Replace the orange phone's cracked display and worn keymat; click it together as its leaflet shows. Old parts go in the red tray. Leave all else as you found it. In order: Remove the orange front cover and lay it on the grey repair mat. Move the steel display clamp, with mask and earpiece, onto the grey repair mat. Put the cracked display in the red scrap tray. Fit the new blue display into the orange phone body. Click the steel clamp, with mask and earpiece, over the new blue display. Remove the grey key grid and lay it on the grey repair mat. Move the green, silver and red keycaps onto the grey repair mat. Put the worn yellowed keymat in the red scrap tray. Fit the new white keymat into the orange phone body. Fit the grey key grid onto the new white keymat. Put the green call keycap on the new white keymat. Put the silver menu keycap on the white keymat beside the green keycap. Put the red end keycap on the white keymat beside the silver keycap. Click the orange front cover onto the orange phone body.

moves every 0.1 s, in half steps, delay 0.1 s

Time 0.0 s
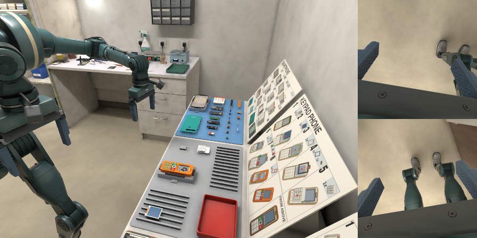C530 R422581346499600500450500414110e368490307 L462612455500600500450500413110e406553505

hold
B501501501
B503505503
B505509507
B507514510
B510519514
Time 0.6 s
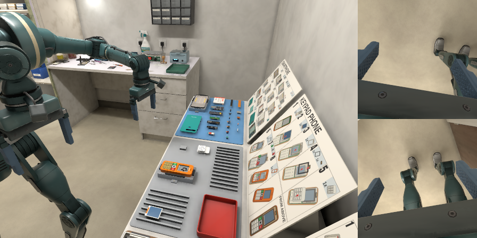C530 R424581347500600501450500413110e371490309 L463612457500600500451500413110e406553506

B513523516
B515526519
B516530522
B517533524
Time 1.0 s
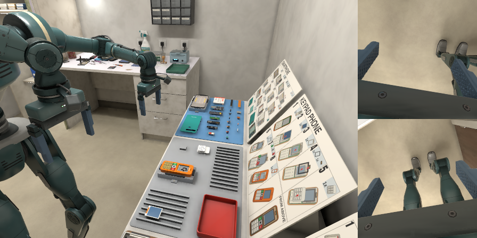C530 R435581357499600500455500411110e384490316 L470612469500600500455500411110e410553515

B518534525
B520537527
B521538528
B521539528
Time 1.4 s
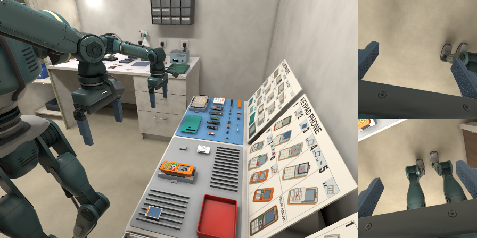C530 R452581374499600500461500408110e404490329 L478612488501600500462500408110e415553530

B520539528
B520538528
B520536527
B519535526
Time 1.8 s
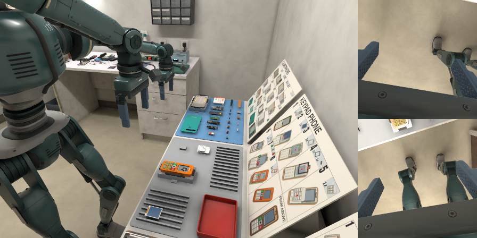C530 R469581395499600500469500405110e425490346 L485612510500600500470500405110e419553547

B518533524
B516530522
B514527519
B512523517
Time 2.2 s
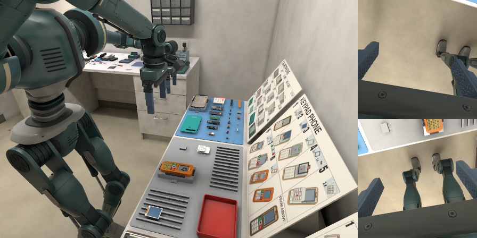C530 R483581414499600500476500403110e442490362 L490612530500600500477500403110e422553561

B511519514
B508514510
B506510507
B503505504
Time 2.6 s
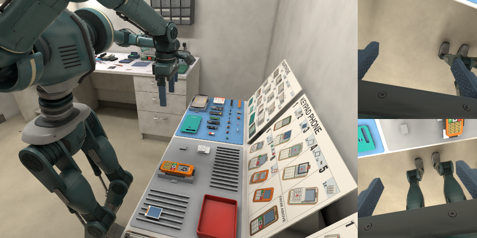C530 R490581425499600500480500402110e452490371 L493612542500600500481500402110e423553570

hold
hold
hold
hold
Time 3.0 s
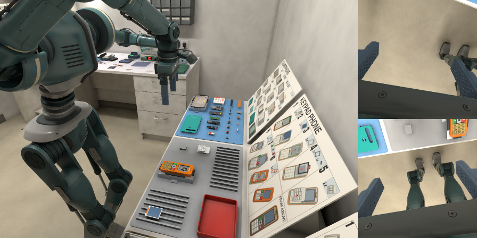C530 R491581427499600500481500402110e453490373 L493612543500600500482500402110e423553572

hold
hold
L498502496
L498508489497500501500
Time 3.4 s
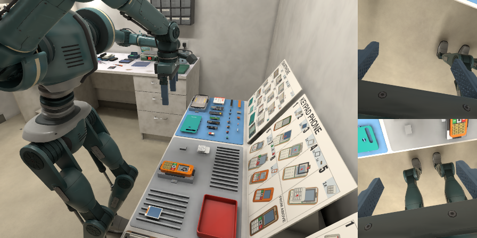C530 R491581427499600500481500402110e453490373 L493612543500600500481500402110e423553572

L497514482496502502500e500516496
L496516473494502501500e503526492
L494520465492502502500e502530489
L493524455491504504500e506534487
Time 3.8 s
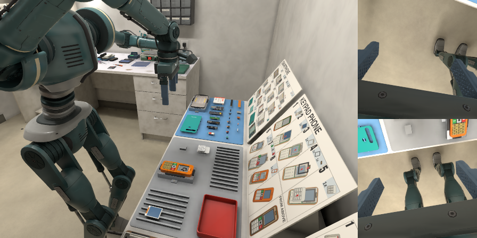C530 R491581427499600500481500402110e453490373 L492615540500600497481497402110e423556571

L494526442489508502500e511538483
L496528429489510502500e515542481
L498526418487510501500
L499522405487514501500
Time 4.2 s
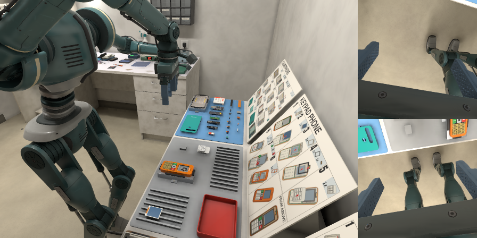C530 R491581427499600500481500402110e453490373 L491620528497599490476490404110e425564567

L498516395486518500500e536546466
L500510384486522500500e543542463
L500504374487524499500e551540454
L501500368489520495500e556536450
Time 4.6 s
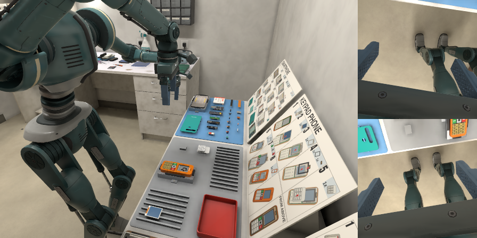C530 R491581427499600500481500402110e453490373 L491624506494598481464480409110e433574560

L505500373494508491500e558528449
L509500382498496489500e560518450
L508498384499490487500e563510450
L504494386499488487500e564502448
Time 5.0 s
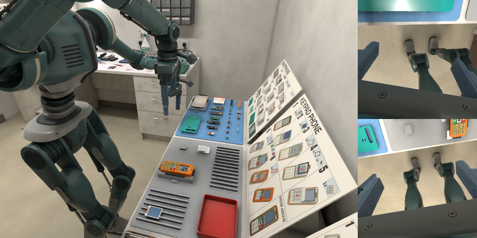C530 R491581427499600500481500402110e453490373 L492624479498597477456479413110e445580549

L501488391498490485500e564494448
L496486398496492483500e561488449
L493484403496492481500e558482449
L491482414496494481500e557476451
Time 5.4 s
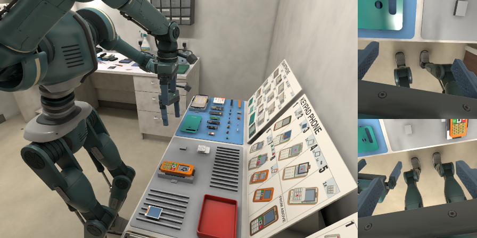C530 R491581427499600500481500402110e453490373 L492622455510597477461483410110e459579537

L488482421496496481500e554470452
L489484431496498481500e551466454
L492480442496500481500e547458459
L499476461498506480500e544452469
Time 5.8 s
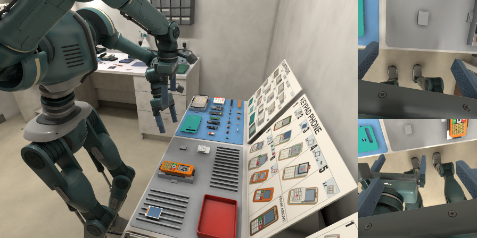C530 R491581427499600500481500402110e453490373 L490619438525593475462486409110e471573527

L508470477501510479500e537450476
L511472486503510481500e531452482
L511474490504508483500e526454486
L512478493502506485500e520460487
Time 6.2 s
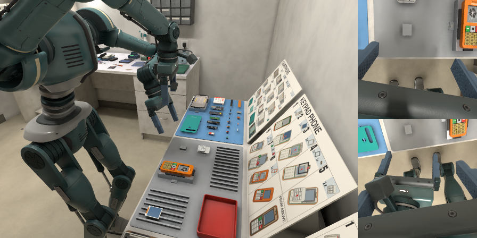C530 R491581427499600500481500402110e453490373 L491613432538589474455493411110e479563521

L510482495503506488500e515468491
L507488497503504492500e512474493
L504492500502502494500e507482497
L503496499e504490498
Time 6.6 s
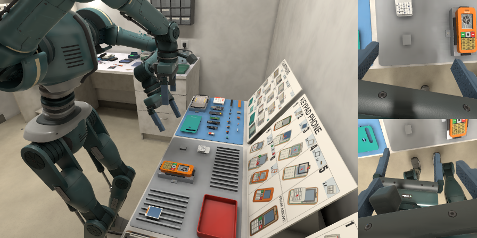C530 R491581427499600500481500402110e453490373 L493609430545586474451499413110e483556518

hold
hold
hold
R500510488500500500460
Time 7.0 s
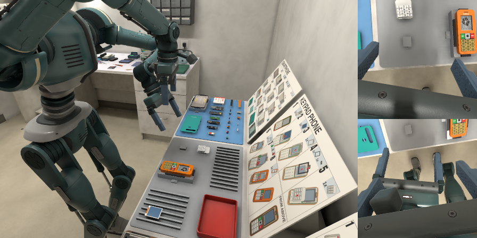C530 R491581427499600500481500402110e453490373 L493608430546585474451500413110e483555518

R502524475500502500460
R505542456500502500460 L500500500
R503552443500504500461e507528459
R504564422e510550435
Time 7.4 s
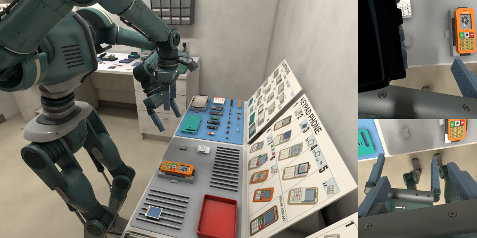C530 R492587423500600503480503402083e454492370 L492609429545585474450500414110e483555518

R503570424498504499500e510562428
R505566429498504499500e505568429
R505564432500504500500e499572431
R507562433500504500500e494564439
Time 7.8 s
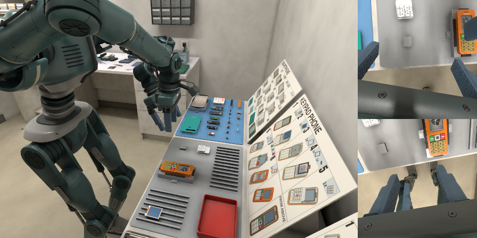C530 R492602405500600500477500403056e455504356 L493608431546585474451500413110e483555518

R505556437e492560450
R502544452498502499500e490544460
R503528469e494524480
R502514485500502500500
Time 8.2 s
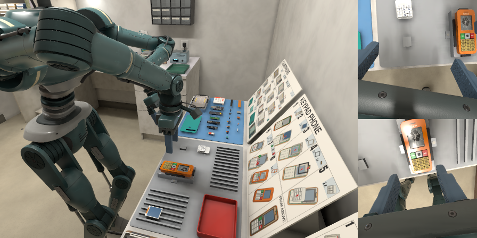C530 R493612394500600500475500403056e454517344 L493608430546585474451500413110e483555518

hold
hold
R500500500
R500502500 L498502499499502497460
R502512501 L492512490493502488460
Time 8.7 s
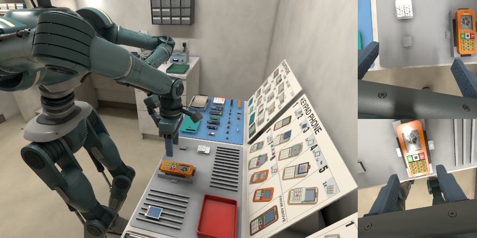C530 R493614392500600500474500403056e453518343 L493608430546585474451500413110e483555518

R504524500e506526502 L483524478488502478460
R507538500e505542496 L477534466482502469460
R509548501 L475538458479504463460
R509544501 L476534452481502467460
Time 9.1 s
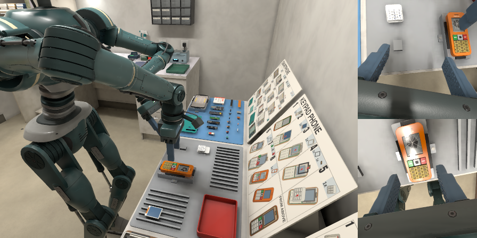C530 R494620392499600500474500403056e454523343 L490614425560572465449500414076e481562515

R506530502 L482526450484498473460e483552449
R503514499 L488520448486498477460e485542445
L492520445487498480460e483538444
L497518446490496482460e483534444
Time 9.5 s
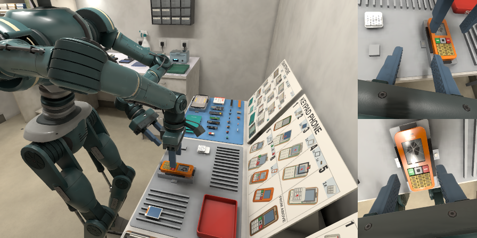C530 R495625392499600500474500403056e456528345 L486620414572555458450501414040e477573505

L503516447491496485465e482528446
R500500500 L507512452493494488500e483522449
L509510456495492492500e483516452
L511510457496490495500e483514452
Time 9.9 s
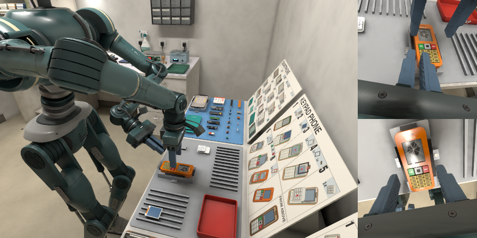C530 R495625392500600500474500403056e456528345 L487623403579544458453500411004e474579494

L513510461498490496500
L514508464499492497500
L513506468499494497500
L509504482499496497500
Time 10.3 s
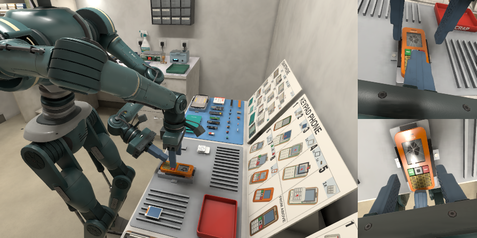C530 R495625392500600500474500403056e456528345 L490625395583542463460500409000e470582484

hold
hold
hold
R503514499501502498500 L506512502
R508530498 L513524501
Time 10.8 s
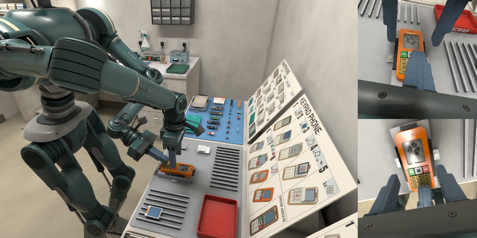C530 R495625393500600500474500403056e456528345 L490625394584541464461500408000e469583481

R506538499 L511526502
R503534499 L506522502
R500526500 L499522502
R501516498 L498528503
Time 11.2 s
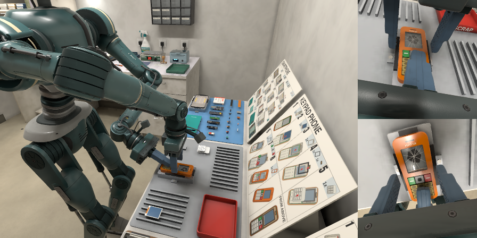C530 R496632392500600500474500404056e457532346 L493629394584539464461500408000e468584481

R501508498
R503504499 L498528506
hold
hold
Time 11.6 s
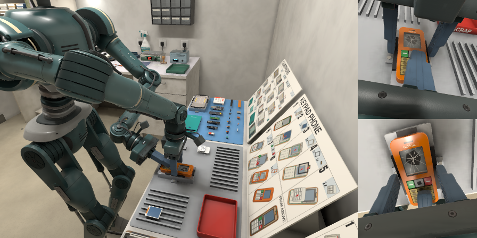C530 R496634392500600500474500404056e457534346 L492629393585537463460500408000e467584481

R501500498500500500495
hold
R503500499500500500495
hold
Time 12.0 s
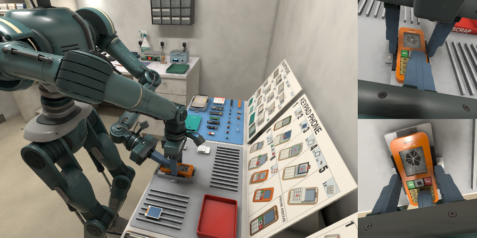C530 R496634392501600500474500404051e457534346 L492629393585537463460500408000e467585481

R503502499500500500495
hold
R503502499500500500495
hold
R503502499500500500504
hold
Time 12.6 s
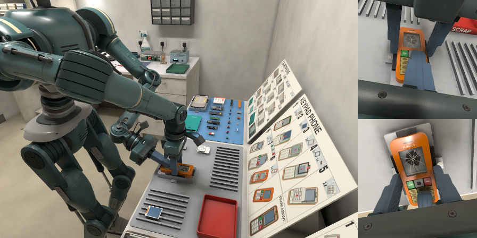C530 R496634392501600500474500404047e457534346 L492629393585537463460500408000e467585481

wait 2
R503500499
R502496501 L500526507
R502492501 Le503498499
R500488500
R500484500
hold
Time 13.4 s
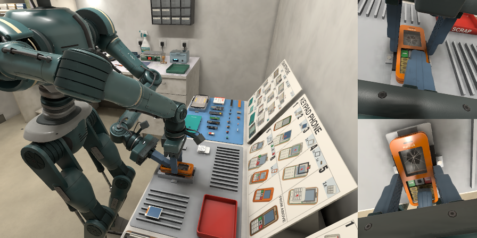C530 R496632392501600500474500404047e457533346 L492629393585537463460500408000e468584481

R501500498
hold
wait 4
R504504498
hold
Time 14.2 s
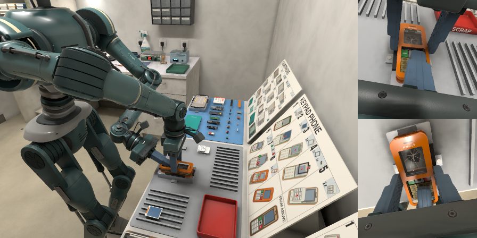C530 R496631392501600500474500404047e457532346 L492629393585537463460500408000e468584481

hold
hold
L500508507
L495488508505500508500
L469474518503504507500
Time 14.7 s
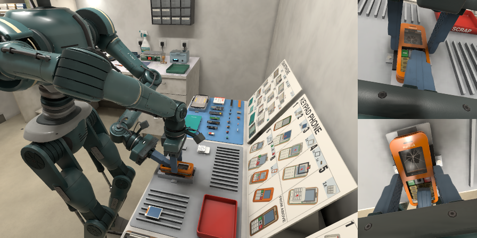C530 R496632392501600500474500404047e457532346 L492629394585538463460500408000e468584481

R502498501 L440466528501510503500e511494528
R502488515 L435476532500510500500e506498525
R505482534 L453484522500506500500e502500515
R511488564 L476494511
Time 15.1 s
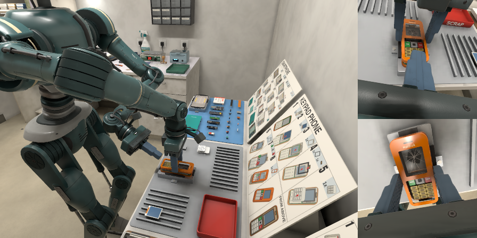C530 R496631393501600500474500404047e457532346 L482623399582541459456500410000e470583486

R515500588
R515518585
R513534565 L500500500
R506548535 L500500500500502500500
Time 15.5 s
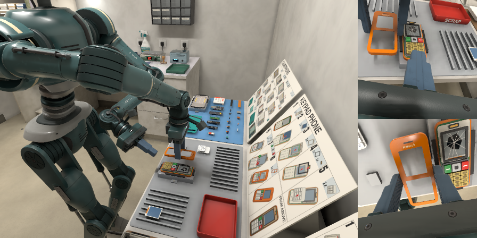C530 R499631409500600500474500404047e462534358 L479622400581541459455500411000e470583487

R502550511
R500540500e501522510
R500522500e502512508
R500508500e501506503
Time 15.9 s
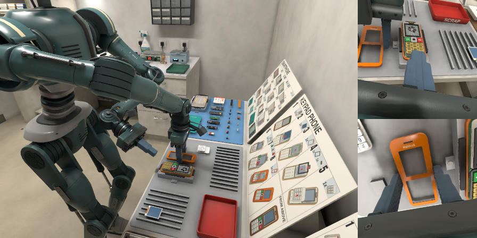C530 R500640413500600500474500404047e464541364 L479622400581541458454500411000e470583487

Re501502503
L500502500
hold
hold
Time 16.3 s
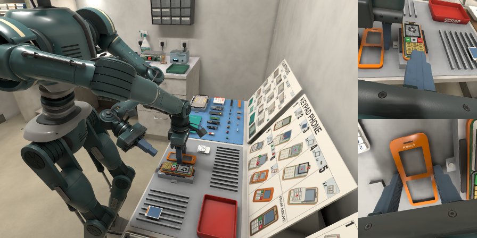C530 R500641413501600500474500404047e464541364 L479622400581541458454500411000e470583487

hold
R500506500500500500510
R500506500500500500507
hold
hold
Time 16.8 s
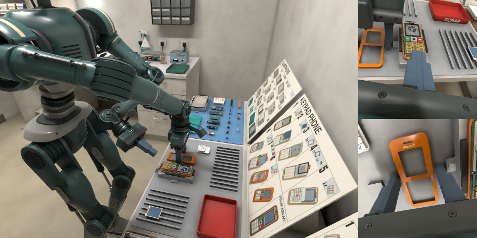C530 R500641413500600500474500404054e464542364 L479622400581541458454500411000e470583487

R500492500
R500478500
R502460497 L510504495500498500500
R500450493 L527508487500494500500
R503448476 L547516478500492500500
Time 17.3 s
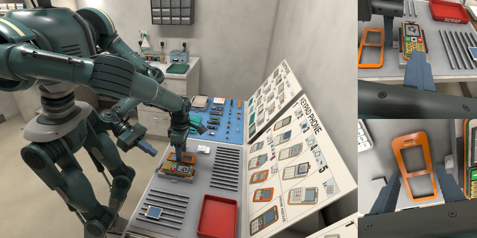C530 R500637413501600500474500403054e464539363 L480623400581541458455500411000e470583487

R507452452 L562522470500490500500e498496473
R502464430502500501495 L554526475500492500500e497496475
R488480419 L530526486e495502485
R481492426499500502495 L509526496e492506495
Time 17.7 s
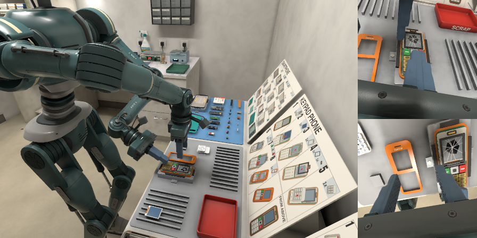C530 R501627404501600500474501404053e461532354 L491627394584541464460500408000e469583482

R481500448499500502495 L500524500e492508497
R489502469500500500495 L498526503
hold
L498526506
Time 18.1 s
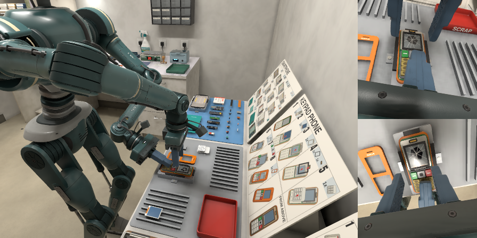C530 R497626392500600500474501404043e456529345 L493629393585538463460499408000e468584481

hold
hold
hold
R503502499
R508514498
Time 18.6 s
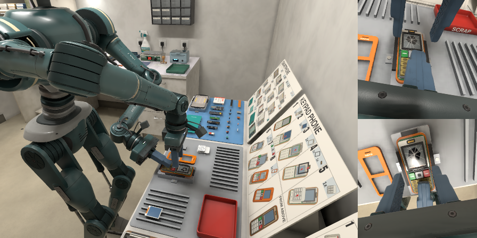C530 R497626392501600500474500404043e456529344 L492629393585537463460499408000e468584481

R512528496
R512536496
R507536497
R504528498
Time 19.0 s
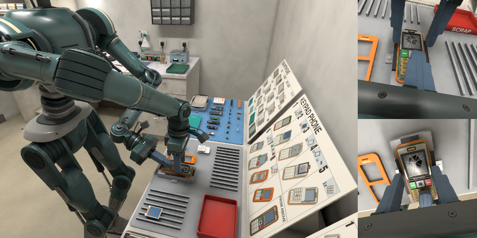C530 R499632391500600500474500404043e457533346 L492629393585537463460499408000e468584481

R503518499
R503508499
hold
hold
R500504500499500502460
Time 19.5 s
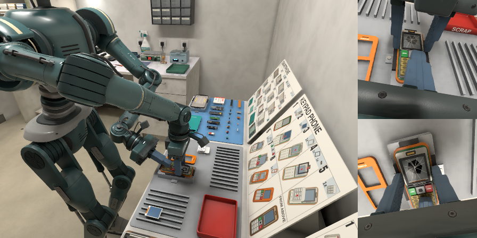C530 R499634391501600500474500404043e457535347 L492629393585537463460499408000e468584481

R500504500499500502460
R500504500500500500490
R500504500502500501490
R500504500502500501490
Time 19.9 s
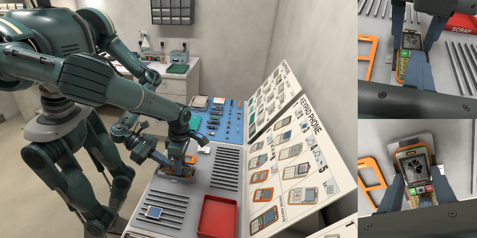C530 R499634391501600500474500404040e457535347 L492629393585537463460499408000e468584481

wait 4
R501498498
R501492498
hold
R503498499
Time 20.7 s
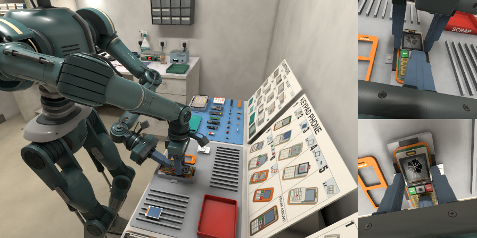C530 R499633391500600500474500404040e457535346 L492629393585537463460499408000e468584481

hold
hold
hold
R508488503500500500507 L500510507
R519476512e509484513 L498492511506500509500
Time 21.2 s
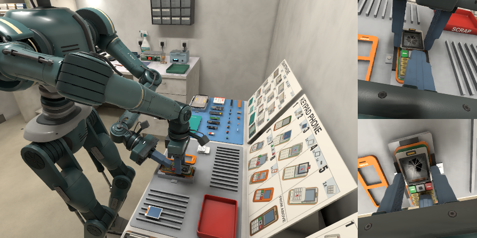C530 R499633391500600500474500404040e457535346 L492629393585537463460499408000e468584481

R539478532e521492537 L490474531506508509500
R559490549 L480458554505516510500
R568500560 L486456579510518521500e545454593
R568508557 L500456585515516529500e545436600
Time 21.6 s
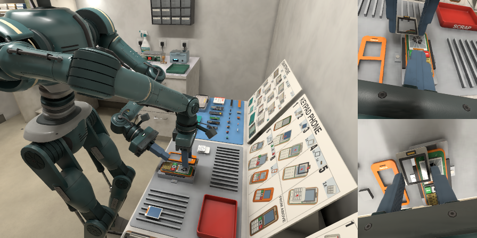C530 R507629397500600500474500404041e461534353 L490624400580544460455500411000e472581489

R548526540 L517458589520508536500e540426594
R527544522 L528460587525502542500e532422584
R512550508 L533460585527498543500e524420574
R504546500 L534458588526498545500e515418573
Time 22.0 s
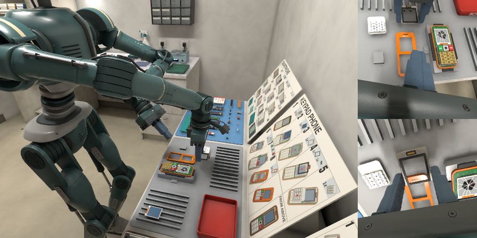C530 R517634406500600500474500404041e465542367 L493615418563567462449500414000e481566509

R500532500 L528460589523494543500e505428567
R498520499 L526460593520488539500e497438564
L524462593517486537500e489450562
R500502500 L522464592513484535500e484456559
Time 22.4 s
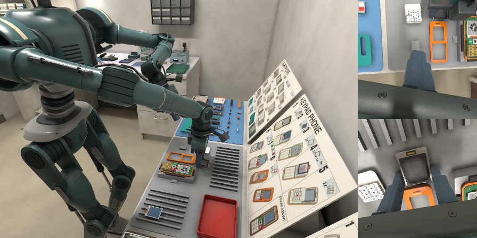C530 R517641406500600500473500404041e464547370 L499606437541589478453499412000e482551524

L522464592515482533500
L523462595516482534500
L522464592516484534500
L519466586513486532500
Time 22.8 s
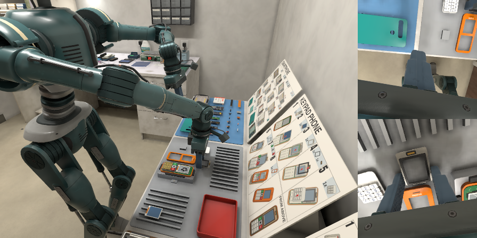C530 R517641406500600500474500404041e464548370 L503598457519598491465498406000e479542535

L514474568510488525500
L510482547508490517500
L507492523
hold
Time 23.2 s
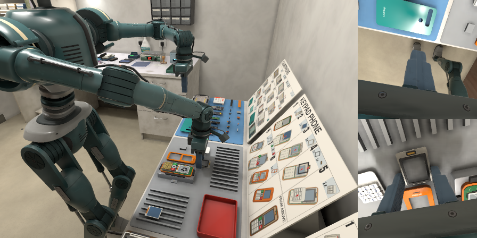C530 R517641406500600500474500404041e464548370 L506592471501600499474499404000e476539540

L500500500502500501500
L500502500
hold
hold
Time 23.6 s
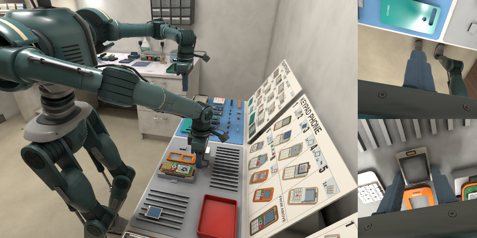C530 R517641406500600500474500404041e464548370 L507592472500600500474500403000e476539540

L500500500
hold
R497500501
hold
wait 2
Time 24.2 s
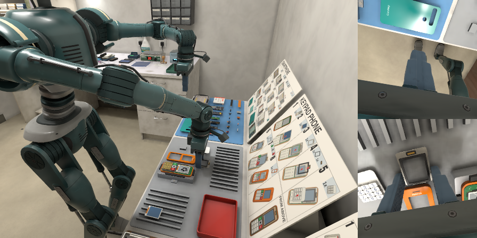C530 R517641406500600500474500404041e464547370 L507592472500600500474500403000e476539540

R502502501
hold
R500502500
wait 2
R500502500500498500510
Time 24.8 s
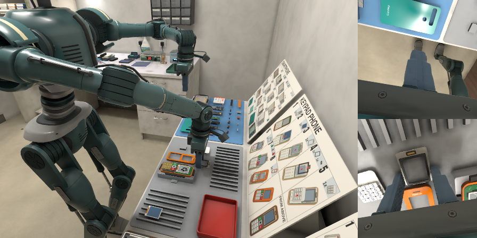C530 R517641406500600500473500404041e464547370 L507592472500600500474500403000e476539540

R500502500500498500504
R500502500500500500500
hold
hold
hold
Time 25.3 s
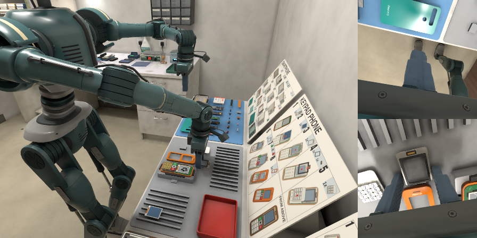C530 R517642406500600500474500403045e464547370 L507592472500600500474500403000e476539540

R500494500
R500476500
R498456499
R496444495
R482450484500500500497
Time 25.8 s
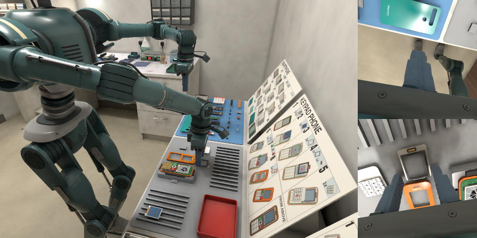C530 R517637406500600500474500403045e465544368 L507592472500600500474500403000e476539540

R459464467
R439478451500500500497
R428488442
R435494449
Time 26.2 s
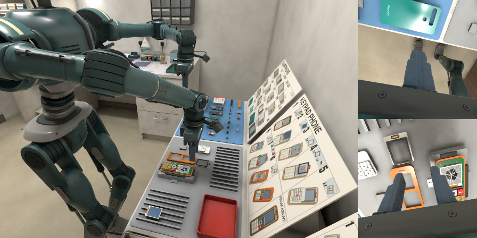C530 R509628400501600500474500403039e462535356 L507592472500600500474500403000e476539540

R451498462
R472498477
R488500490
hold
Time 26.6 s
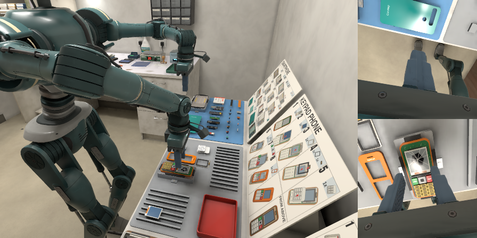C530 R498627392501600500474500403039e456531345 L507592472500600500474500403000e476539540

hold
hold
hold
R508510498
R517520496
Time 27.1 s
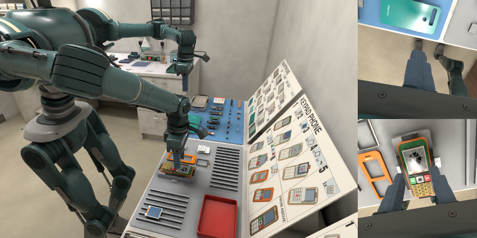C530 R498627391501600500474500403039e456531345 L507592472500600500474500403000e476539540

R517528496
R511530498
R504524498e507512512
R501514498
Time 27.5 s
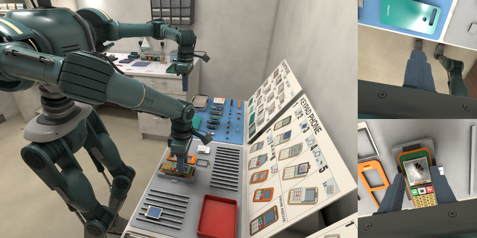C530 R501633391500600500474500403039e457535347 L507592472500600500474500403000e476539540

R500506500500500500500
hold
hold
R499502502500500500497
hold
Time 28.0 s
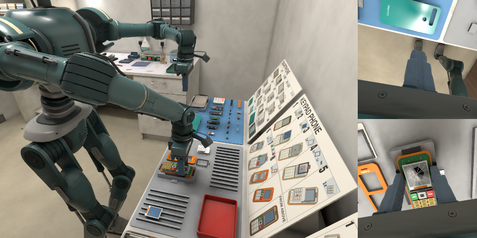C530 R501634391500600500474500403039e458535348 L507592472500600500474500403000e476539540

hold
R500502500502500501497
hold
hold
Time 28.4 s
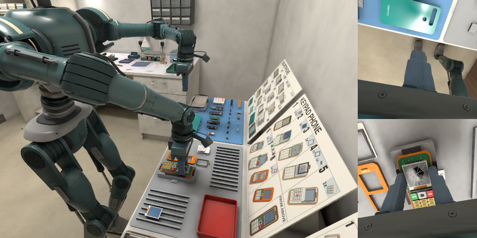C530 R501634391500600500474500403034e458535348 L507592472500600500474500403000e476539540

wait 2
R500500500
R500494500
R500484496
R511474479
R524472458
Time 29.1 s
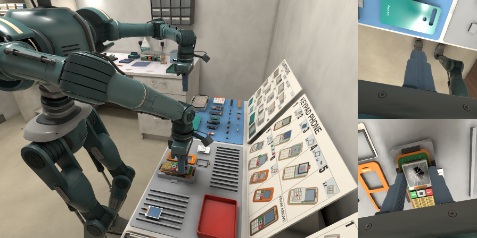C530 R501632390500600500474500403034e458534347 L507592472500600500474500403000e476539540

R542482434
R550494418
R554500408
R556500408
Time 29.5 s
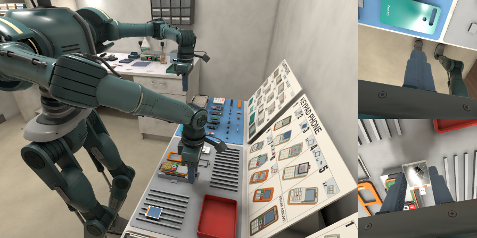C530 R510629375500600500474500403034e455534343 L507592472500600500474500403000e476539540

R555500410
R552502415
R542518430
R531536451
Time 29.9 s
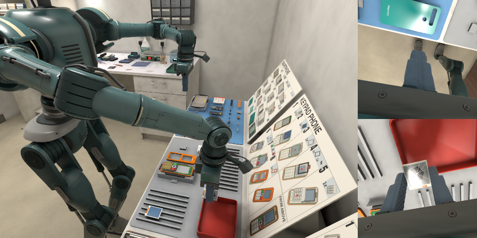C530 R521630356499600500474500404034e455540344 L507592472500600500474500403000e476539540

R518546476
R505548492
R501536498
R502522501
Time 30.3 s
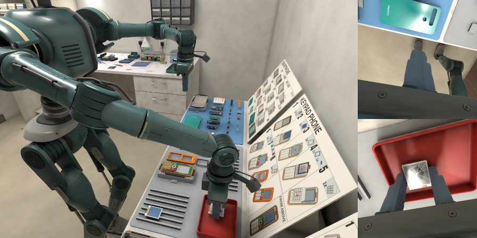C530 R524639351499600500474500403034e457550351 L507592472500600500474500403000e476539540

hold
hold
hold
R500502500501502498504
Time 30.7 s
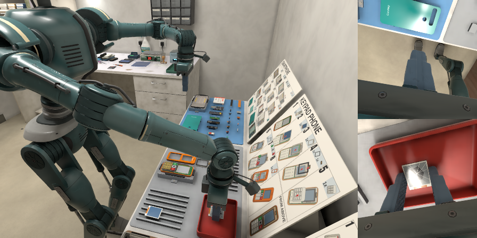C530 R524641351499600500474500403034e457552352 L507592472500600500474500403000e476539540

hold
R499502497500500500500
hold
R498498499
R498480499
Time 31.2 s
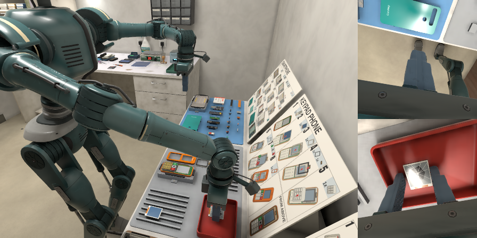C530 R524641351500600500473500404038e457552352 L507592472500600500474500403000e476539540

R494462498
R469458500
R441466500e466440426
R413484499e451438421
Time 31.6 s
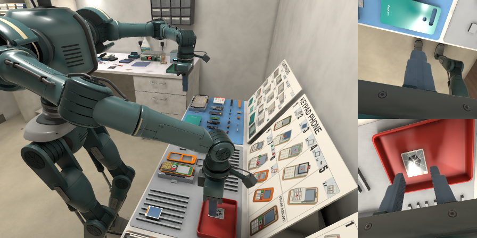C530 R520634351500600500473500404038e455545345 L507592472500600500474500403000e476539540

R393498501499502502500e441450425
R385502502e433476426
R389502503e427488432
R390504501e427500439
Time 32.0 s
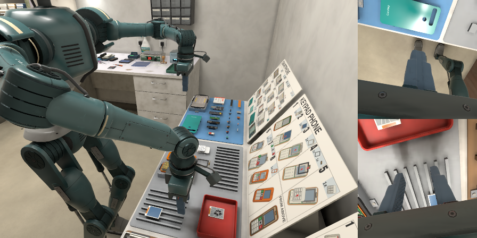C530 R497632352500600499473499404038e443535329 L507592472500600500474500403000e476538540

R397504501e428506449 Le501498498
R416504501
R445500501502502501500
R473504502
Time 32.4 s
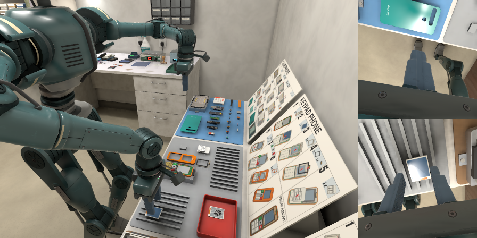C530 R478632352500600500473500404038e428535318 L507592472500600500474500403000e476538540

hold
R500500500
hold
R503502499
R510510499
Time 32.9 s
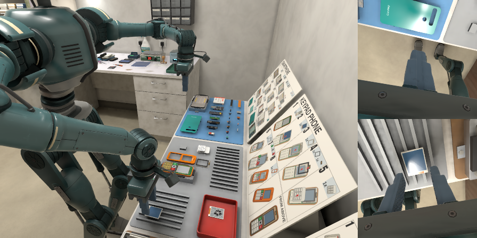C530 R476633353500600500472500404038e426535316 L507592472500600500474500403000e476538540

R515520498500498500500
R514524497
R508524498
R502518501
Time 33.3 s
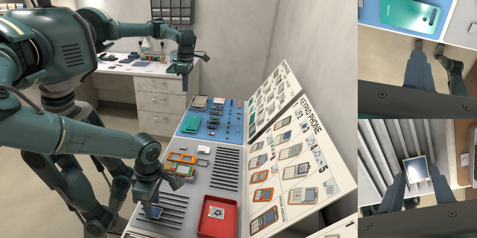C530 R478636352500600500473500404038e428537318 L507592472500600500474500403000e476538540

R500512500
hold
R500502500
hold
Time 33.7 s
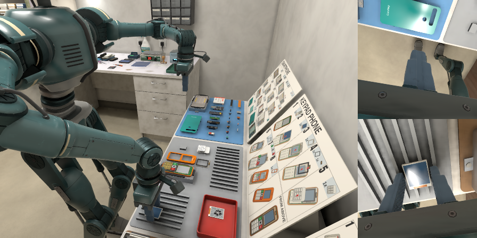C530 R479639352500600500473500404038e429539319 L507592472500600500474500403000e476538540

hold
R500500500500500500497
hold
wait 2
R500500500500500500497
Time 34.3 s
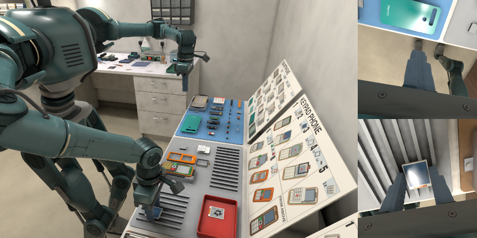C530 R479639352500600500473500404035e429539319 L507592472500600500474500403000e476538540

hold
hold
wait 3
R500496500
R500478500
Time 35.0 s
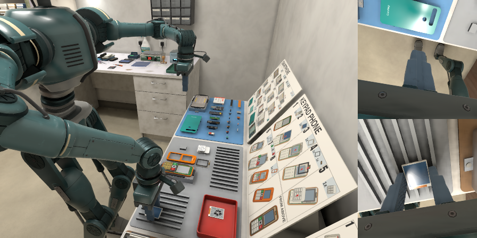C530 R479639352500600500473500404034e429539319 L507592472500600500474500403000e476538540

R502460504
R511454519
R523458543
R539474570
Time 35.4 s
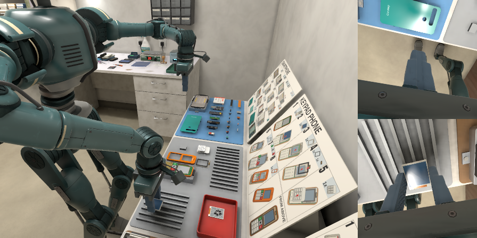C530 R480631355500600500473500404034e429536318 L507592472500600500474500403000e476538540

R550492589e574502554
R555502597500498500500e580502565
R555500599e573508568
R555500597e564516571 Le501498503
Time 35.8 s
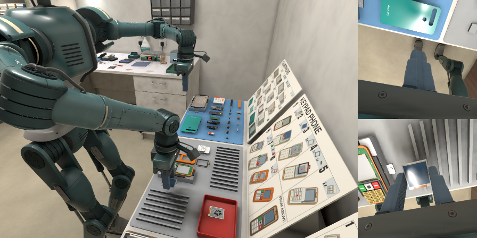C530 R491630373500600500474500404034e442535328 L507593472500600500474500403000e476538540

R552500590e558514573
R535516565
R520526536
R510516514
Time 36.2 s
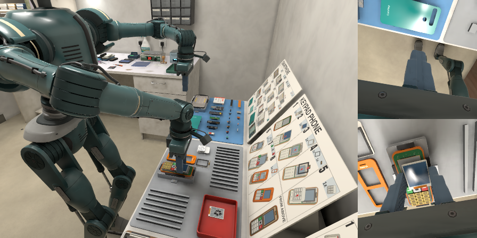C530 R500632390499600500473500404034e454539342 L507592472500600500474500403000e476538540

hold
R500500500
hold
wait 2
R498504499497498501500
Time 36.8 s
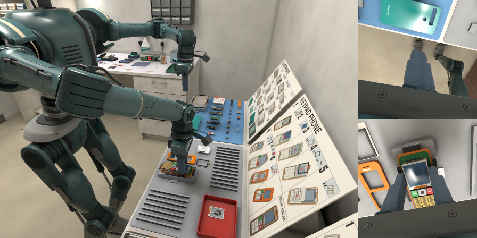C530 R501633391500600500474500404034e456540344 L507592472500600500474500403000e476538540

R500508500
R500506500
hold
hold
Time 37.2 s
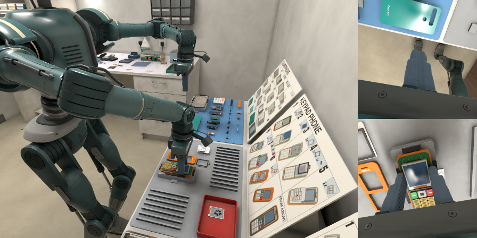C530 R501634391500600499474499403034e456541345 L507592472500600500474500403000e476538540

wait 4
R500502500
R500504500
R500504500
hold
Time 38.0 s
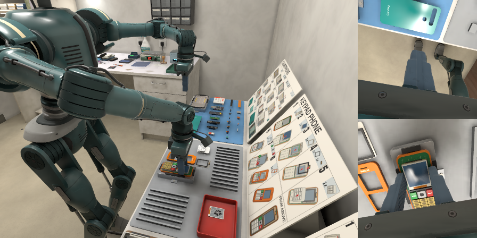C530 R501634391500600499474499403034e456541345 L507592472500600500474500403000e476538540

hold
R500502500500500500504
hold
hold
hold
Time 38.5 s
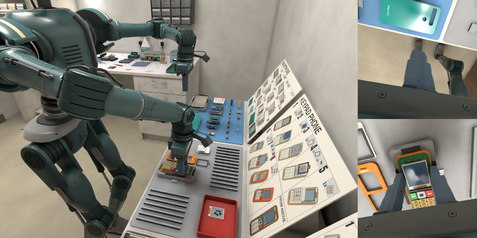C530 R501634391500600499474499403038e456541345 L507592472500600500474500403000e476538540

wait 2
R504484505500500500507
R511470512
R533472533
R554486553
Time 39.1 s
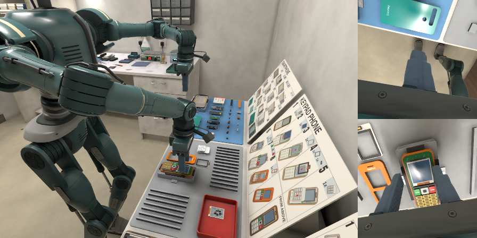C530 R503630392500600499474499403045e456540346 L507592472500600500474500403000e476538540

R565498562
R563506561503500499500
R544520542
R523528519
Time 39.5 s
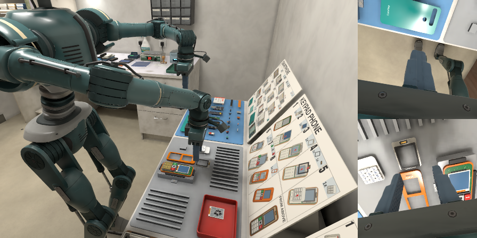C530 R516631405499600500474500403045e463543360 L507592472500600500474500403000e476538540

R508522505
hold
hold
hold
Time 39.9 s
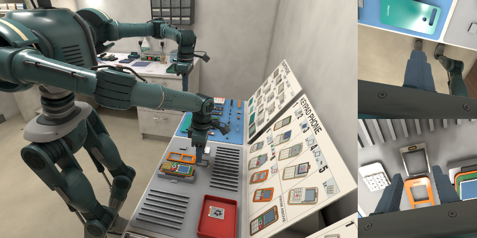C530 R518634406500600500474500403045e464547366 L507592472500600500474500403000e476538540

hold
hold
R509510496
R518522495
R515528498
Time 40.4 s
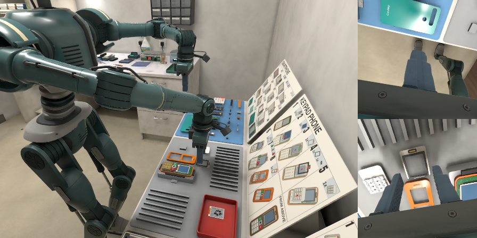C530 R519636406500600500474500403045e464548366 L507592472500600500474500403000e476538540

R510528499
R503522499
R501514498
R500508500
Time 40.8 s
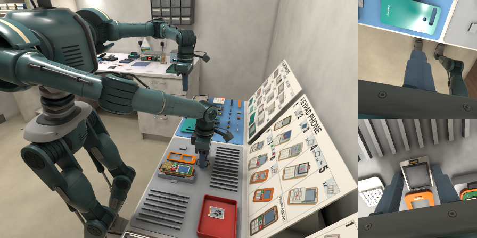C530 R521641405500600500474500403045e464552370 L507592472500600500474500403000e476538540

hold
hold
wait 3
R500498500
hold
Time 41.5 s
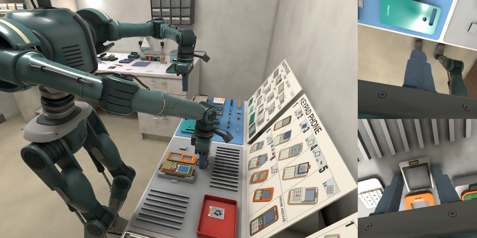C530 R520641405500600500474500403045e463553370 L507592472500600500474500403000e476538540

hold
hold
hold
R500502500
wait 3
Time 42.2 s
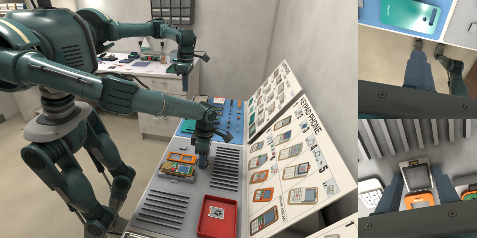C530 R520642405500600500474500403045e463553370 L507592472500600500474500403000e476538540

R500500500500500500497
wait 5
R500500500500500500497
hold
R500500500500500500497
hold
hold
hold
R500490500
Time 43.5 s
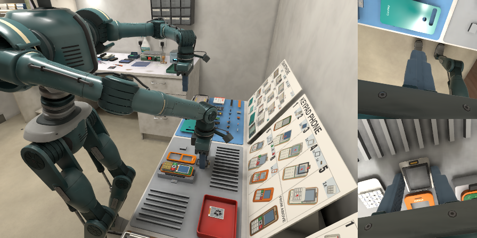C530 R520642405500600500474500403041e463553370 L507592472500600500474500403000e476538540

R500474500
R499456497
R493446496
R477452483
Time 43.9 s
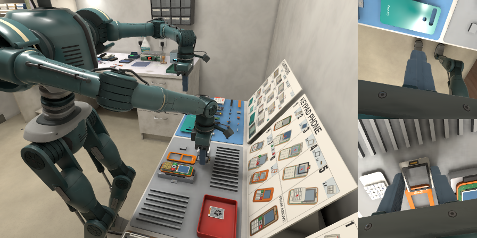C530 R520635405500600500474500403041e464549368 L507592472500600500474500403000e476538540

R455470462
R437488446
R427498439e467470417
R436508448
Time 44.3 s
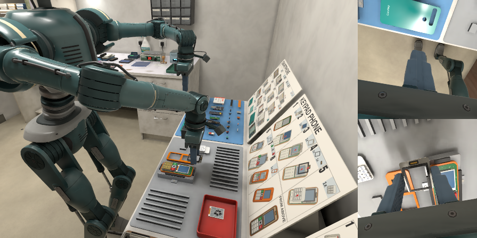C530 R510629397501600500474500403041e460542354 L507592472500600500474500403000e476538540

R456518465
R477520483
hold
R498502499
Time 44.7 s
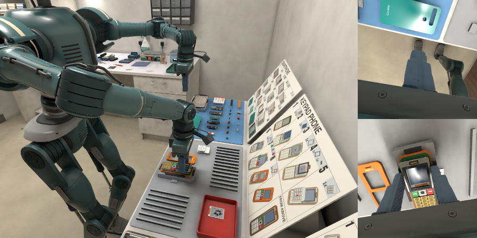C530 R502632391500600500474500403041e456540344 L507592472500600500474500403000e476538540

hold
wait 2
R503504499
R503508499
R500510500
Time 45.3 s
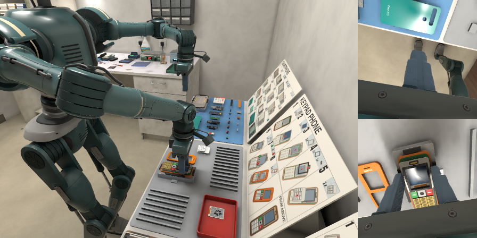C530 R502633390500600500474500403041e455540344 L507592472500600500474500403000e476538540

R500508500
R500506500
hold
hold
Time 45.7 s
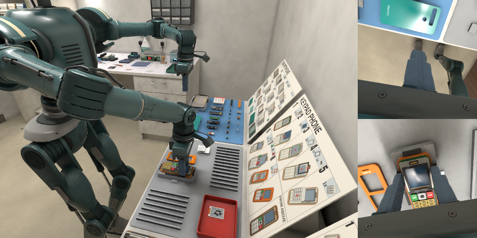C530 R502634390500600500474500403041e456541345 L507592472500600500474500403000e476538540

hold
hold
R500500500500500500505
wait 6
R500494500
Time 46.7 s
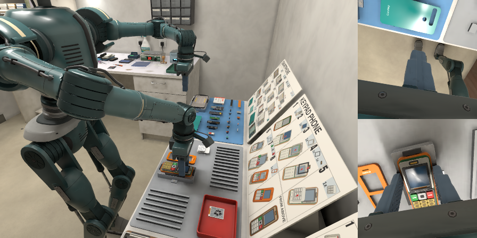C530 R502634390500600500474500403046e456541345 L507592472500600500474500403000e476538540

R500488500
R500486500
R500490500
hold
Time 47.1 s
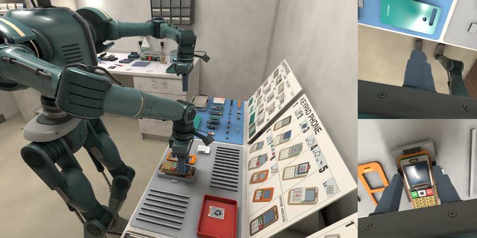C530 R502632390500600500474500403046e455540344 L507592472500600500474500403000e476538540

R500498500500510500500
R500500500500532500500
R500500500500552500500
R500500500500560500500
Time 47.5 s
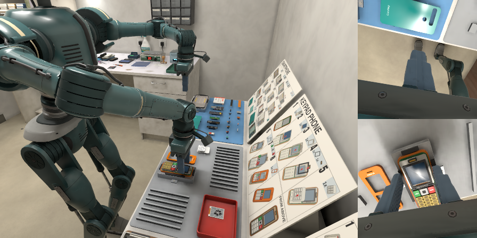C530 R502631390500600500460500408046e455540344 L507592472500600500474500403000e476538540

R499500502500560500500
R497500501500560500500
R497500501502560501497
R500500500502560501500
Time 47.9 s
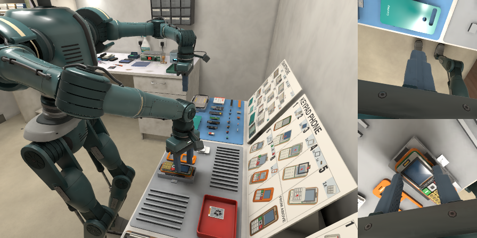C530 R502631391500600500424500435046e455540344 L507592472500600500474500403000e476538540

R501500498500560500497
R500500500500560500497e502496501
R499500502500560500497
R500500500500560500497
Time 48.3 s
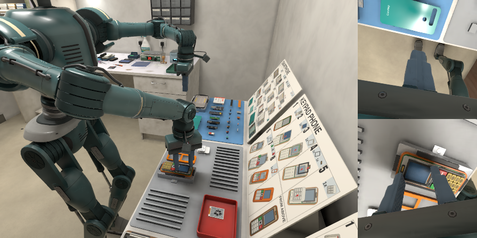C530 R502631390500600500403500475038e455540344 L507592472500600500474500403000e476538540

R500500500500560500497
R500502500500562500497
R500500500500550500500
R500500500500528500500
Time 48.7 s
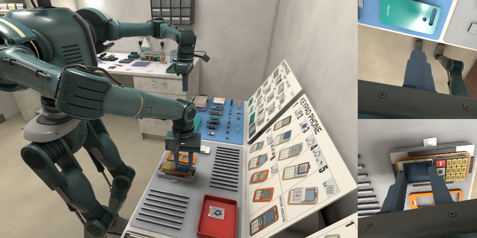C530 R502632391500600500402500519034e455541344 L507592472500600500474500403000e476538540

R500502500
R500506500
R500508500
R500506500
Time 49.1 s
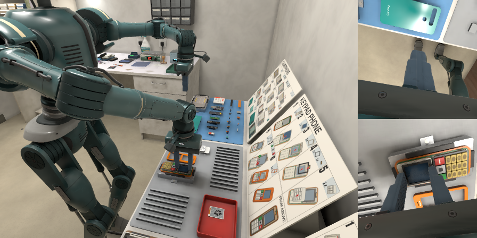C530 R502632391500600500404500526034e455541344 L507592472500600500474500403000e476538540

hold
hold
R498506499
R498512499
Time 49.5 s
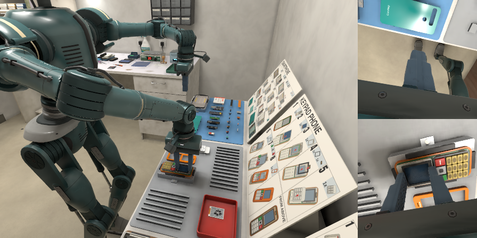C530 R502633391500600500403500526034e455541344 L507592472500600500474500403000e476538540

R497516501
R497522501
hold
hold
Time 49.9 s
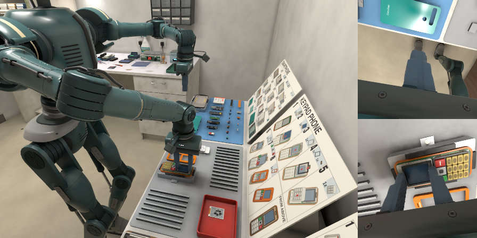C530 R502633391500600500403500526033e455542345 L507592472500600500474500403000e476538540

hold
R496508500
R496498500
R496486500
R497478501501496498500
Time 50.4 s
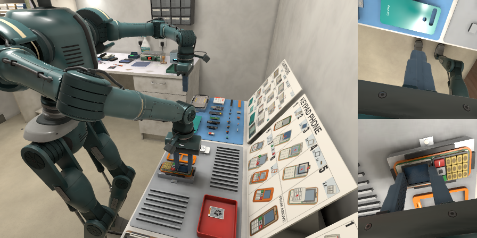C530 R501633391499600500403499526034e455542344 L507592472500600500474500403000e476538540

R492482502501476498500
R486490503500454500510e497488493
R482496505499442502500e499488497
R481496504499440502500e498492496
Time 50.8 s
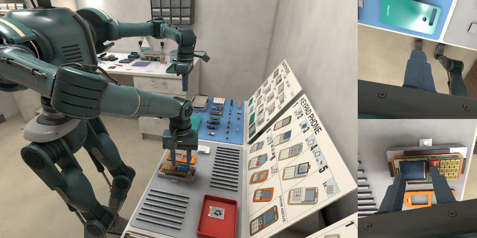C530 R499629391500600500400500504042e454539343 L507592472500600500474500403000e476538540

R481496504500440500500e495494492
R481496504500438500500e495490492
R481496504500438500500
R480496506500440500500
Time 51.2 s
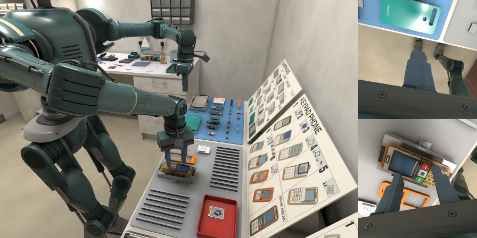C530 R495629392500600500409500459044e454537341 L507592472500600500474500403000e476538540

R480496506498440499500
R481496504498438499500
R482496505499438502500
R481496504499440502500
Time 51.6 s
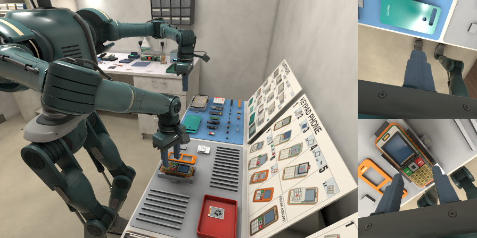C530 R491628393500600500436500423044e453536340 L507592472500600500474500403000e476538540

R481496504500442500500
R483498504500446500500
R489498502500466500500e500494500
Re504490505
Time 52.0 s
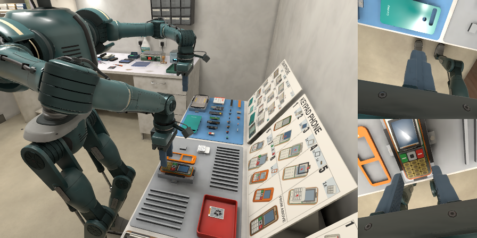C530 R487627394500600500472500404044e452535339 L507592472500600500474500403000e476538540

hold
hold
R510510499
R517520499
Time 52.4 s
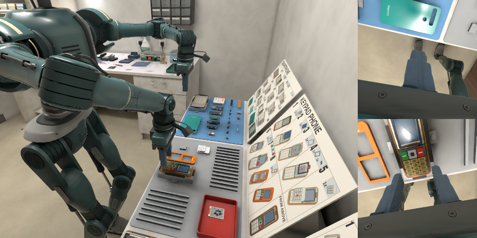C530 R487627394500600500474500403044e453534339 L507592472500600500474500403000e476538540

R514526500
R508526498
R503522499
R503514499
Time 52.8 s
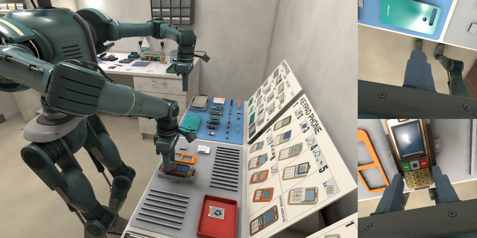C530 R490632394500600500474500403044e454537341 L507592472500600500474500403000e476538540

R500508500
hold
hold
hold
R500500500500500500497
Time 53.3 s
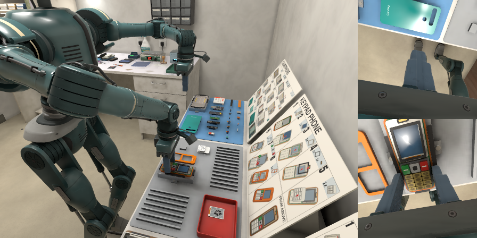C530 R490634394500600500474500403044e454538342 L507592472500600500474500403000e476538540

R500500500500500500496
hold
R500500500500500500497
hold
R500500500500500500496
R500498500500500500508
R500494500
R500490500
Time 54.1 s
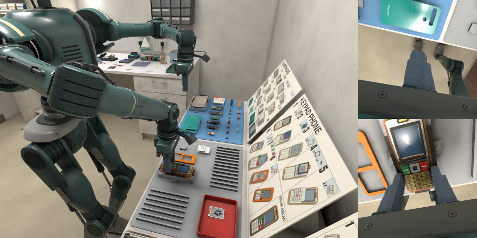C530 R490634394500600500474500403040e454538342 L507592472500600500474500403000e476538540

R500490500
R500492500
hold
hold
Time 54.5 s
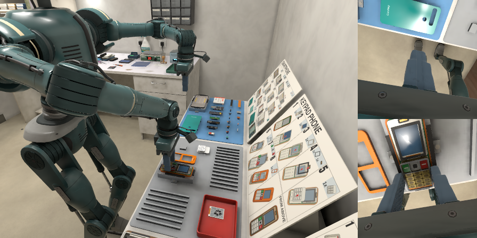C530 R490632394500600500474500403041e454537341 L507592472500600500474500403000e476538540

hold
R513490506
R532480513
R565482525500498500500
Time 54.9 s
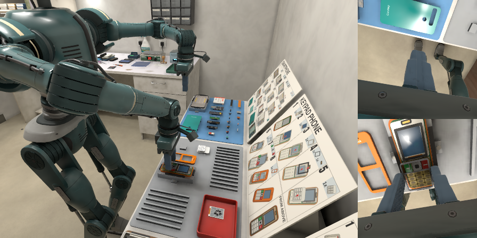C530 R491630395500600500474500403041e454537342 L507592472500600500474500403000e476538540

R590494534
R601500538500498500500
R600504537
R581518530501498498500
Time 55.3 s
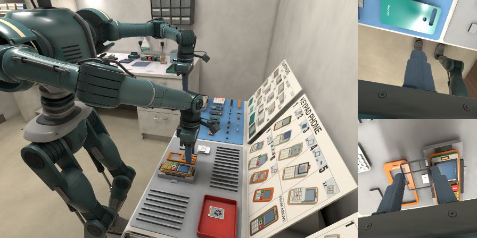C530 R511629402499600500475500403041e460540354 L507592472500600500474500403000e476538540

R557536522
R531548510
R512552503
R503540499
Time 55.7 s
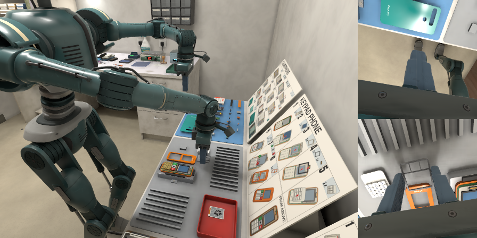C530 R521637405499600500476500403041e464548368 L507592472500600500474500403000e476538540

R498524499
R500510500
hold
hold
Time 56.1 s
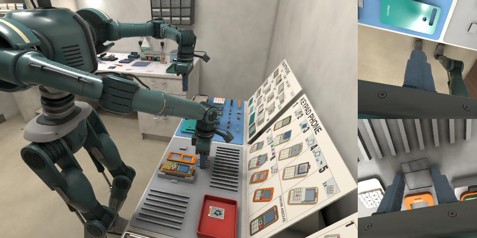C530 R521641405500600500476500403041e464552371 L507592472500600500474500403000e476538540

hold
R500500500500498500510
R500500500500498500504
R500500500500500500500
hold
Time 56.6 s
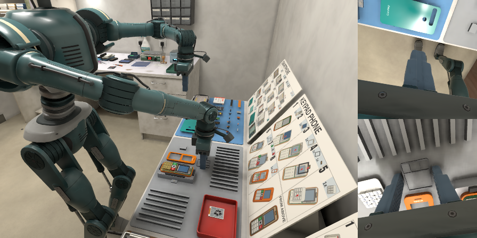C530 R521641405500600500477500403045e464552371 L507592472500600500474500403000e476538540

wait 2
R500492500
R498476499
R498460499
R497450498
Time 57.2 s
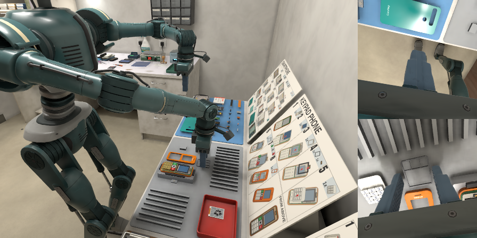C530 R521638405500600500476500403045e464551370 L507592472500600500474500403000e476538540

R484452492499500497497
R461462482497502493500
R438478470496502488500
R421488464495502485500e472448421
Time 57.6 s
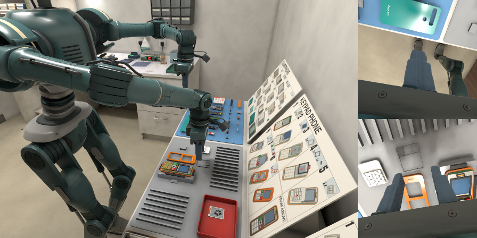C530 R515629403504600499476500403042e463543361 L507592472500600500474500403000e476538540

R414494464496502483500e470456429
R414496467496502483500
R427498470496502488500
R447496478496500491500
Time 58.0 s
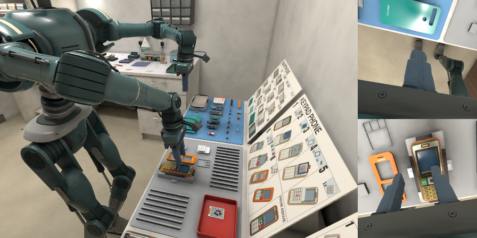C530 R498627396517598496474500403042e456534345 L507592472500600500474500403000e476538540

R470498488499500494500
R487500494
hold
hold
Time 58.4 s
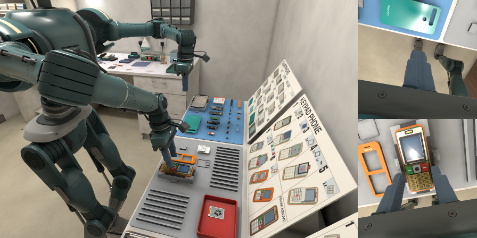C530 R492627393520598495474500403042e453532340 L507592472500600500474500403000e476538540

hold
R507510500
R514518500
R513524499
R507522500
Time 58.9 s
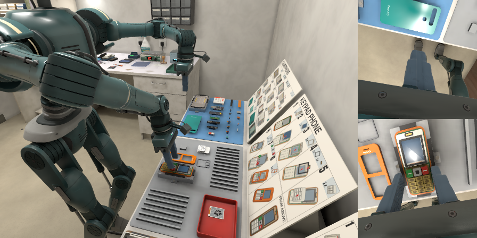C530 R493629393520598495474500403042e453533341 L507592472500600500474500403000e476538540

R503518499
R501512498
hold
hold
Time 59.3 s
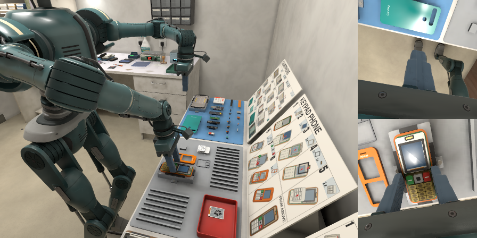C530 R494633393520598495474500403042e454536342 L507592472500600500474500403000e476538540

hold
R500500500500500500497
R500500500500500500496
R500500500500500500497
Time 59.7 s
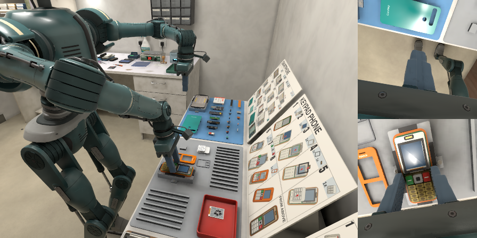C530 R494633393520598495474500403039e454536342 L507592472500600500474500403000e476538540

hold
R500500500500500500497
hold
R500500500500500500497
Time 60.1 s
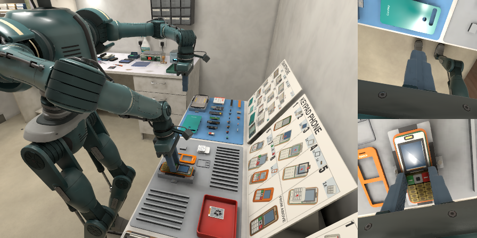C530 R494633393520598495474500403033e454536342 L507592472500600500474500403000e476538540

hold
hold
hold
hold
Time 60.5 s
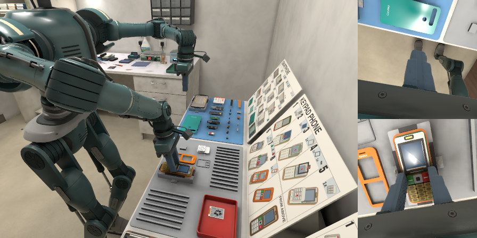C530 R494633393520598495474500403033e454536342 L507592472500600500474500403000e476538540

hold
hold
hold
hold
hold
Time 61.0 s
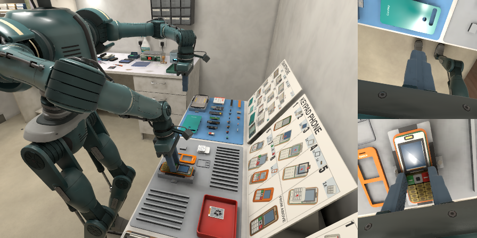C530 R494633393520598495474500403033e454536342 L507592472500600500474500403000e476538540

hold
hold
hold
hold
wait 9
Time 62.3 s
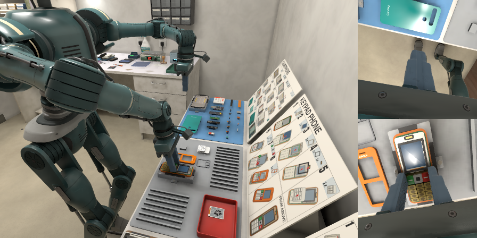C530 R494633393520598495474500403032e454536342 L507592472500600500474500403000e476538540

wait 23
R500498500
R500492500
R500486500
R500486500
R500490500
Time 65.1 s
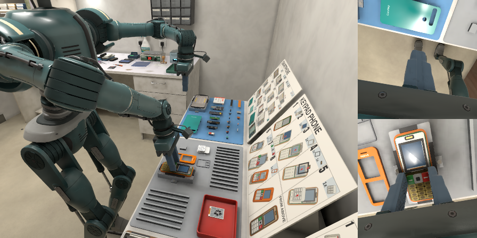C530 R494631393520598495474500403032e454535341 L507592472500600500474500403000e476538540

R500494500
hold
hold
hold
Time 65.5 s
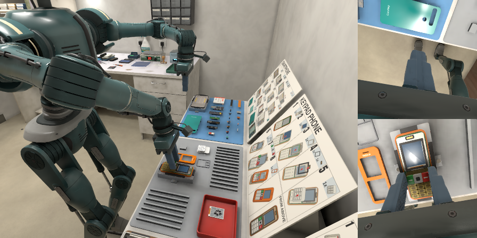C530 R494630393520598495474500403032e454534341 L507592472500600500474500403000e476538540

R516500494
R534500484
R557498474
R574496466
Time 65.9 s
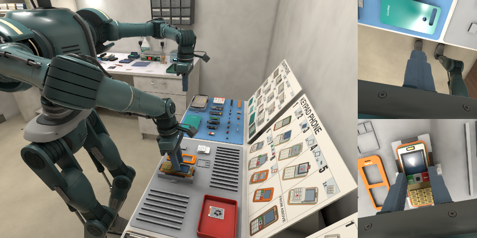C530 R499630390520598495474500403032e454534341 L507592472500600500474500403000e476538540

R581498462
R580504461
R559522471
R534540484
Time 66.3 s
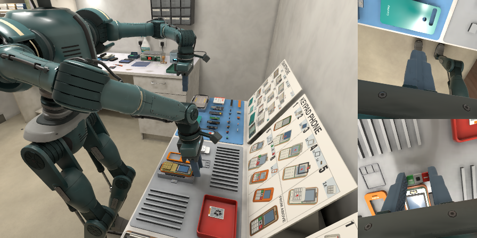C530 R516631382520598495474500403032e455537344 L507592472500600500474500403000e476538540

R512544496
R503536499
R500524500
R500516500
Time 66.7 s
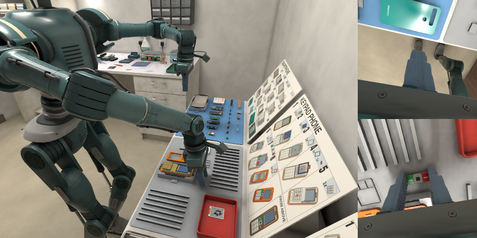C530 R518639381520598495474500403032e457543347 L507592472500600500474500403000e476538540

hold
R500502500
hold
hold
R500500500500500500505
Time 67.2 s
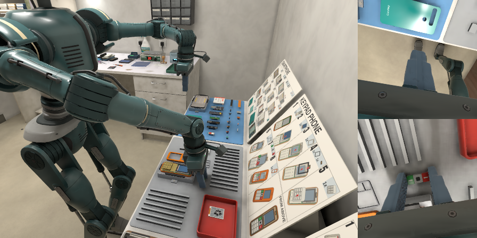C530 R518640381520598494474500403032e457544348 L507592472500600500474500403000e476538540

hold
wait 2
R500498500
R500484500
R498468499500500500503e500472493
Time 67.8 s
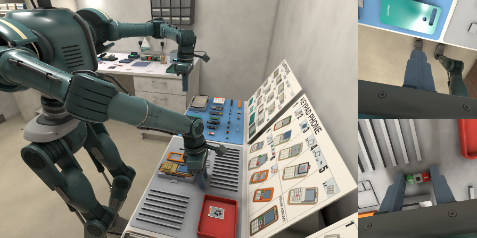C530 R518640381520598494474500403037e457544348 L507592472500600500474500403000e476538540

R494452501
R484448506501500503500
R459462516502500508500
R433478526503500514500
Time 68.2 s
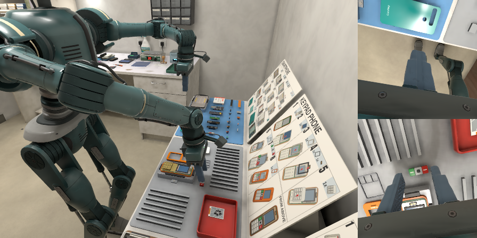C530 R517631382520598495474500403040e456537345 L507592472500600500474500403000e476538540

R416490534504500517500
R411494538504502517500
R413496537504500517500
R416496534504500517500
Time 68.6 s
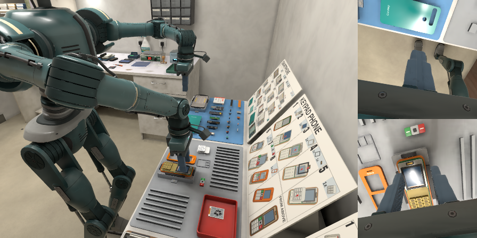C530 R501628389509600497474500403040e454534341 L507592472500600500474500403000e476538540

R433498526504500512500
R455500519502500508500
R477500509
R492500505501500503500
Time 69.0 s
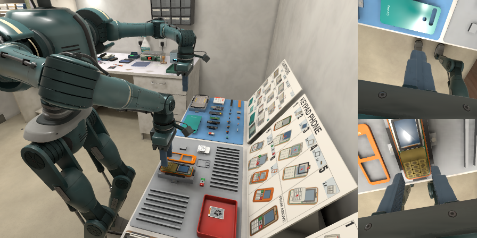C530 R487627395501600500474500403040e453533340 L507592472500600500474500403000e476538540

hold
R501500498
R501502498
R508510498
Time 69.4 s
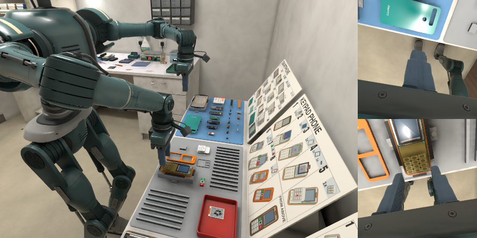C530 R486627395500600500474500403040e453533340 L507592472500600500474500403000e476538540

R515518498
R513524499e509506513
R508524498e505510508
R503518499e502512504
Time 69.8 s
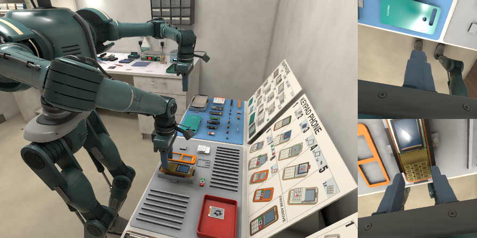C530 R488630395500600500474500403040e454535341 L507592472500600500474500403000e476538540

R500512500e502508504
R502506501
hold
R500500500
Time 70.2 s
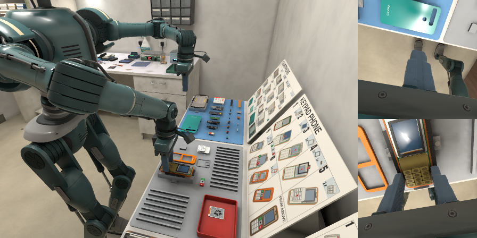C530 R488633395500600500474500403040e454537342 L507592472500600500474500403000e476538540

R500500500500500500497
hold
R500500500500500500497
hold
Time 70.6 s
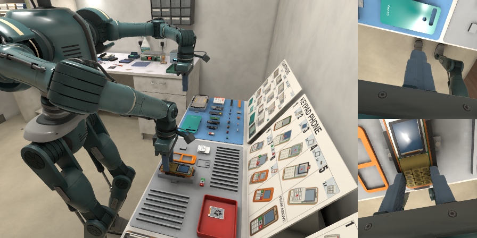C530 R488633395500600500474500403037e454537342 L507592472500600500474500403000e476538540

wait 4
R500498500
R501490498
R504482493
R519480470
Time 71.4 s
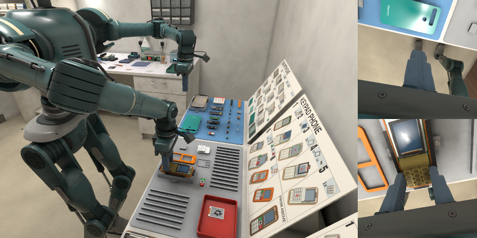C530 R488632394500600500474500403036e454536342 L507592472500600500474500403000e476538540

R535482444
R548490424
R553496413
R555500410
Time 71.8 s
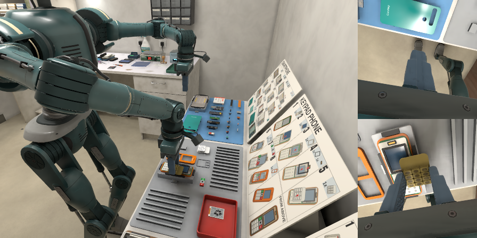C530 R495629384500600500474500403036e451535338 L507592472500600500474500403000e476538540

R556500412
R557500411
R557500411
R558500413
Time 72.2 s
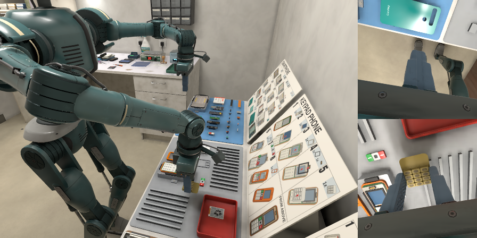C530 R507629364499600500474500403036e449537335 L507592472500600500474500403000e476538540

R556502415501500498500
R547512426
R538526441
R523540467
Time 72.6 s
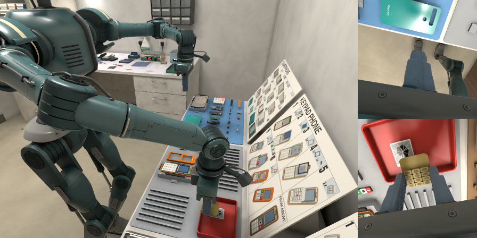C530 R518630346500600501474500403036e451543338 L507592472500600500474500403000e476538540

R510546488
R503536499
R500520500
R500508500
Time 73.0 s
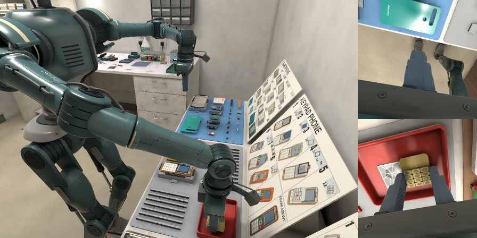C530 R521638342500600500474500403036e454551345 L507592472500600500474500403000e476538540

hold
hold
hold
R501500498500502500506
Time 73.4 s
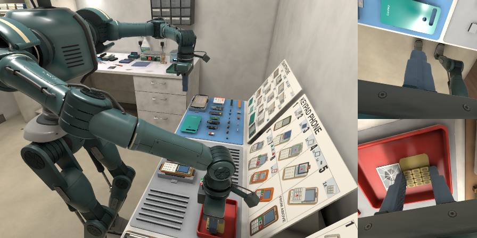C530 R521640342500600500474500403036e454551345 L507592472500600500474500403000e476538540

hold
R500500500500500500500
hold
hold
hold
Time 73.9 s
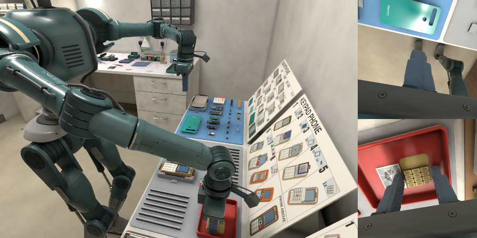C530 R521640342500600500474500404042e454551345 L507592472500600500474500403000e476538540

R499490502
R501472503
R499462521500500500497
R497466550500498500496
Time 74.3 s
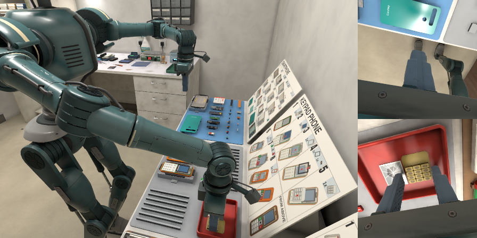C530 R521636342500600500473500404042e453549344 L507592472500600500474500403000e476538540

R496480578e510472504
R497490598e516474520
R496496607499498502500e521488530
R496500611e520494536
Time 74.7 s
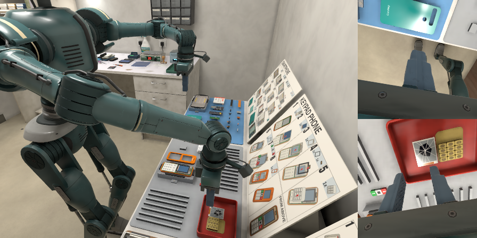C530 R520632360500600500474500403038e455543344 L507592472500600500474500403000e476538540

R496500611502498501500e522498540
R497498609e521498544
R494500610500498500500e525496554
R494500610500496500500e523500557
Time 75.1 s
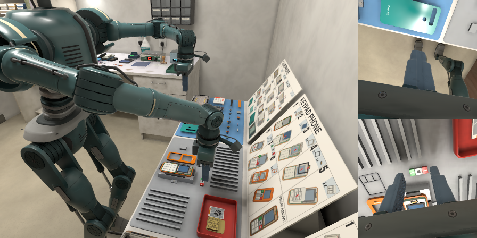C530 R520631383500600500476500403038e459542352 L507592472500600500474500403000e476538540

R494500610e521504561
R495500608500498500500
R497500609500498500500
R497500609500498500500
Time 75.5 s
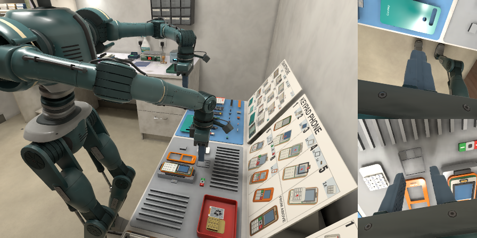C530 R519631407500600500478499403038e464543366 L507592472500600500474500403000e476538540

R497500593
R498500567500498500500
R499500539
R498500518
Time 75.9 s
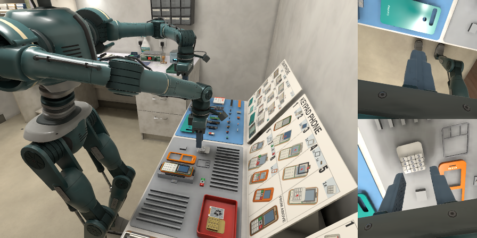C530 R518632425499600499479499402038e466545380 L507592472500600500474500403000e476538540

hold
hold
hold
R508510495
R514520492
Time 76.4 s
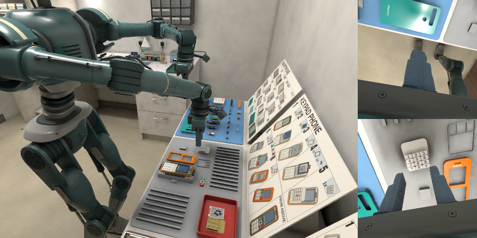C530 R518632426500600499479499402038e466546382 L507592472500600500474500403000e476538540

R513526494
R510524495
R507514497501498498500
hold
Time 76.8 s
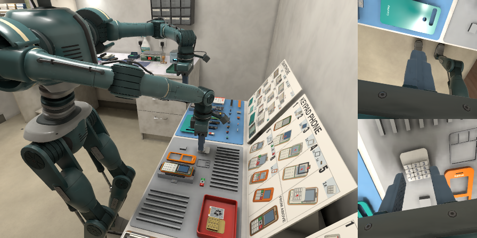C530 R521636425499600499479499402038e465550385 L507592472500600500474500403000e476538540

hold
hold
R500504500
R500510500
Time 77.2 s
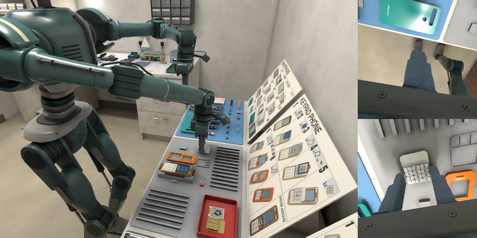C530 R521637424500600500480500402038e465550385 L507592472500600500474500403000e476538540

R500512500
R500512500
hold
hold
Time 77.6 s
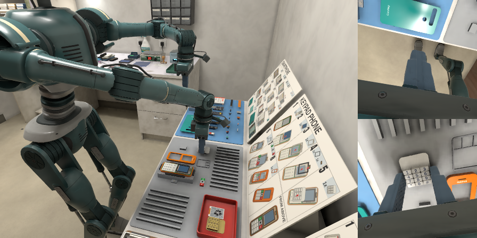C530 R521639424500600500480500402038e465552386 L507592472500600500474500403000e476538540

R500502500500500500496
hold
R500500500500500500496
hold
R500502500500500500496
hold
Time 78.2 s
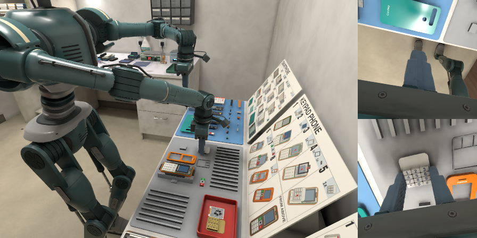C530 R521639424500600500480500402035e465552386 L507592472500600500474500403000e476538540

R500498500
R500484500
R500468500
R494456494
R484452485
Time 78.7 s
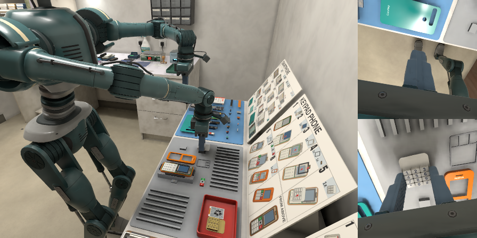C530 R521635424500600500480500402035e466550385 L507592472500600500474500403000e476538540

R463466465499502502500
R443486447501504503500
R433498438502504501500e485462408
R430502434500504500500
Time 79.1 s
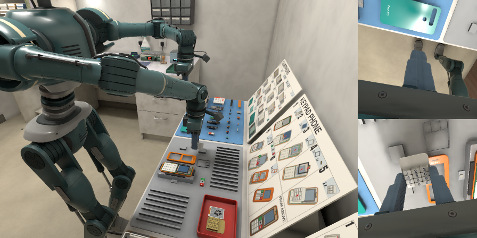C530 R512629416500600500478500402035e466541370 L507592472500600500474500403000e476538540

R429502433499504502500
R429504433499504502500
R430504434499504502500
R436506440499504502500
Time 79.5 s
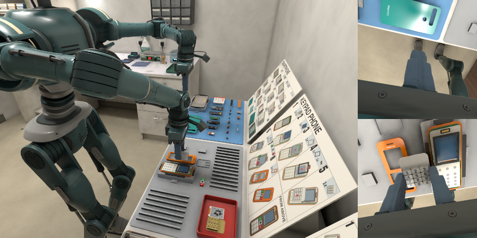C530 R497629402500600500475500403035e460534353 L507592472500600500474500403000e476538540

R456512458
R473520476
R489516491
hold
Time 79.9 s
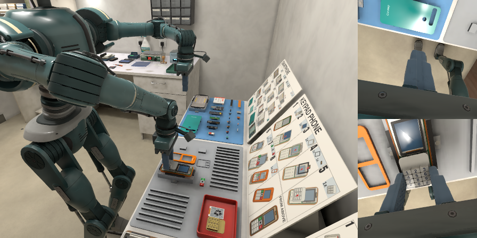C530 R488632395500600500474500403035e455533343 L507592472500600500474500403000e476538540

hold
R500500500
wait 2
R500504500
R500508500
R500508500
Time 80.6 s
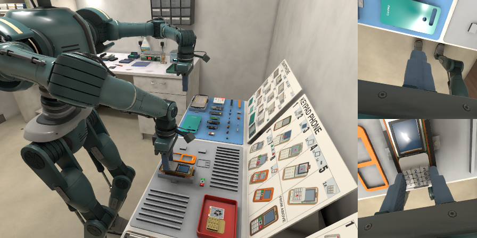C530 R488632394500600500474500403035e455534343 L507592472500600500474500403000e476538540

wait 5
R500500500
R500502500
R500504500
hold
hold
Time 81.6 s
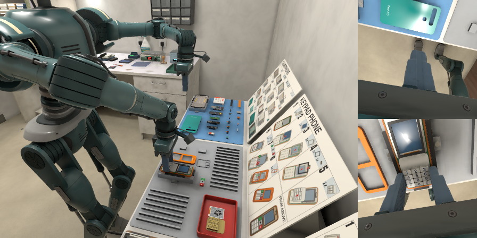C530 R488634394500600500474500403035e455535343 L507592472500600500474500403000e476538540

R497504501
hold
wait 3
R496504500
hold
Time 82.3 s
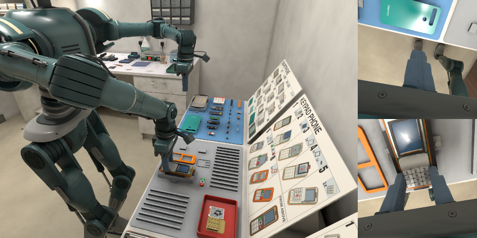C530 R488634395500600500474500403035e455535343 L507592472500600500474500403000e476538540

R497504498
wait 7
R501502498
hold
hold
hold
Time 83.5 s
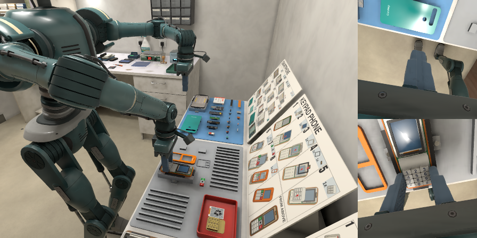C530 R488634394500600500474500403035e455535343 L507592472500600500474500403000e476538540

hold
R503502499
hold
hold
R501502498
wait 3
R502502501
hold
hold
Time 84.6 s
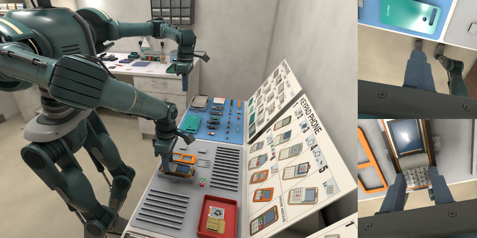C530 R488634394500600500474500403035e455535343 L507592472500600500474500403000e476538540

hold
hold
R501502498
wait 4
R499502497
hold
hold
R501502498
hold
hold
hold
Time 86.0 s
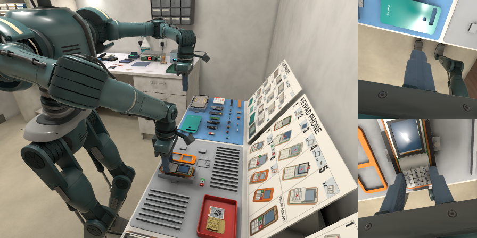C530 R488634394500600500474500403035e455535343 L507592472500600500474500403000e476538540

hold
hold
hold
hold
R500502500
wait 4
R500502500500500500510
hold
hold
hold
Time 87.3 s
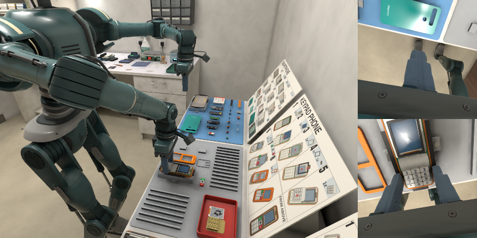C530 R488634394500600500474500403045e455535343 L507592472500600500474500403000e476538540

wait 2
R503492502
R507476504
R526470512
R557478522
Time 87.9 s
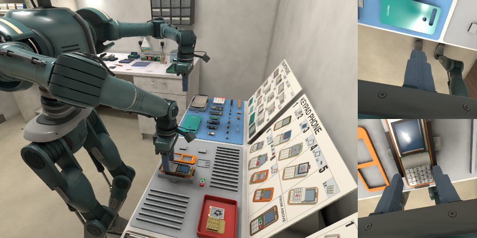C530 R489631395500600500474500403045e455534343 L507592472500600500474500403000e476538540

R580490534e529510554
R591498539e532516568
R593502540
R586508536
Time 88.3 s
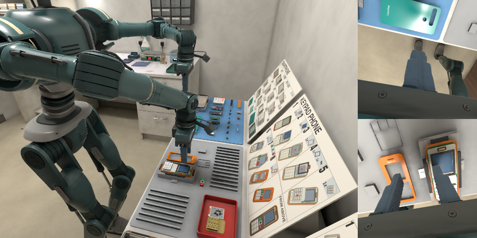C530 R506629401499600500474500403045e461535353 L507592472500600500474500403000e476538540

R565518527501500498500
R535530515
R514528504
R504516500
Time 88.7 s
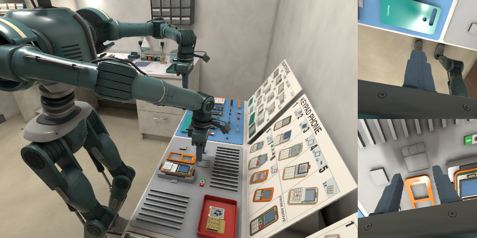C530 R518634406499600500474500403045e464543367 L507592472500600500474500403000e476538540

hold
hold
hold
R509508496500498500500
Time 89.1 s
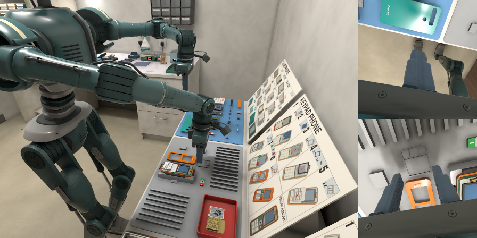C530 R518635406500600500474500403045e464545368 L507592472500600500474500403000e476538540

R518518495500496500500
R515526495500496500500
R509526496
R504520500
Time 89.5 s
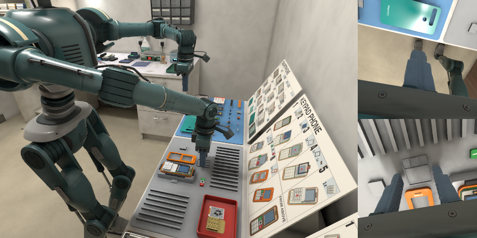C530 R521639405500600500476500403045e464548370 L507592472500600500474500403000e476538540

R503512499
hold
R500502500
hold
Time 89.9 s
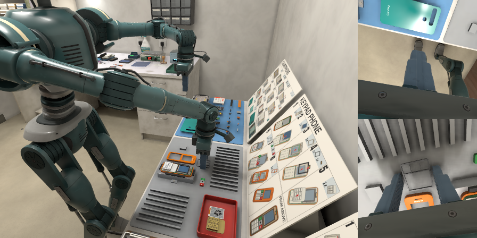C530 R521641405500600500476500403045e464550372 L507592472500600500474500403000e476538540

hold
R500500500500500500495
hold
hold
R500500500500500500497
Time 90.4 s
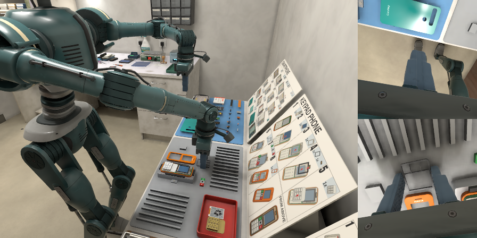C530 R521641405500600500476500403040e464550372 L507592472500600500474500403000e476538540

hold
R500500500500500500496
R500500500500500500505
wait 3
R500492500
R500476500
R498458499
R495446497
R478452490
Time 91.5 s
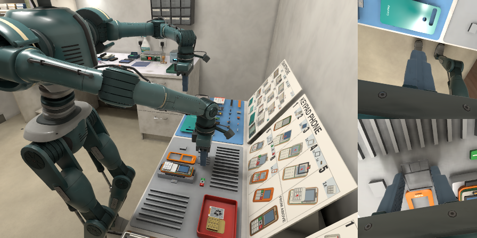C530 R521637405500600500476500403040e465547370 L507592472500600500474500403000e476538540

R449468479
R424486471
R413496466499502502500
R409502464499504502500e473468435 Le500502500
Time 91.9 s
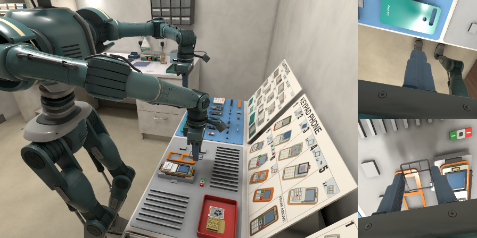C530 R512629402501600500476500403040e462538357 L507592472500600500474500403000e476538540

R409504464e472472440
R426508472e476486452
R451518483502502501500e486498474
R475518491e495504490
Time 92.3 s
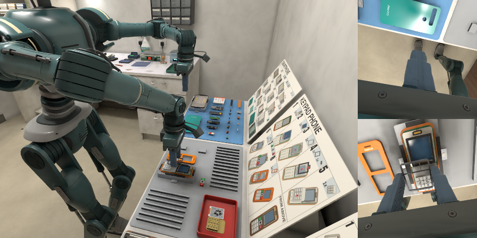C530 R493629395501600500475500403040e456533345 L507592472500600500474500403000e476538540

R492510497
R498502499499500502500
hold
R500500500
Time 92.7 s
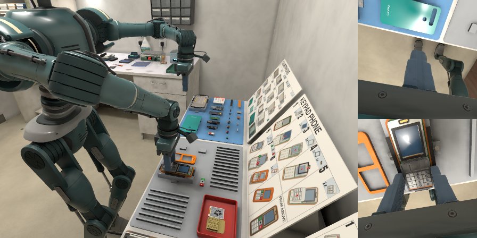C530 R490632394500600500474500403040e455533343 L507592472500600500474500403000e476538540

hold
hold
R500502500504500498500
R501502498507500497500
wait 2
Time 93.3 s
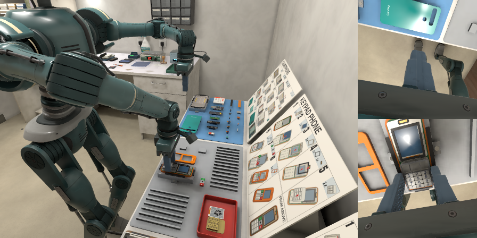C530 R490632393501600502474502404040e454534342 L507592472500600500474500403000e476538540

hold
hold
R500502500
hold
R499504502
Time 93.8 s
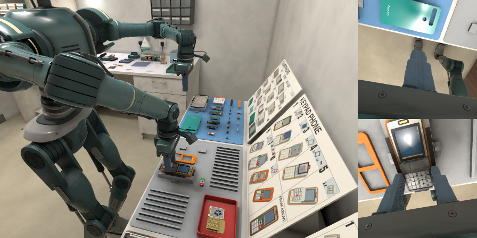C530 R490632394501600503474503404040e454534342 L507592472500600500474500403000e476538540

hold
R500504500
hold
hold
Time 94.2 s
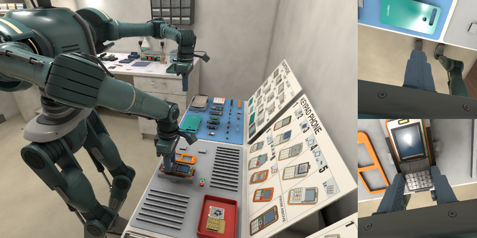C530 R490633394501600503474503404040e454534342 L507592472500600500474500403000e476538540

hold
R500500500499500497500
R498496499499500494500
hold
R500498500
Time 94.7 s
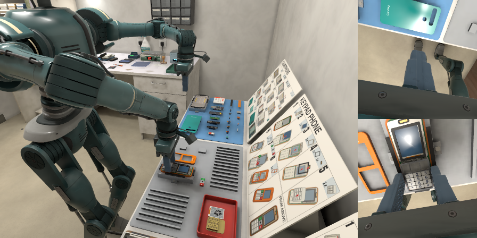C530 R490632394503600502474503403040e454533342 L507592472500600500474500403000e476538540

hold
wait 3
R500502500
R500504500
R500504500
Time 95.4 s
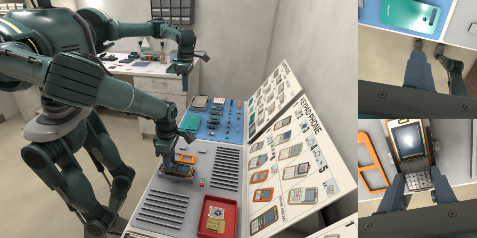C530 R490632394503600502474503404040e454533342 L507592472500600500474500403000e476538540

R500504500
hold
hold
hold
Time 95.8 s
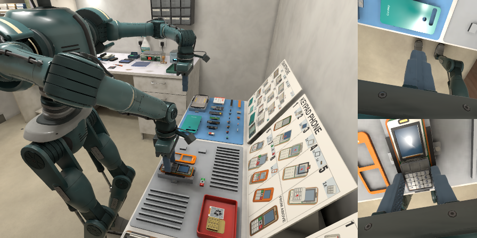C530 R490632394503600503474503404040e454534342 L507592472500600500474500403000e476538540

R500500500
R500498500
hold
hold
hold
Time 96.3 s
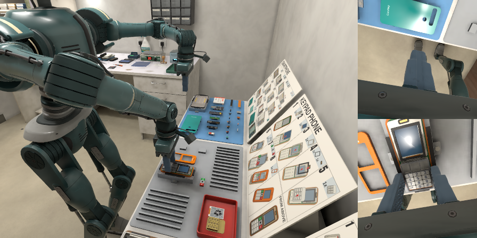C530 R490632394503600502474503404040e454533342 L507592472500600500474500403000e476538540

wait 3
R500502500
R500504500
R500504500
hold
hold
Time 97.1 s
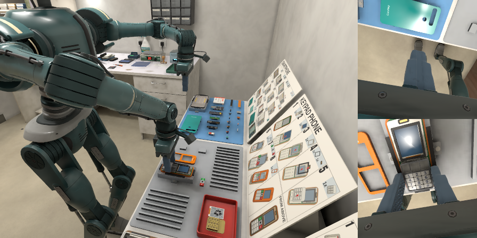C530 R490633394503600502474503404040e454534342 L507592472500600500474500403000e476538540

hold
R500504500
R500506500
hold
R502502501500500500510
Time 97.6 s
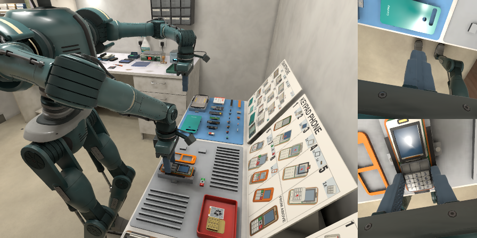C530 R490634394503600502474503404040e454534342 L507592472500600500474500403000e476538540

R502500501500500500504
R500500500
hold
R500498500
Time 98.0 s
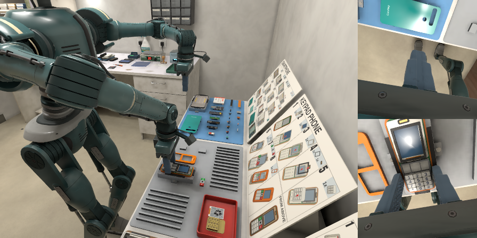C530 R490634394503600502474503404044e454534342 L507592472500600500474500403000e476538540

R506486499
R509476496500504500495
R518476495497524498500
R523484493492548497495
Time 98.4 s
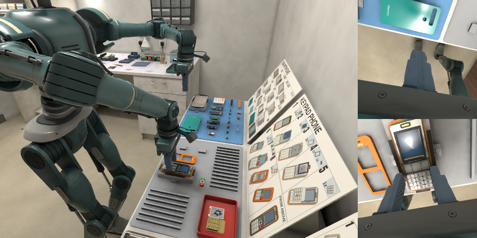C530 R491630393503600502471503404039e454533342 L507592472500600500474500403000e476538540

R532492494492560497500
R538498493492562497495
R540500490490562496500
R540500490492562495495
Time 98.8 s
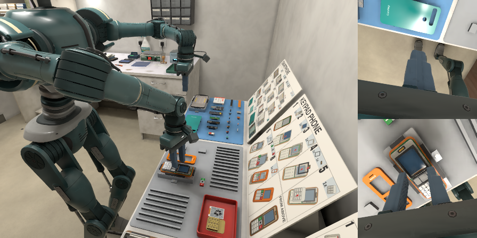C530 R499629392504600494433498425029e456532345 L507592472500600500474500403000e476538540

R540500490492562495500
R538500489490562496495e519504538
R539500491492562497500
R539500491492562495500
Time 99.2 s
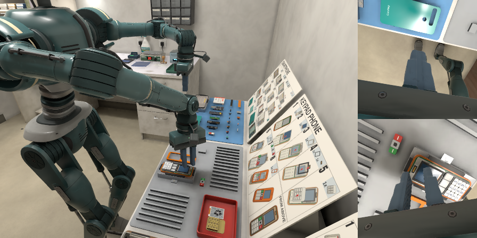C530 R507629389502599485407496463019e460534352 L507592472500600500474500403000e476538540

R540500490492562495500
R539502491492560497500
R533508493492556497500
R527516496493548496500
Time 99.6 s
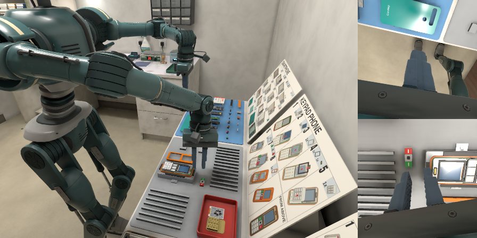C530 R515630387496598479400498509019e463538361 L507592472500600500474500403000e476538540

R518524495495528497500
R511528498
R504520498
hold
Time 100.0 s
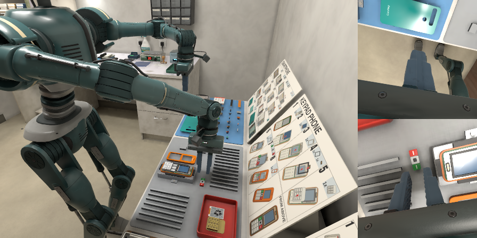C530 R518635386493597476404500526019e465544368 L507592472500600500474500403000e476538540

hold
hold
R500510500500498500500
R500522500500496500500
R500526500
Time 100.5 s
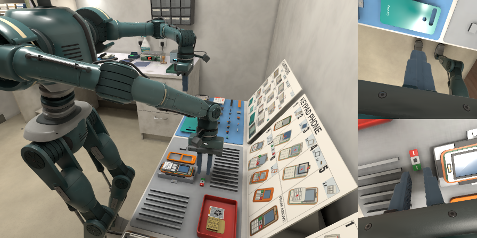C530 R519636386494597476403500526019e465545368 L507592472500600500474500403000e476538540

R501522498
R500518500
R499512502
hold
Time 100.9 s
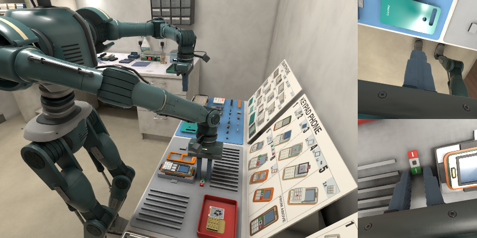C530 R518641386494597476403500524019e464549370 L507592472500600500474500403000e476538540

R502502501
R502502501501500498497
hold
R503502499501500498497
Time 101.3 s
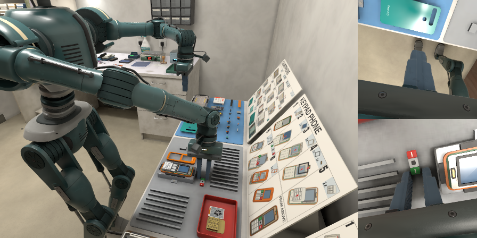C530 R518641386494597476403500524016e464549370 L507592472500600500474500403000e476538540

hold
R503502499500500500497
hold
R500502500500500500497
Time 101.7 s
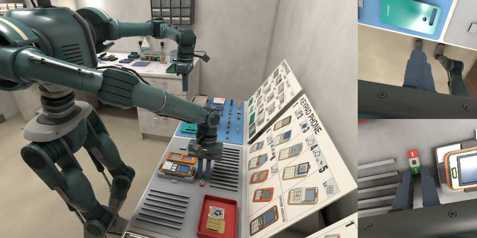C530 R519641386494597477403500524013e464549370 L507592472500600500474500403000e476538540

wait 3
R500500500
R500484500
R500464500
R494448501
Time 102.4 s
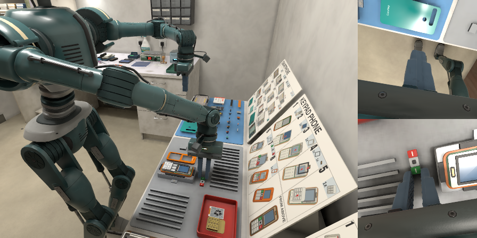C530 R519639386494597477403500524012e464548370 L507592472500600500474500403000e476538540

R484446506503500499500
R458462521511502498500
R429482533522502495500
R413496540525502494500e473466426
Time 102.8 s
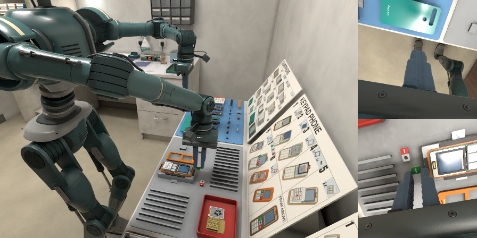C530 R512630389496598482403500525012e464539362 L507592472500600500474500403000e476538540

R413502540525502494500e475474439
R432508532521502497500
R456510521513502499500
R476510511
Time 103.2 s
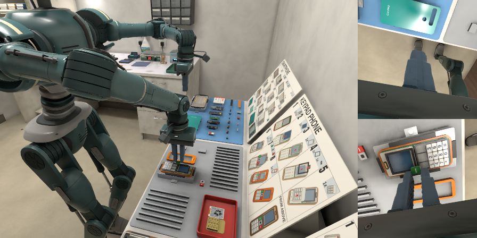C530 R496630397500600498403501526012e458533349 L507592472500600500474500403000e476538540

R493504503502500501500
hold
hold
R500504500498500499500
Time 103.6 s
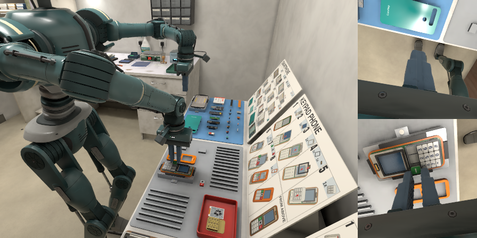C530 R495630398500600500403500526012e458534348 L507592472500600500474500403000e476538540

R501508498497500498500
R500508500
R500504500
R500502500
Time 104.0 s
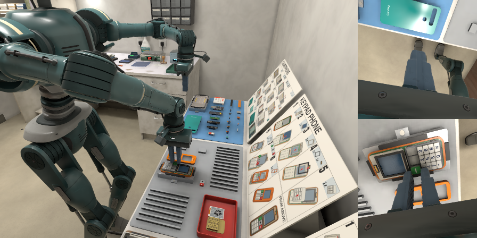C530 R495632398501600498403501526012e458534348 L507592472500600500474500403000e476538540

R500502500
R500504500
hold
hold
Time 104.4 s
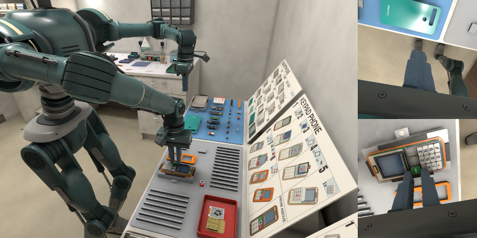C530 R495632398501600498404501526012e458535348 L507592472500600500474500403000e476538540

R500500500498500499500
hold
hold
R500500500500500500504
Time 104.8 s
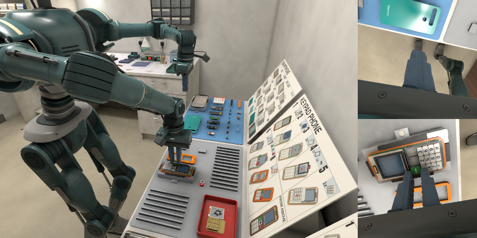C530 R495632398501600498404502526012e458535349 L507592472500600500474500403000e476538540

hold
hold
hold
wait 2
R512488493496500502500
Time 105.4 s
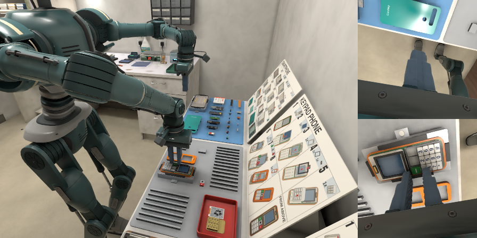C530 R495632398501600498404502526016e458535349 L507592472500600500474500403000e476538540

R528476482493500503500
R556480467488500504500
R579494453481500507500
R588504447476500508500
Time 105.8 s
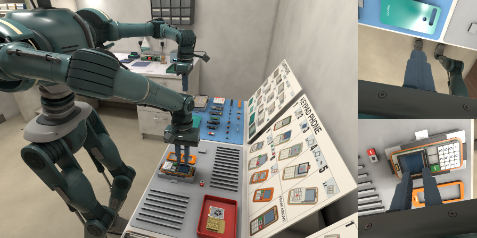C530 R503629392499600491403501526016e459534351 L507592472500600500474500403000e476538540

R582510450477500507500
R555524466485500505500
R526534486
R508526495
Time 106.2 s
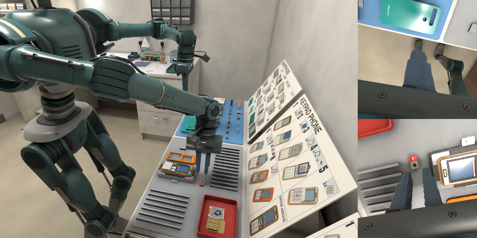C530 R517633384493597478404499526016e464541363 L507592472500600500474500403000e476538540

hold
hold
hold
R500512500498498499500
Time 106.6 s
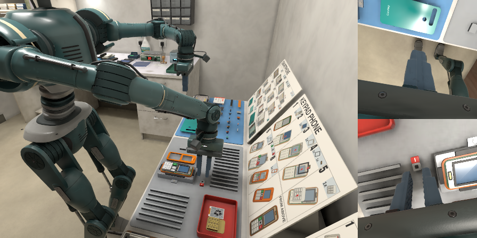C530 R518635383494597478403500526016e464544365 L507592472500600500474500403000e476538540

R500522500500496500500
R500526500
R503522499
R500518500
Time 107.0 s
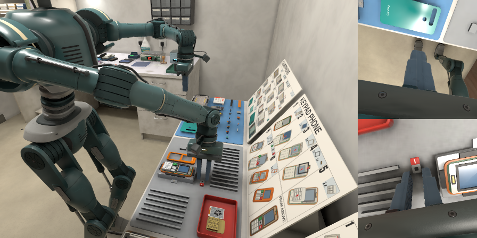C530 R518639383494597478403499524016e464546366 L507592472500600500474500403000e476538540

R500510500
hold
R500502500
R500502500500500500497
hold
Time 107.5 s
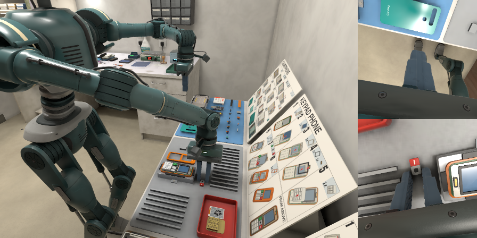C530 R518641383494597478403500524016e464548367 L507592472500600500474500403000e476538540

R500502500498500499497
R503502499498500499497
hold
R500502500
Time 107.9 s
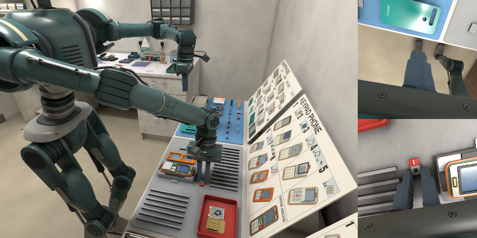C530 R518641383494597477403500524013e464548367 L507592472500600500474500403000e476538540

hold
hold
R500500500
R500484500
R498464499
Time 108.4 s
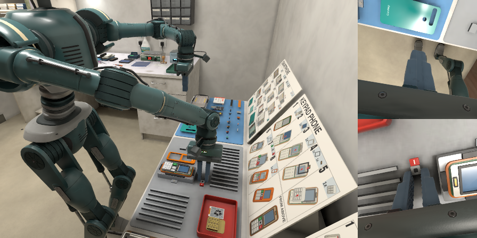C530 R518641383494597477403500524013e464548367 L507592472500600500474500403000e476538540

R494448501
R484446506503500499500
R458462521513500499500
R430482531521502497500e478458434
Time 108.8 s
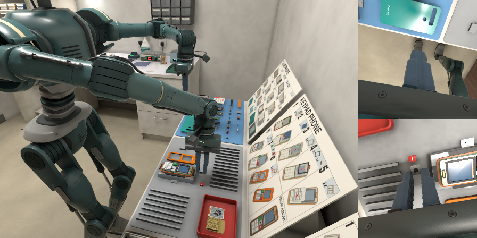C530 R515630385495598479403501524013e464540362 L507592472500600500474500403000e476538540

R413494540525502494500e471464430
R412500541525502494500e470478436
R430508531519502496500e477494454
R457512520513502499500e486500474
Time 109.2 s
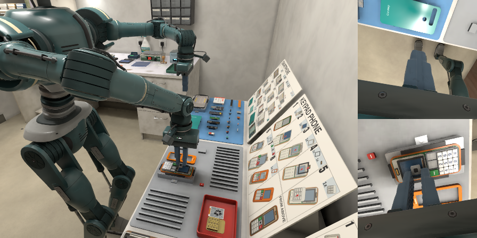C530 R498629393499600496403500525013e458533348 L507592472500600500474500403000e476538540

R479510510
R492504505
hold
hold
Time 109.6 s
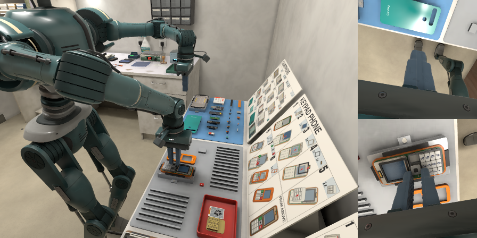C530 R494631395500600500403500526013e456533345 L507592472500600500474500403000e476538540

R500504500499500502500
R498508499498500503500
R498508499
hold
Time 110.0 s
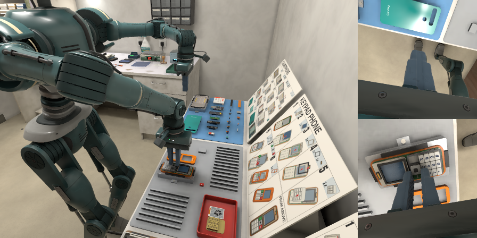C530 R494632395498600499404498526013e457534346 L507592472500600500474500403000e476538540

R500502500
R502502501
hold
R500502500
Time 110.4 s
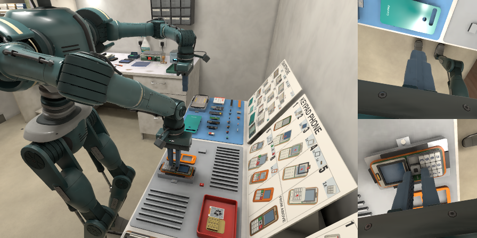C530 R494632395498600499404498526013e457534346 L507592472500600500474500403000e476538540

hold
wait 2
R500500500497500501500
R501500498494500501500
hold
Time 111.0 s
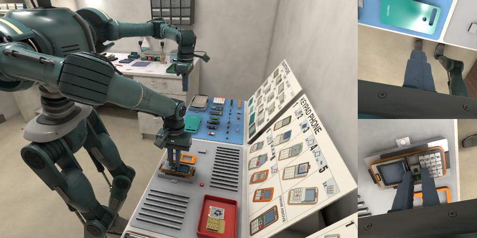C530 R494632395498600498403498526013e457535347 L507592472500600500474500403000e476538540

R500500500500500500504
hold
hold
hold
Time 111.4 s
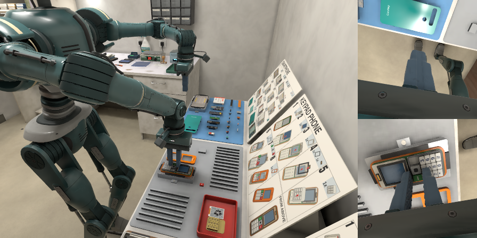C530 R494632395498600497403498526017e458535347 L507592472500600500474500403000e476538540

R512488493497500501500
R528476482492500502500
R556480467486500503500
R579494453481500504500
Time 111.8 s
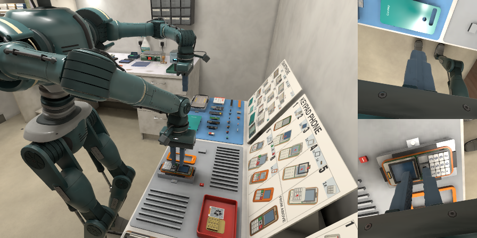C530 R498629392497600493403499526017e458533348 L507592472500600500474500403000e476538540

R590504448478500505500
R584510454477500502500
R555524469486500500500
R527534484
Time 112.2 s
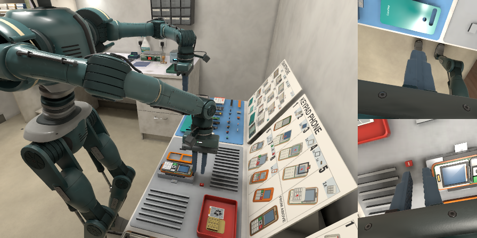C530 R515631382494597478404500526017e463538359 L507592472500600500474500403000e476538540

R507526493
R501510498498498499500
hold
hold
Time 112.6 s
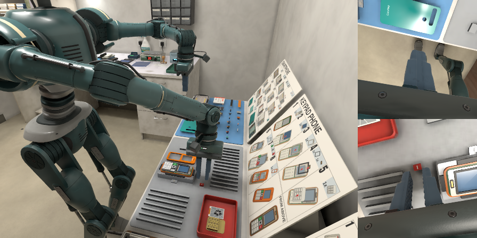C530 R517635380494597477403500526017e463543363 L507592472500600500474500403000e476538540

R500512500500498500500
R500522500
R499524502500498500500
R500520500
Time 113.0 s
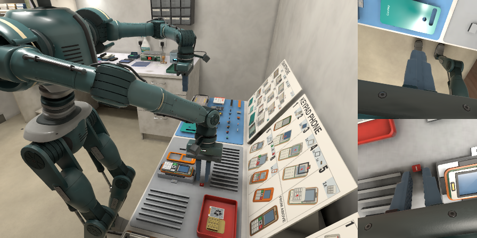C530 R517638381494597476403500525017e463545364 L507592472500600500474500403000e476538540

R500518500
R500512500
hold
R500502500
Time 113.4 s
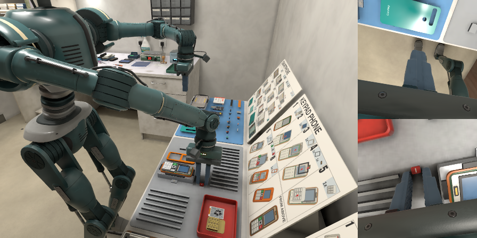C530 R517641381494597476403500524017e463547365 L507592472500600500474500403000e476538540

R500502500500500500497
hold
R502502501500500500497
hold
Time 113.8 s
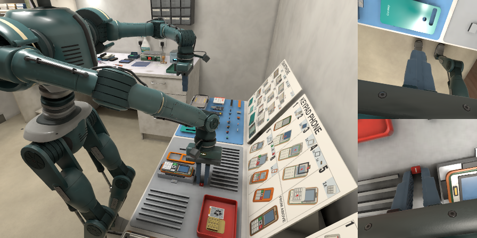C530 R517641381494597476403500524013e463547365 L507592472500600500474500403000e476538540

hold
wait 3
R500492500
R500476500
R497456501
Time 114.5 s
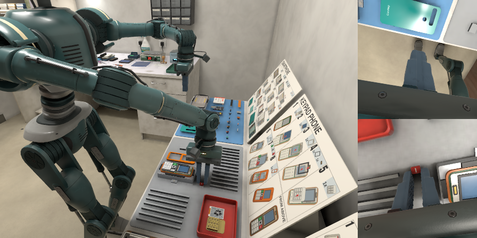C530 R517640381494597476403500524013e463547365 L507592472500600500474500403000e476538540

R491444504
R472452511507500497500
R442472525517502496500e479454437
R419490534525502494500e471462430 Le501498498
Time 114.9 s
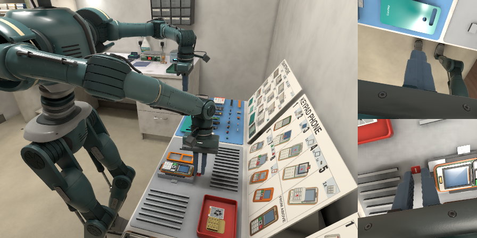C530 R513630383496598480403501524013e463538359 L507592472500600500474500403000e476538540

R411498538527502496500
R421506535524502496500
R443510526517502496500
R468510513510502499500
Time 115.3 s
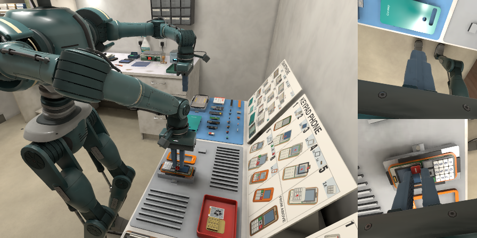C530 R496630390500600497403500526013e456533345 L507592472500600500474500403000e476538540

R487506506504500500500
hold
hold
hold
R500504500499500502500
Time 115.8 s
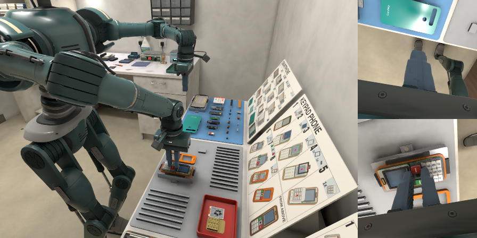C530 R493630392500600500403500526013e455533343 L507592472500600500474500403000e476538540

R500508500
R500508500499500502500
hold
R500502500
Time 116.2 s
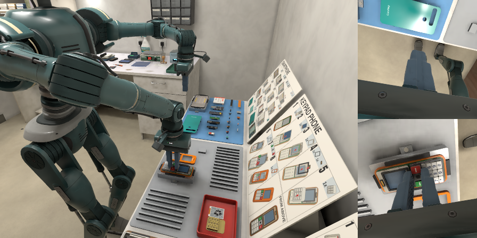C530 R493632392499600500403499526013e455534343 L507592472500600500474500403000e476538540

R500502500
R500504500
hold
hold
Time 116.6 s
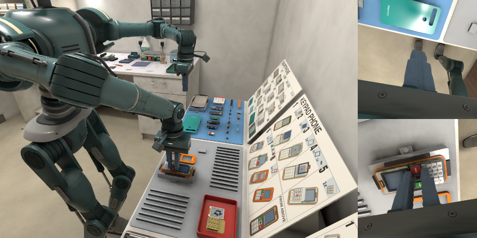C530 R493632392499600499403499526013e455534343 L507592472500600500474500403000e476538540

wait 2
R500500500497500501500
hold
R501500498497500501504
R501500498500500500500
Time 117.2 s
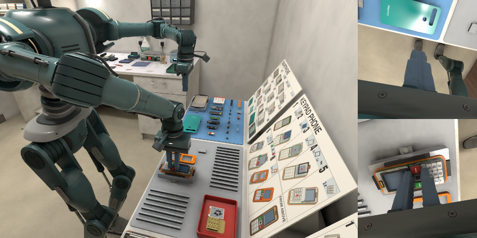C530 R493632392499600498403499526014e456534344 L507592472500600500474500403000e476538540

hold
hold
R498490506500496500539
R500480512500488500500
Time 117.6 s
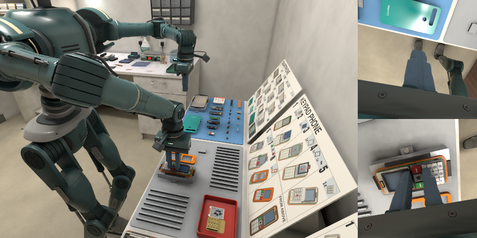C530 R493632392499600498403499526021e456534344 L507592472500600500474500403000e476538540

R502482520500466500500
R503490525500444500500
R505496529500434500500
R506500532500432500500
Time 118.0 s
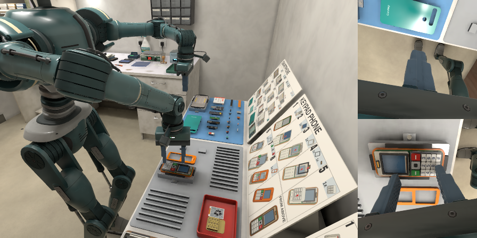C530 R493629396499600498400499496056e457533346 L507592472500600500474500403000e476538540

R504502535502430501500e514500526
R504500535502430501500
R505498534500432500500
R505500534500432500500
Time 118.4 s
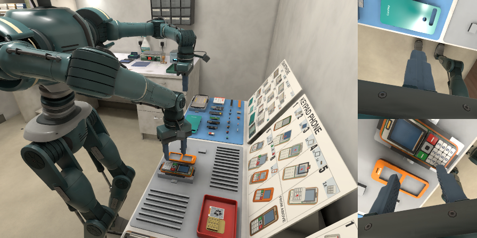C530 R494629403500600499415499448056e459533351 L507592472500600500474500403000e476538540

R505502537500430500500
R505502534500432500500
R503504528500432500500
R504510524502438501500
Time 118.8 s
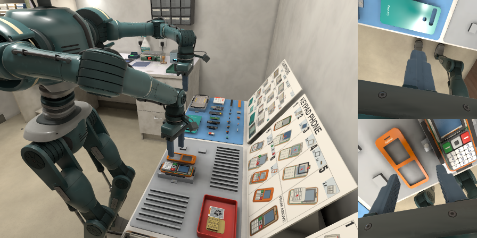C530 R495629411500600499451499413056e462535356 L507592472500600500474500403000e476538540

R503520518502460501500
R503526514
R500518507
R499506502
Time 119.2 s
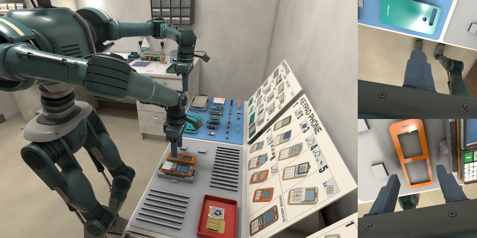C530 R496634414499600500474500403056e463538360 L507592472500600500474500403000e476538540

R500500500
hold
R503502499
R512508496
R522516495
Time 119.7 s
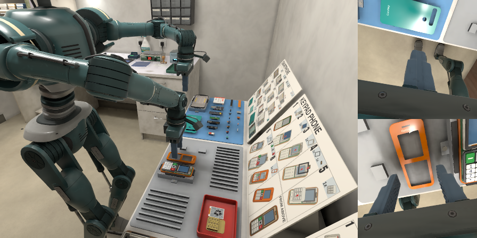C530 R496634414499600500473500404056e463539360 L507592472500600500474500403000e476538540

R521526497500498500500
R515530498
R508524498
R503514499
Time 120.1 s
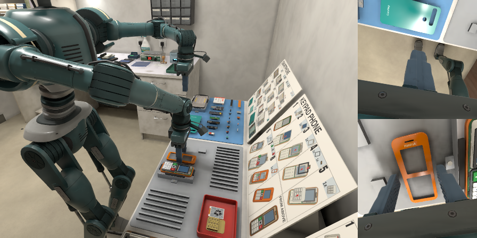C530 R500640413499600500474500403056e463543362 L507592472500600500474500403000e476538540

R500506500
hold
hold
R500500500500500500460
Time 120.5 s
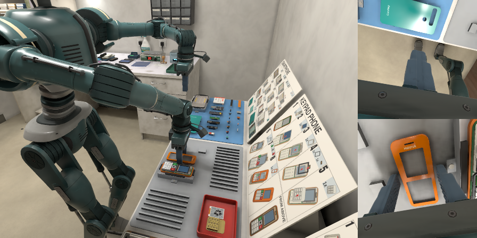C530 R500641413499600500474500403056e463545363 L507592472500600500474500403000e476538540

R500500500500500500460
R500500500500500500460
R500500500500500500490
R500500500500500500490
R500500500500500500490
R500498500
R500484500
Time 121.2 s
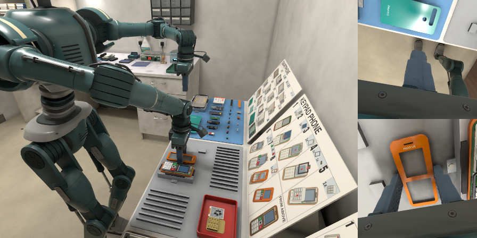C530 R500641413500600500474500403047e463545363 L507592472500600500474500403000e476538540

R501468498e502470494
R500454496e500460488
R496450488e494464475
R492460464e486468458
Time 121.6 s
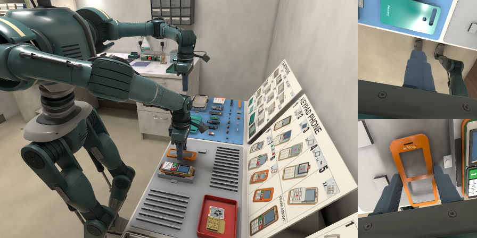C530 R500635413500600500474500403047e463540362 L507592472500600500474500403000e476538540

R488478438
R485492419
R485502419
R489510439
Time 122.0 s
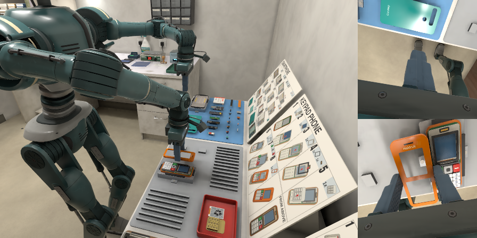C530 R498629401500600500474500403047e459534351 L507592472500600500474500403000e476537540

R492516464
R496512483
hold
hold
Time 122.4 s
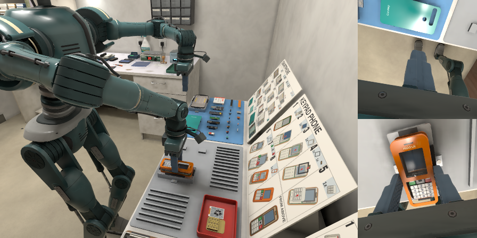C530 R496631392500600500474500403047e456535344 L507592472500600500474500403000e476537540

hold
R500506500
R500510500
R500512500
R500510500
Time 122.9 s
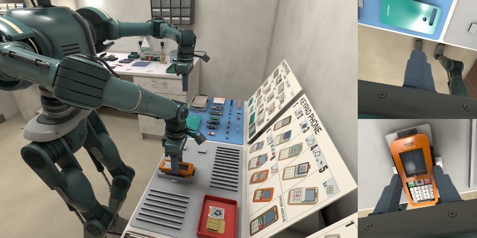C530 R496633392499600500474500403047e456536345 L507592472500600500474500403000e476537540

R500506500
hold
hold
R500508500
R500514500
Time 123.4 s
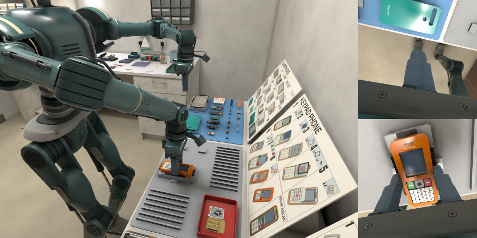C530 R496634392500600500474500403047e456536345 L507592472500600500474500403000e476537540

R500520500
R500526500
R500526500
hold
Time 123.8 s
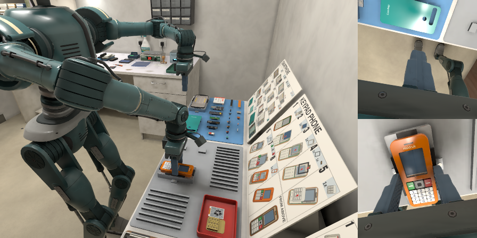C530 R496634392499600500474500403047e456537345 L506592472500600500474500403000e476537540

hold
R500518500501502498500
R500510500
R500504500
R500498500
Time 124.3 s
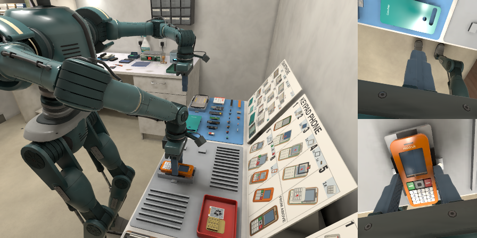C530 R496634392500600500474500403047e456537345 L507592472500600500474500403000e476537540

R500496500500500500500
hold
hold
hold
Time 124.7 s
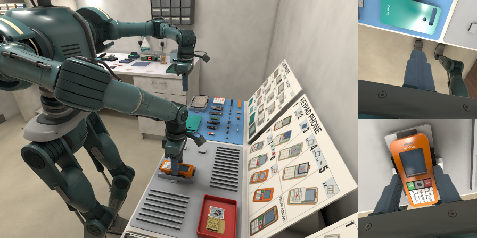C530 R496634392500600500474500403047e456536345 L507592472500600500474500403000e476537540

R500502500
hold
R500502500
R500502500500500500510
hold
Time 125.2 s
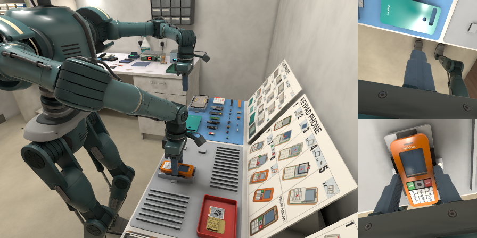C530 R496634392500600500474500403047e456537345 L507592472500600500474500403000e476537540

hold
hold
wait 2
R500496500
R500484500
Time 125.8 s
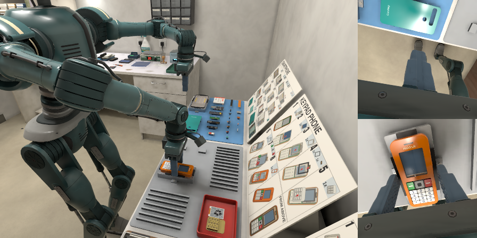C530 R496634392500600500474500403057e456537345 L507592472500600500474500403000e476537540

R498466499500500500505
R492450502
R481442504
R463436510e484450480
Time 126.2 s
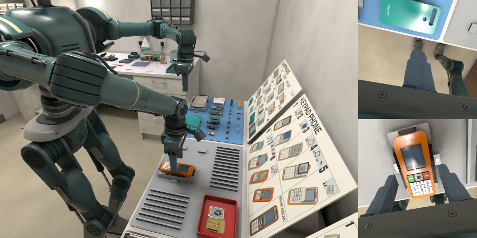C530 R495628392500600500474500403062e455533343 L507592472500600500474500403000e476537540

R451436514
R455448511
R470464507
R485484505
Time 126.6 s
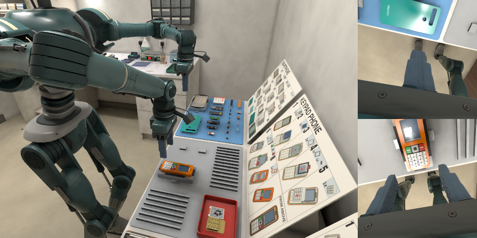C530 R487615395500600500474500403062e451523339 L507592472500600500474500403000e476538540

R496496502
hold
hold
hold
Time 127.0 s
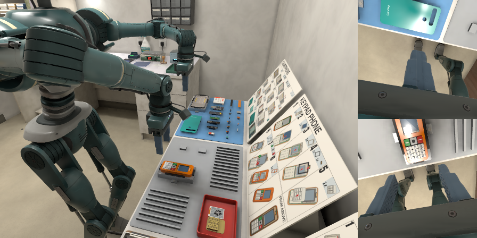C530 R485612395500600500474500403062e451522338 L507592472500600500474500403000e476538540

hold
hold
hold
hold
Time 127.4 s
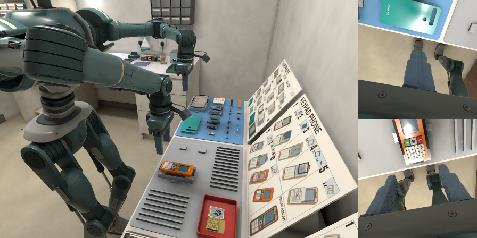C530 R485612395500600500474500403062e451522338 L507592472500600500474500403000e476538540

hold
hold
hold
hold
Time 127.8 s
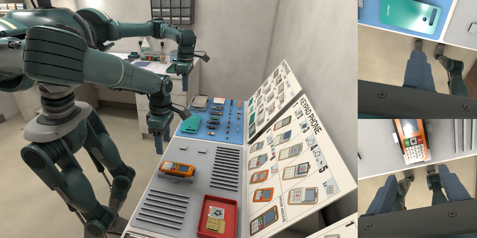C530 R485612395500600500474500403062e451522338 L507592472500600500474500403000e476538540

done
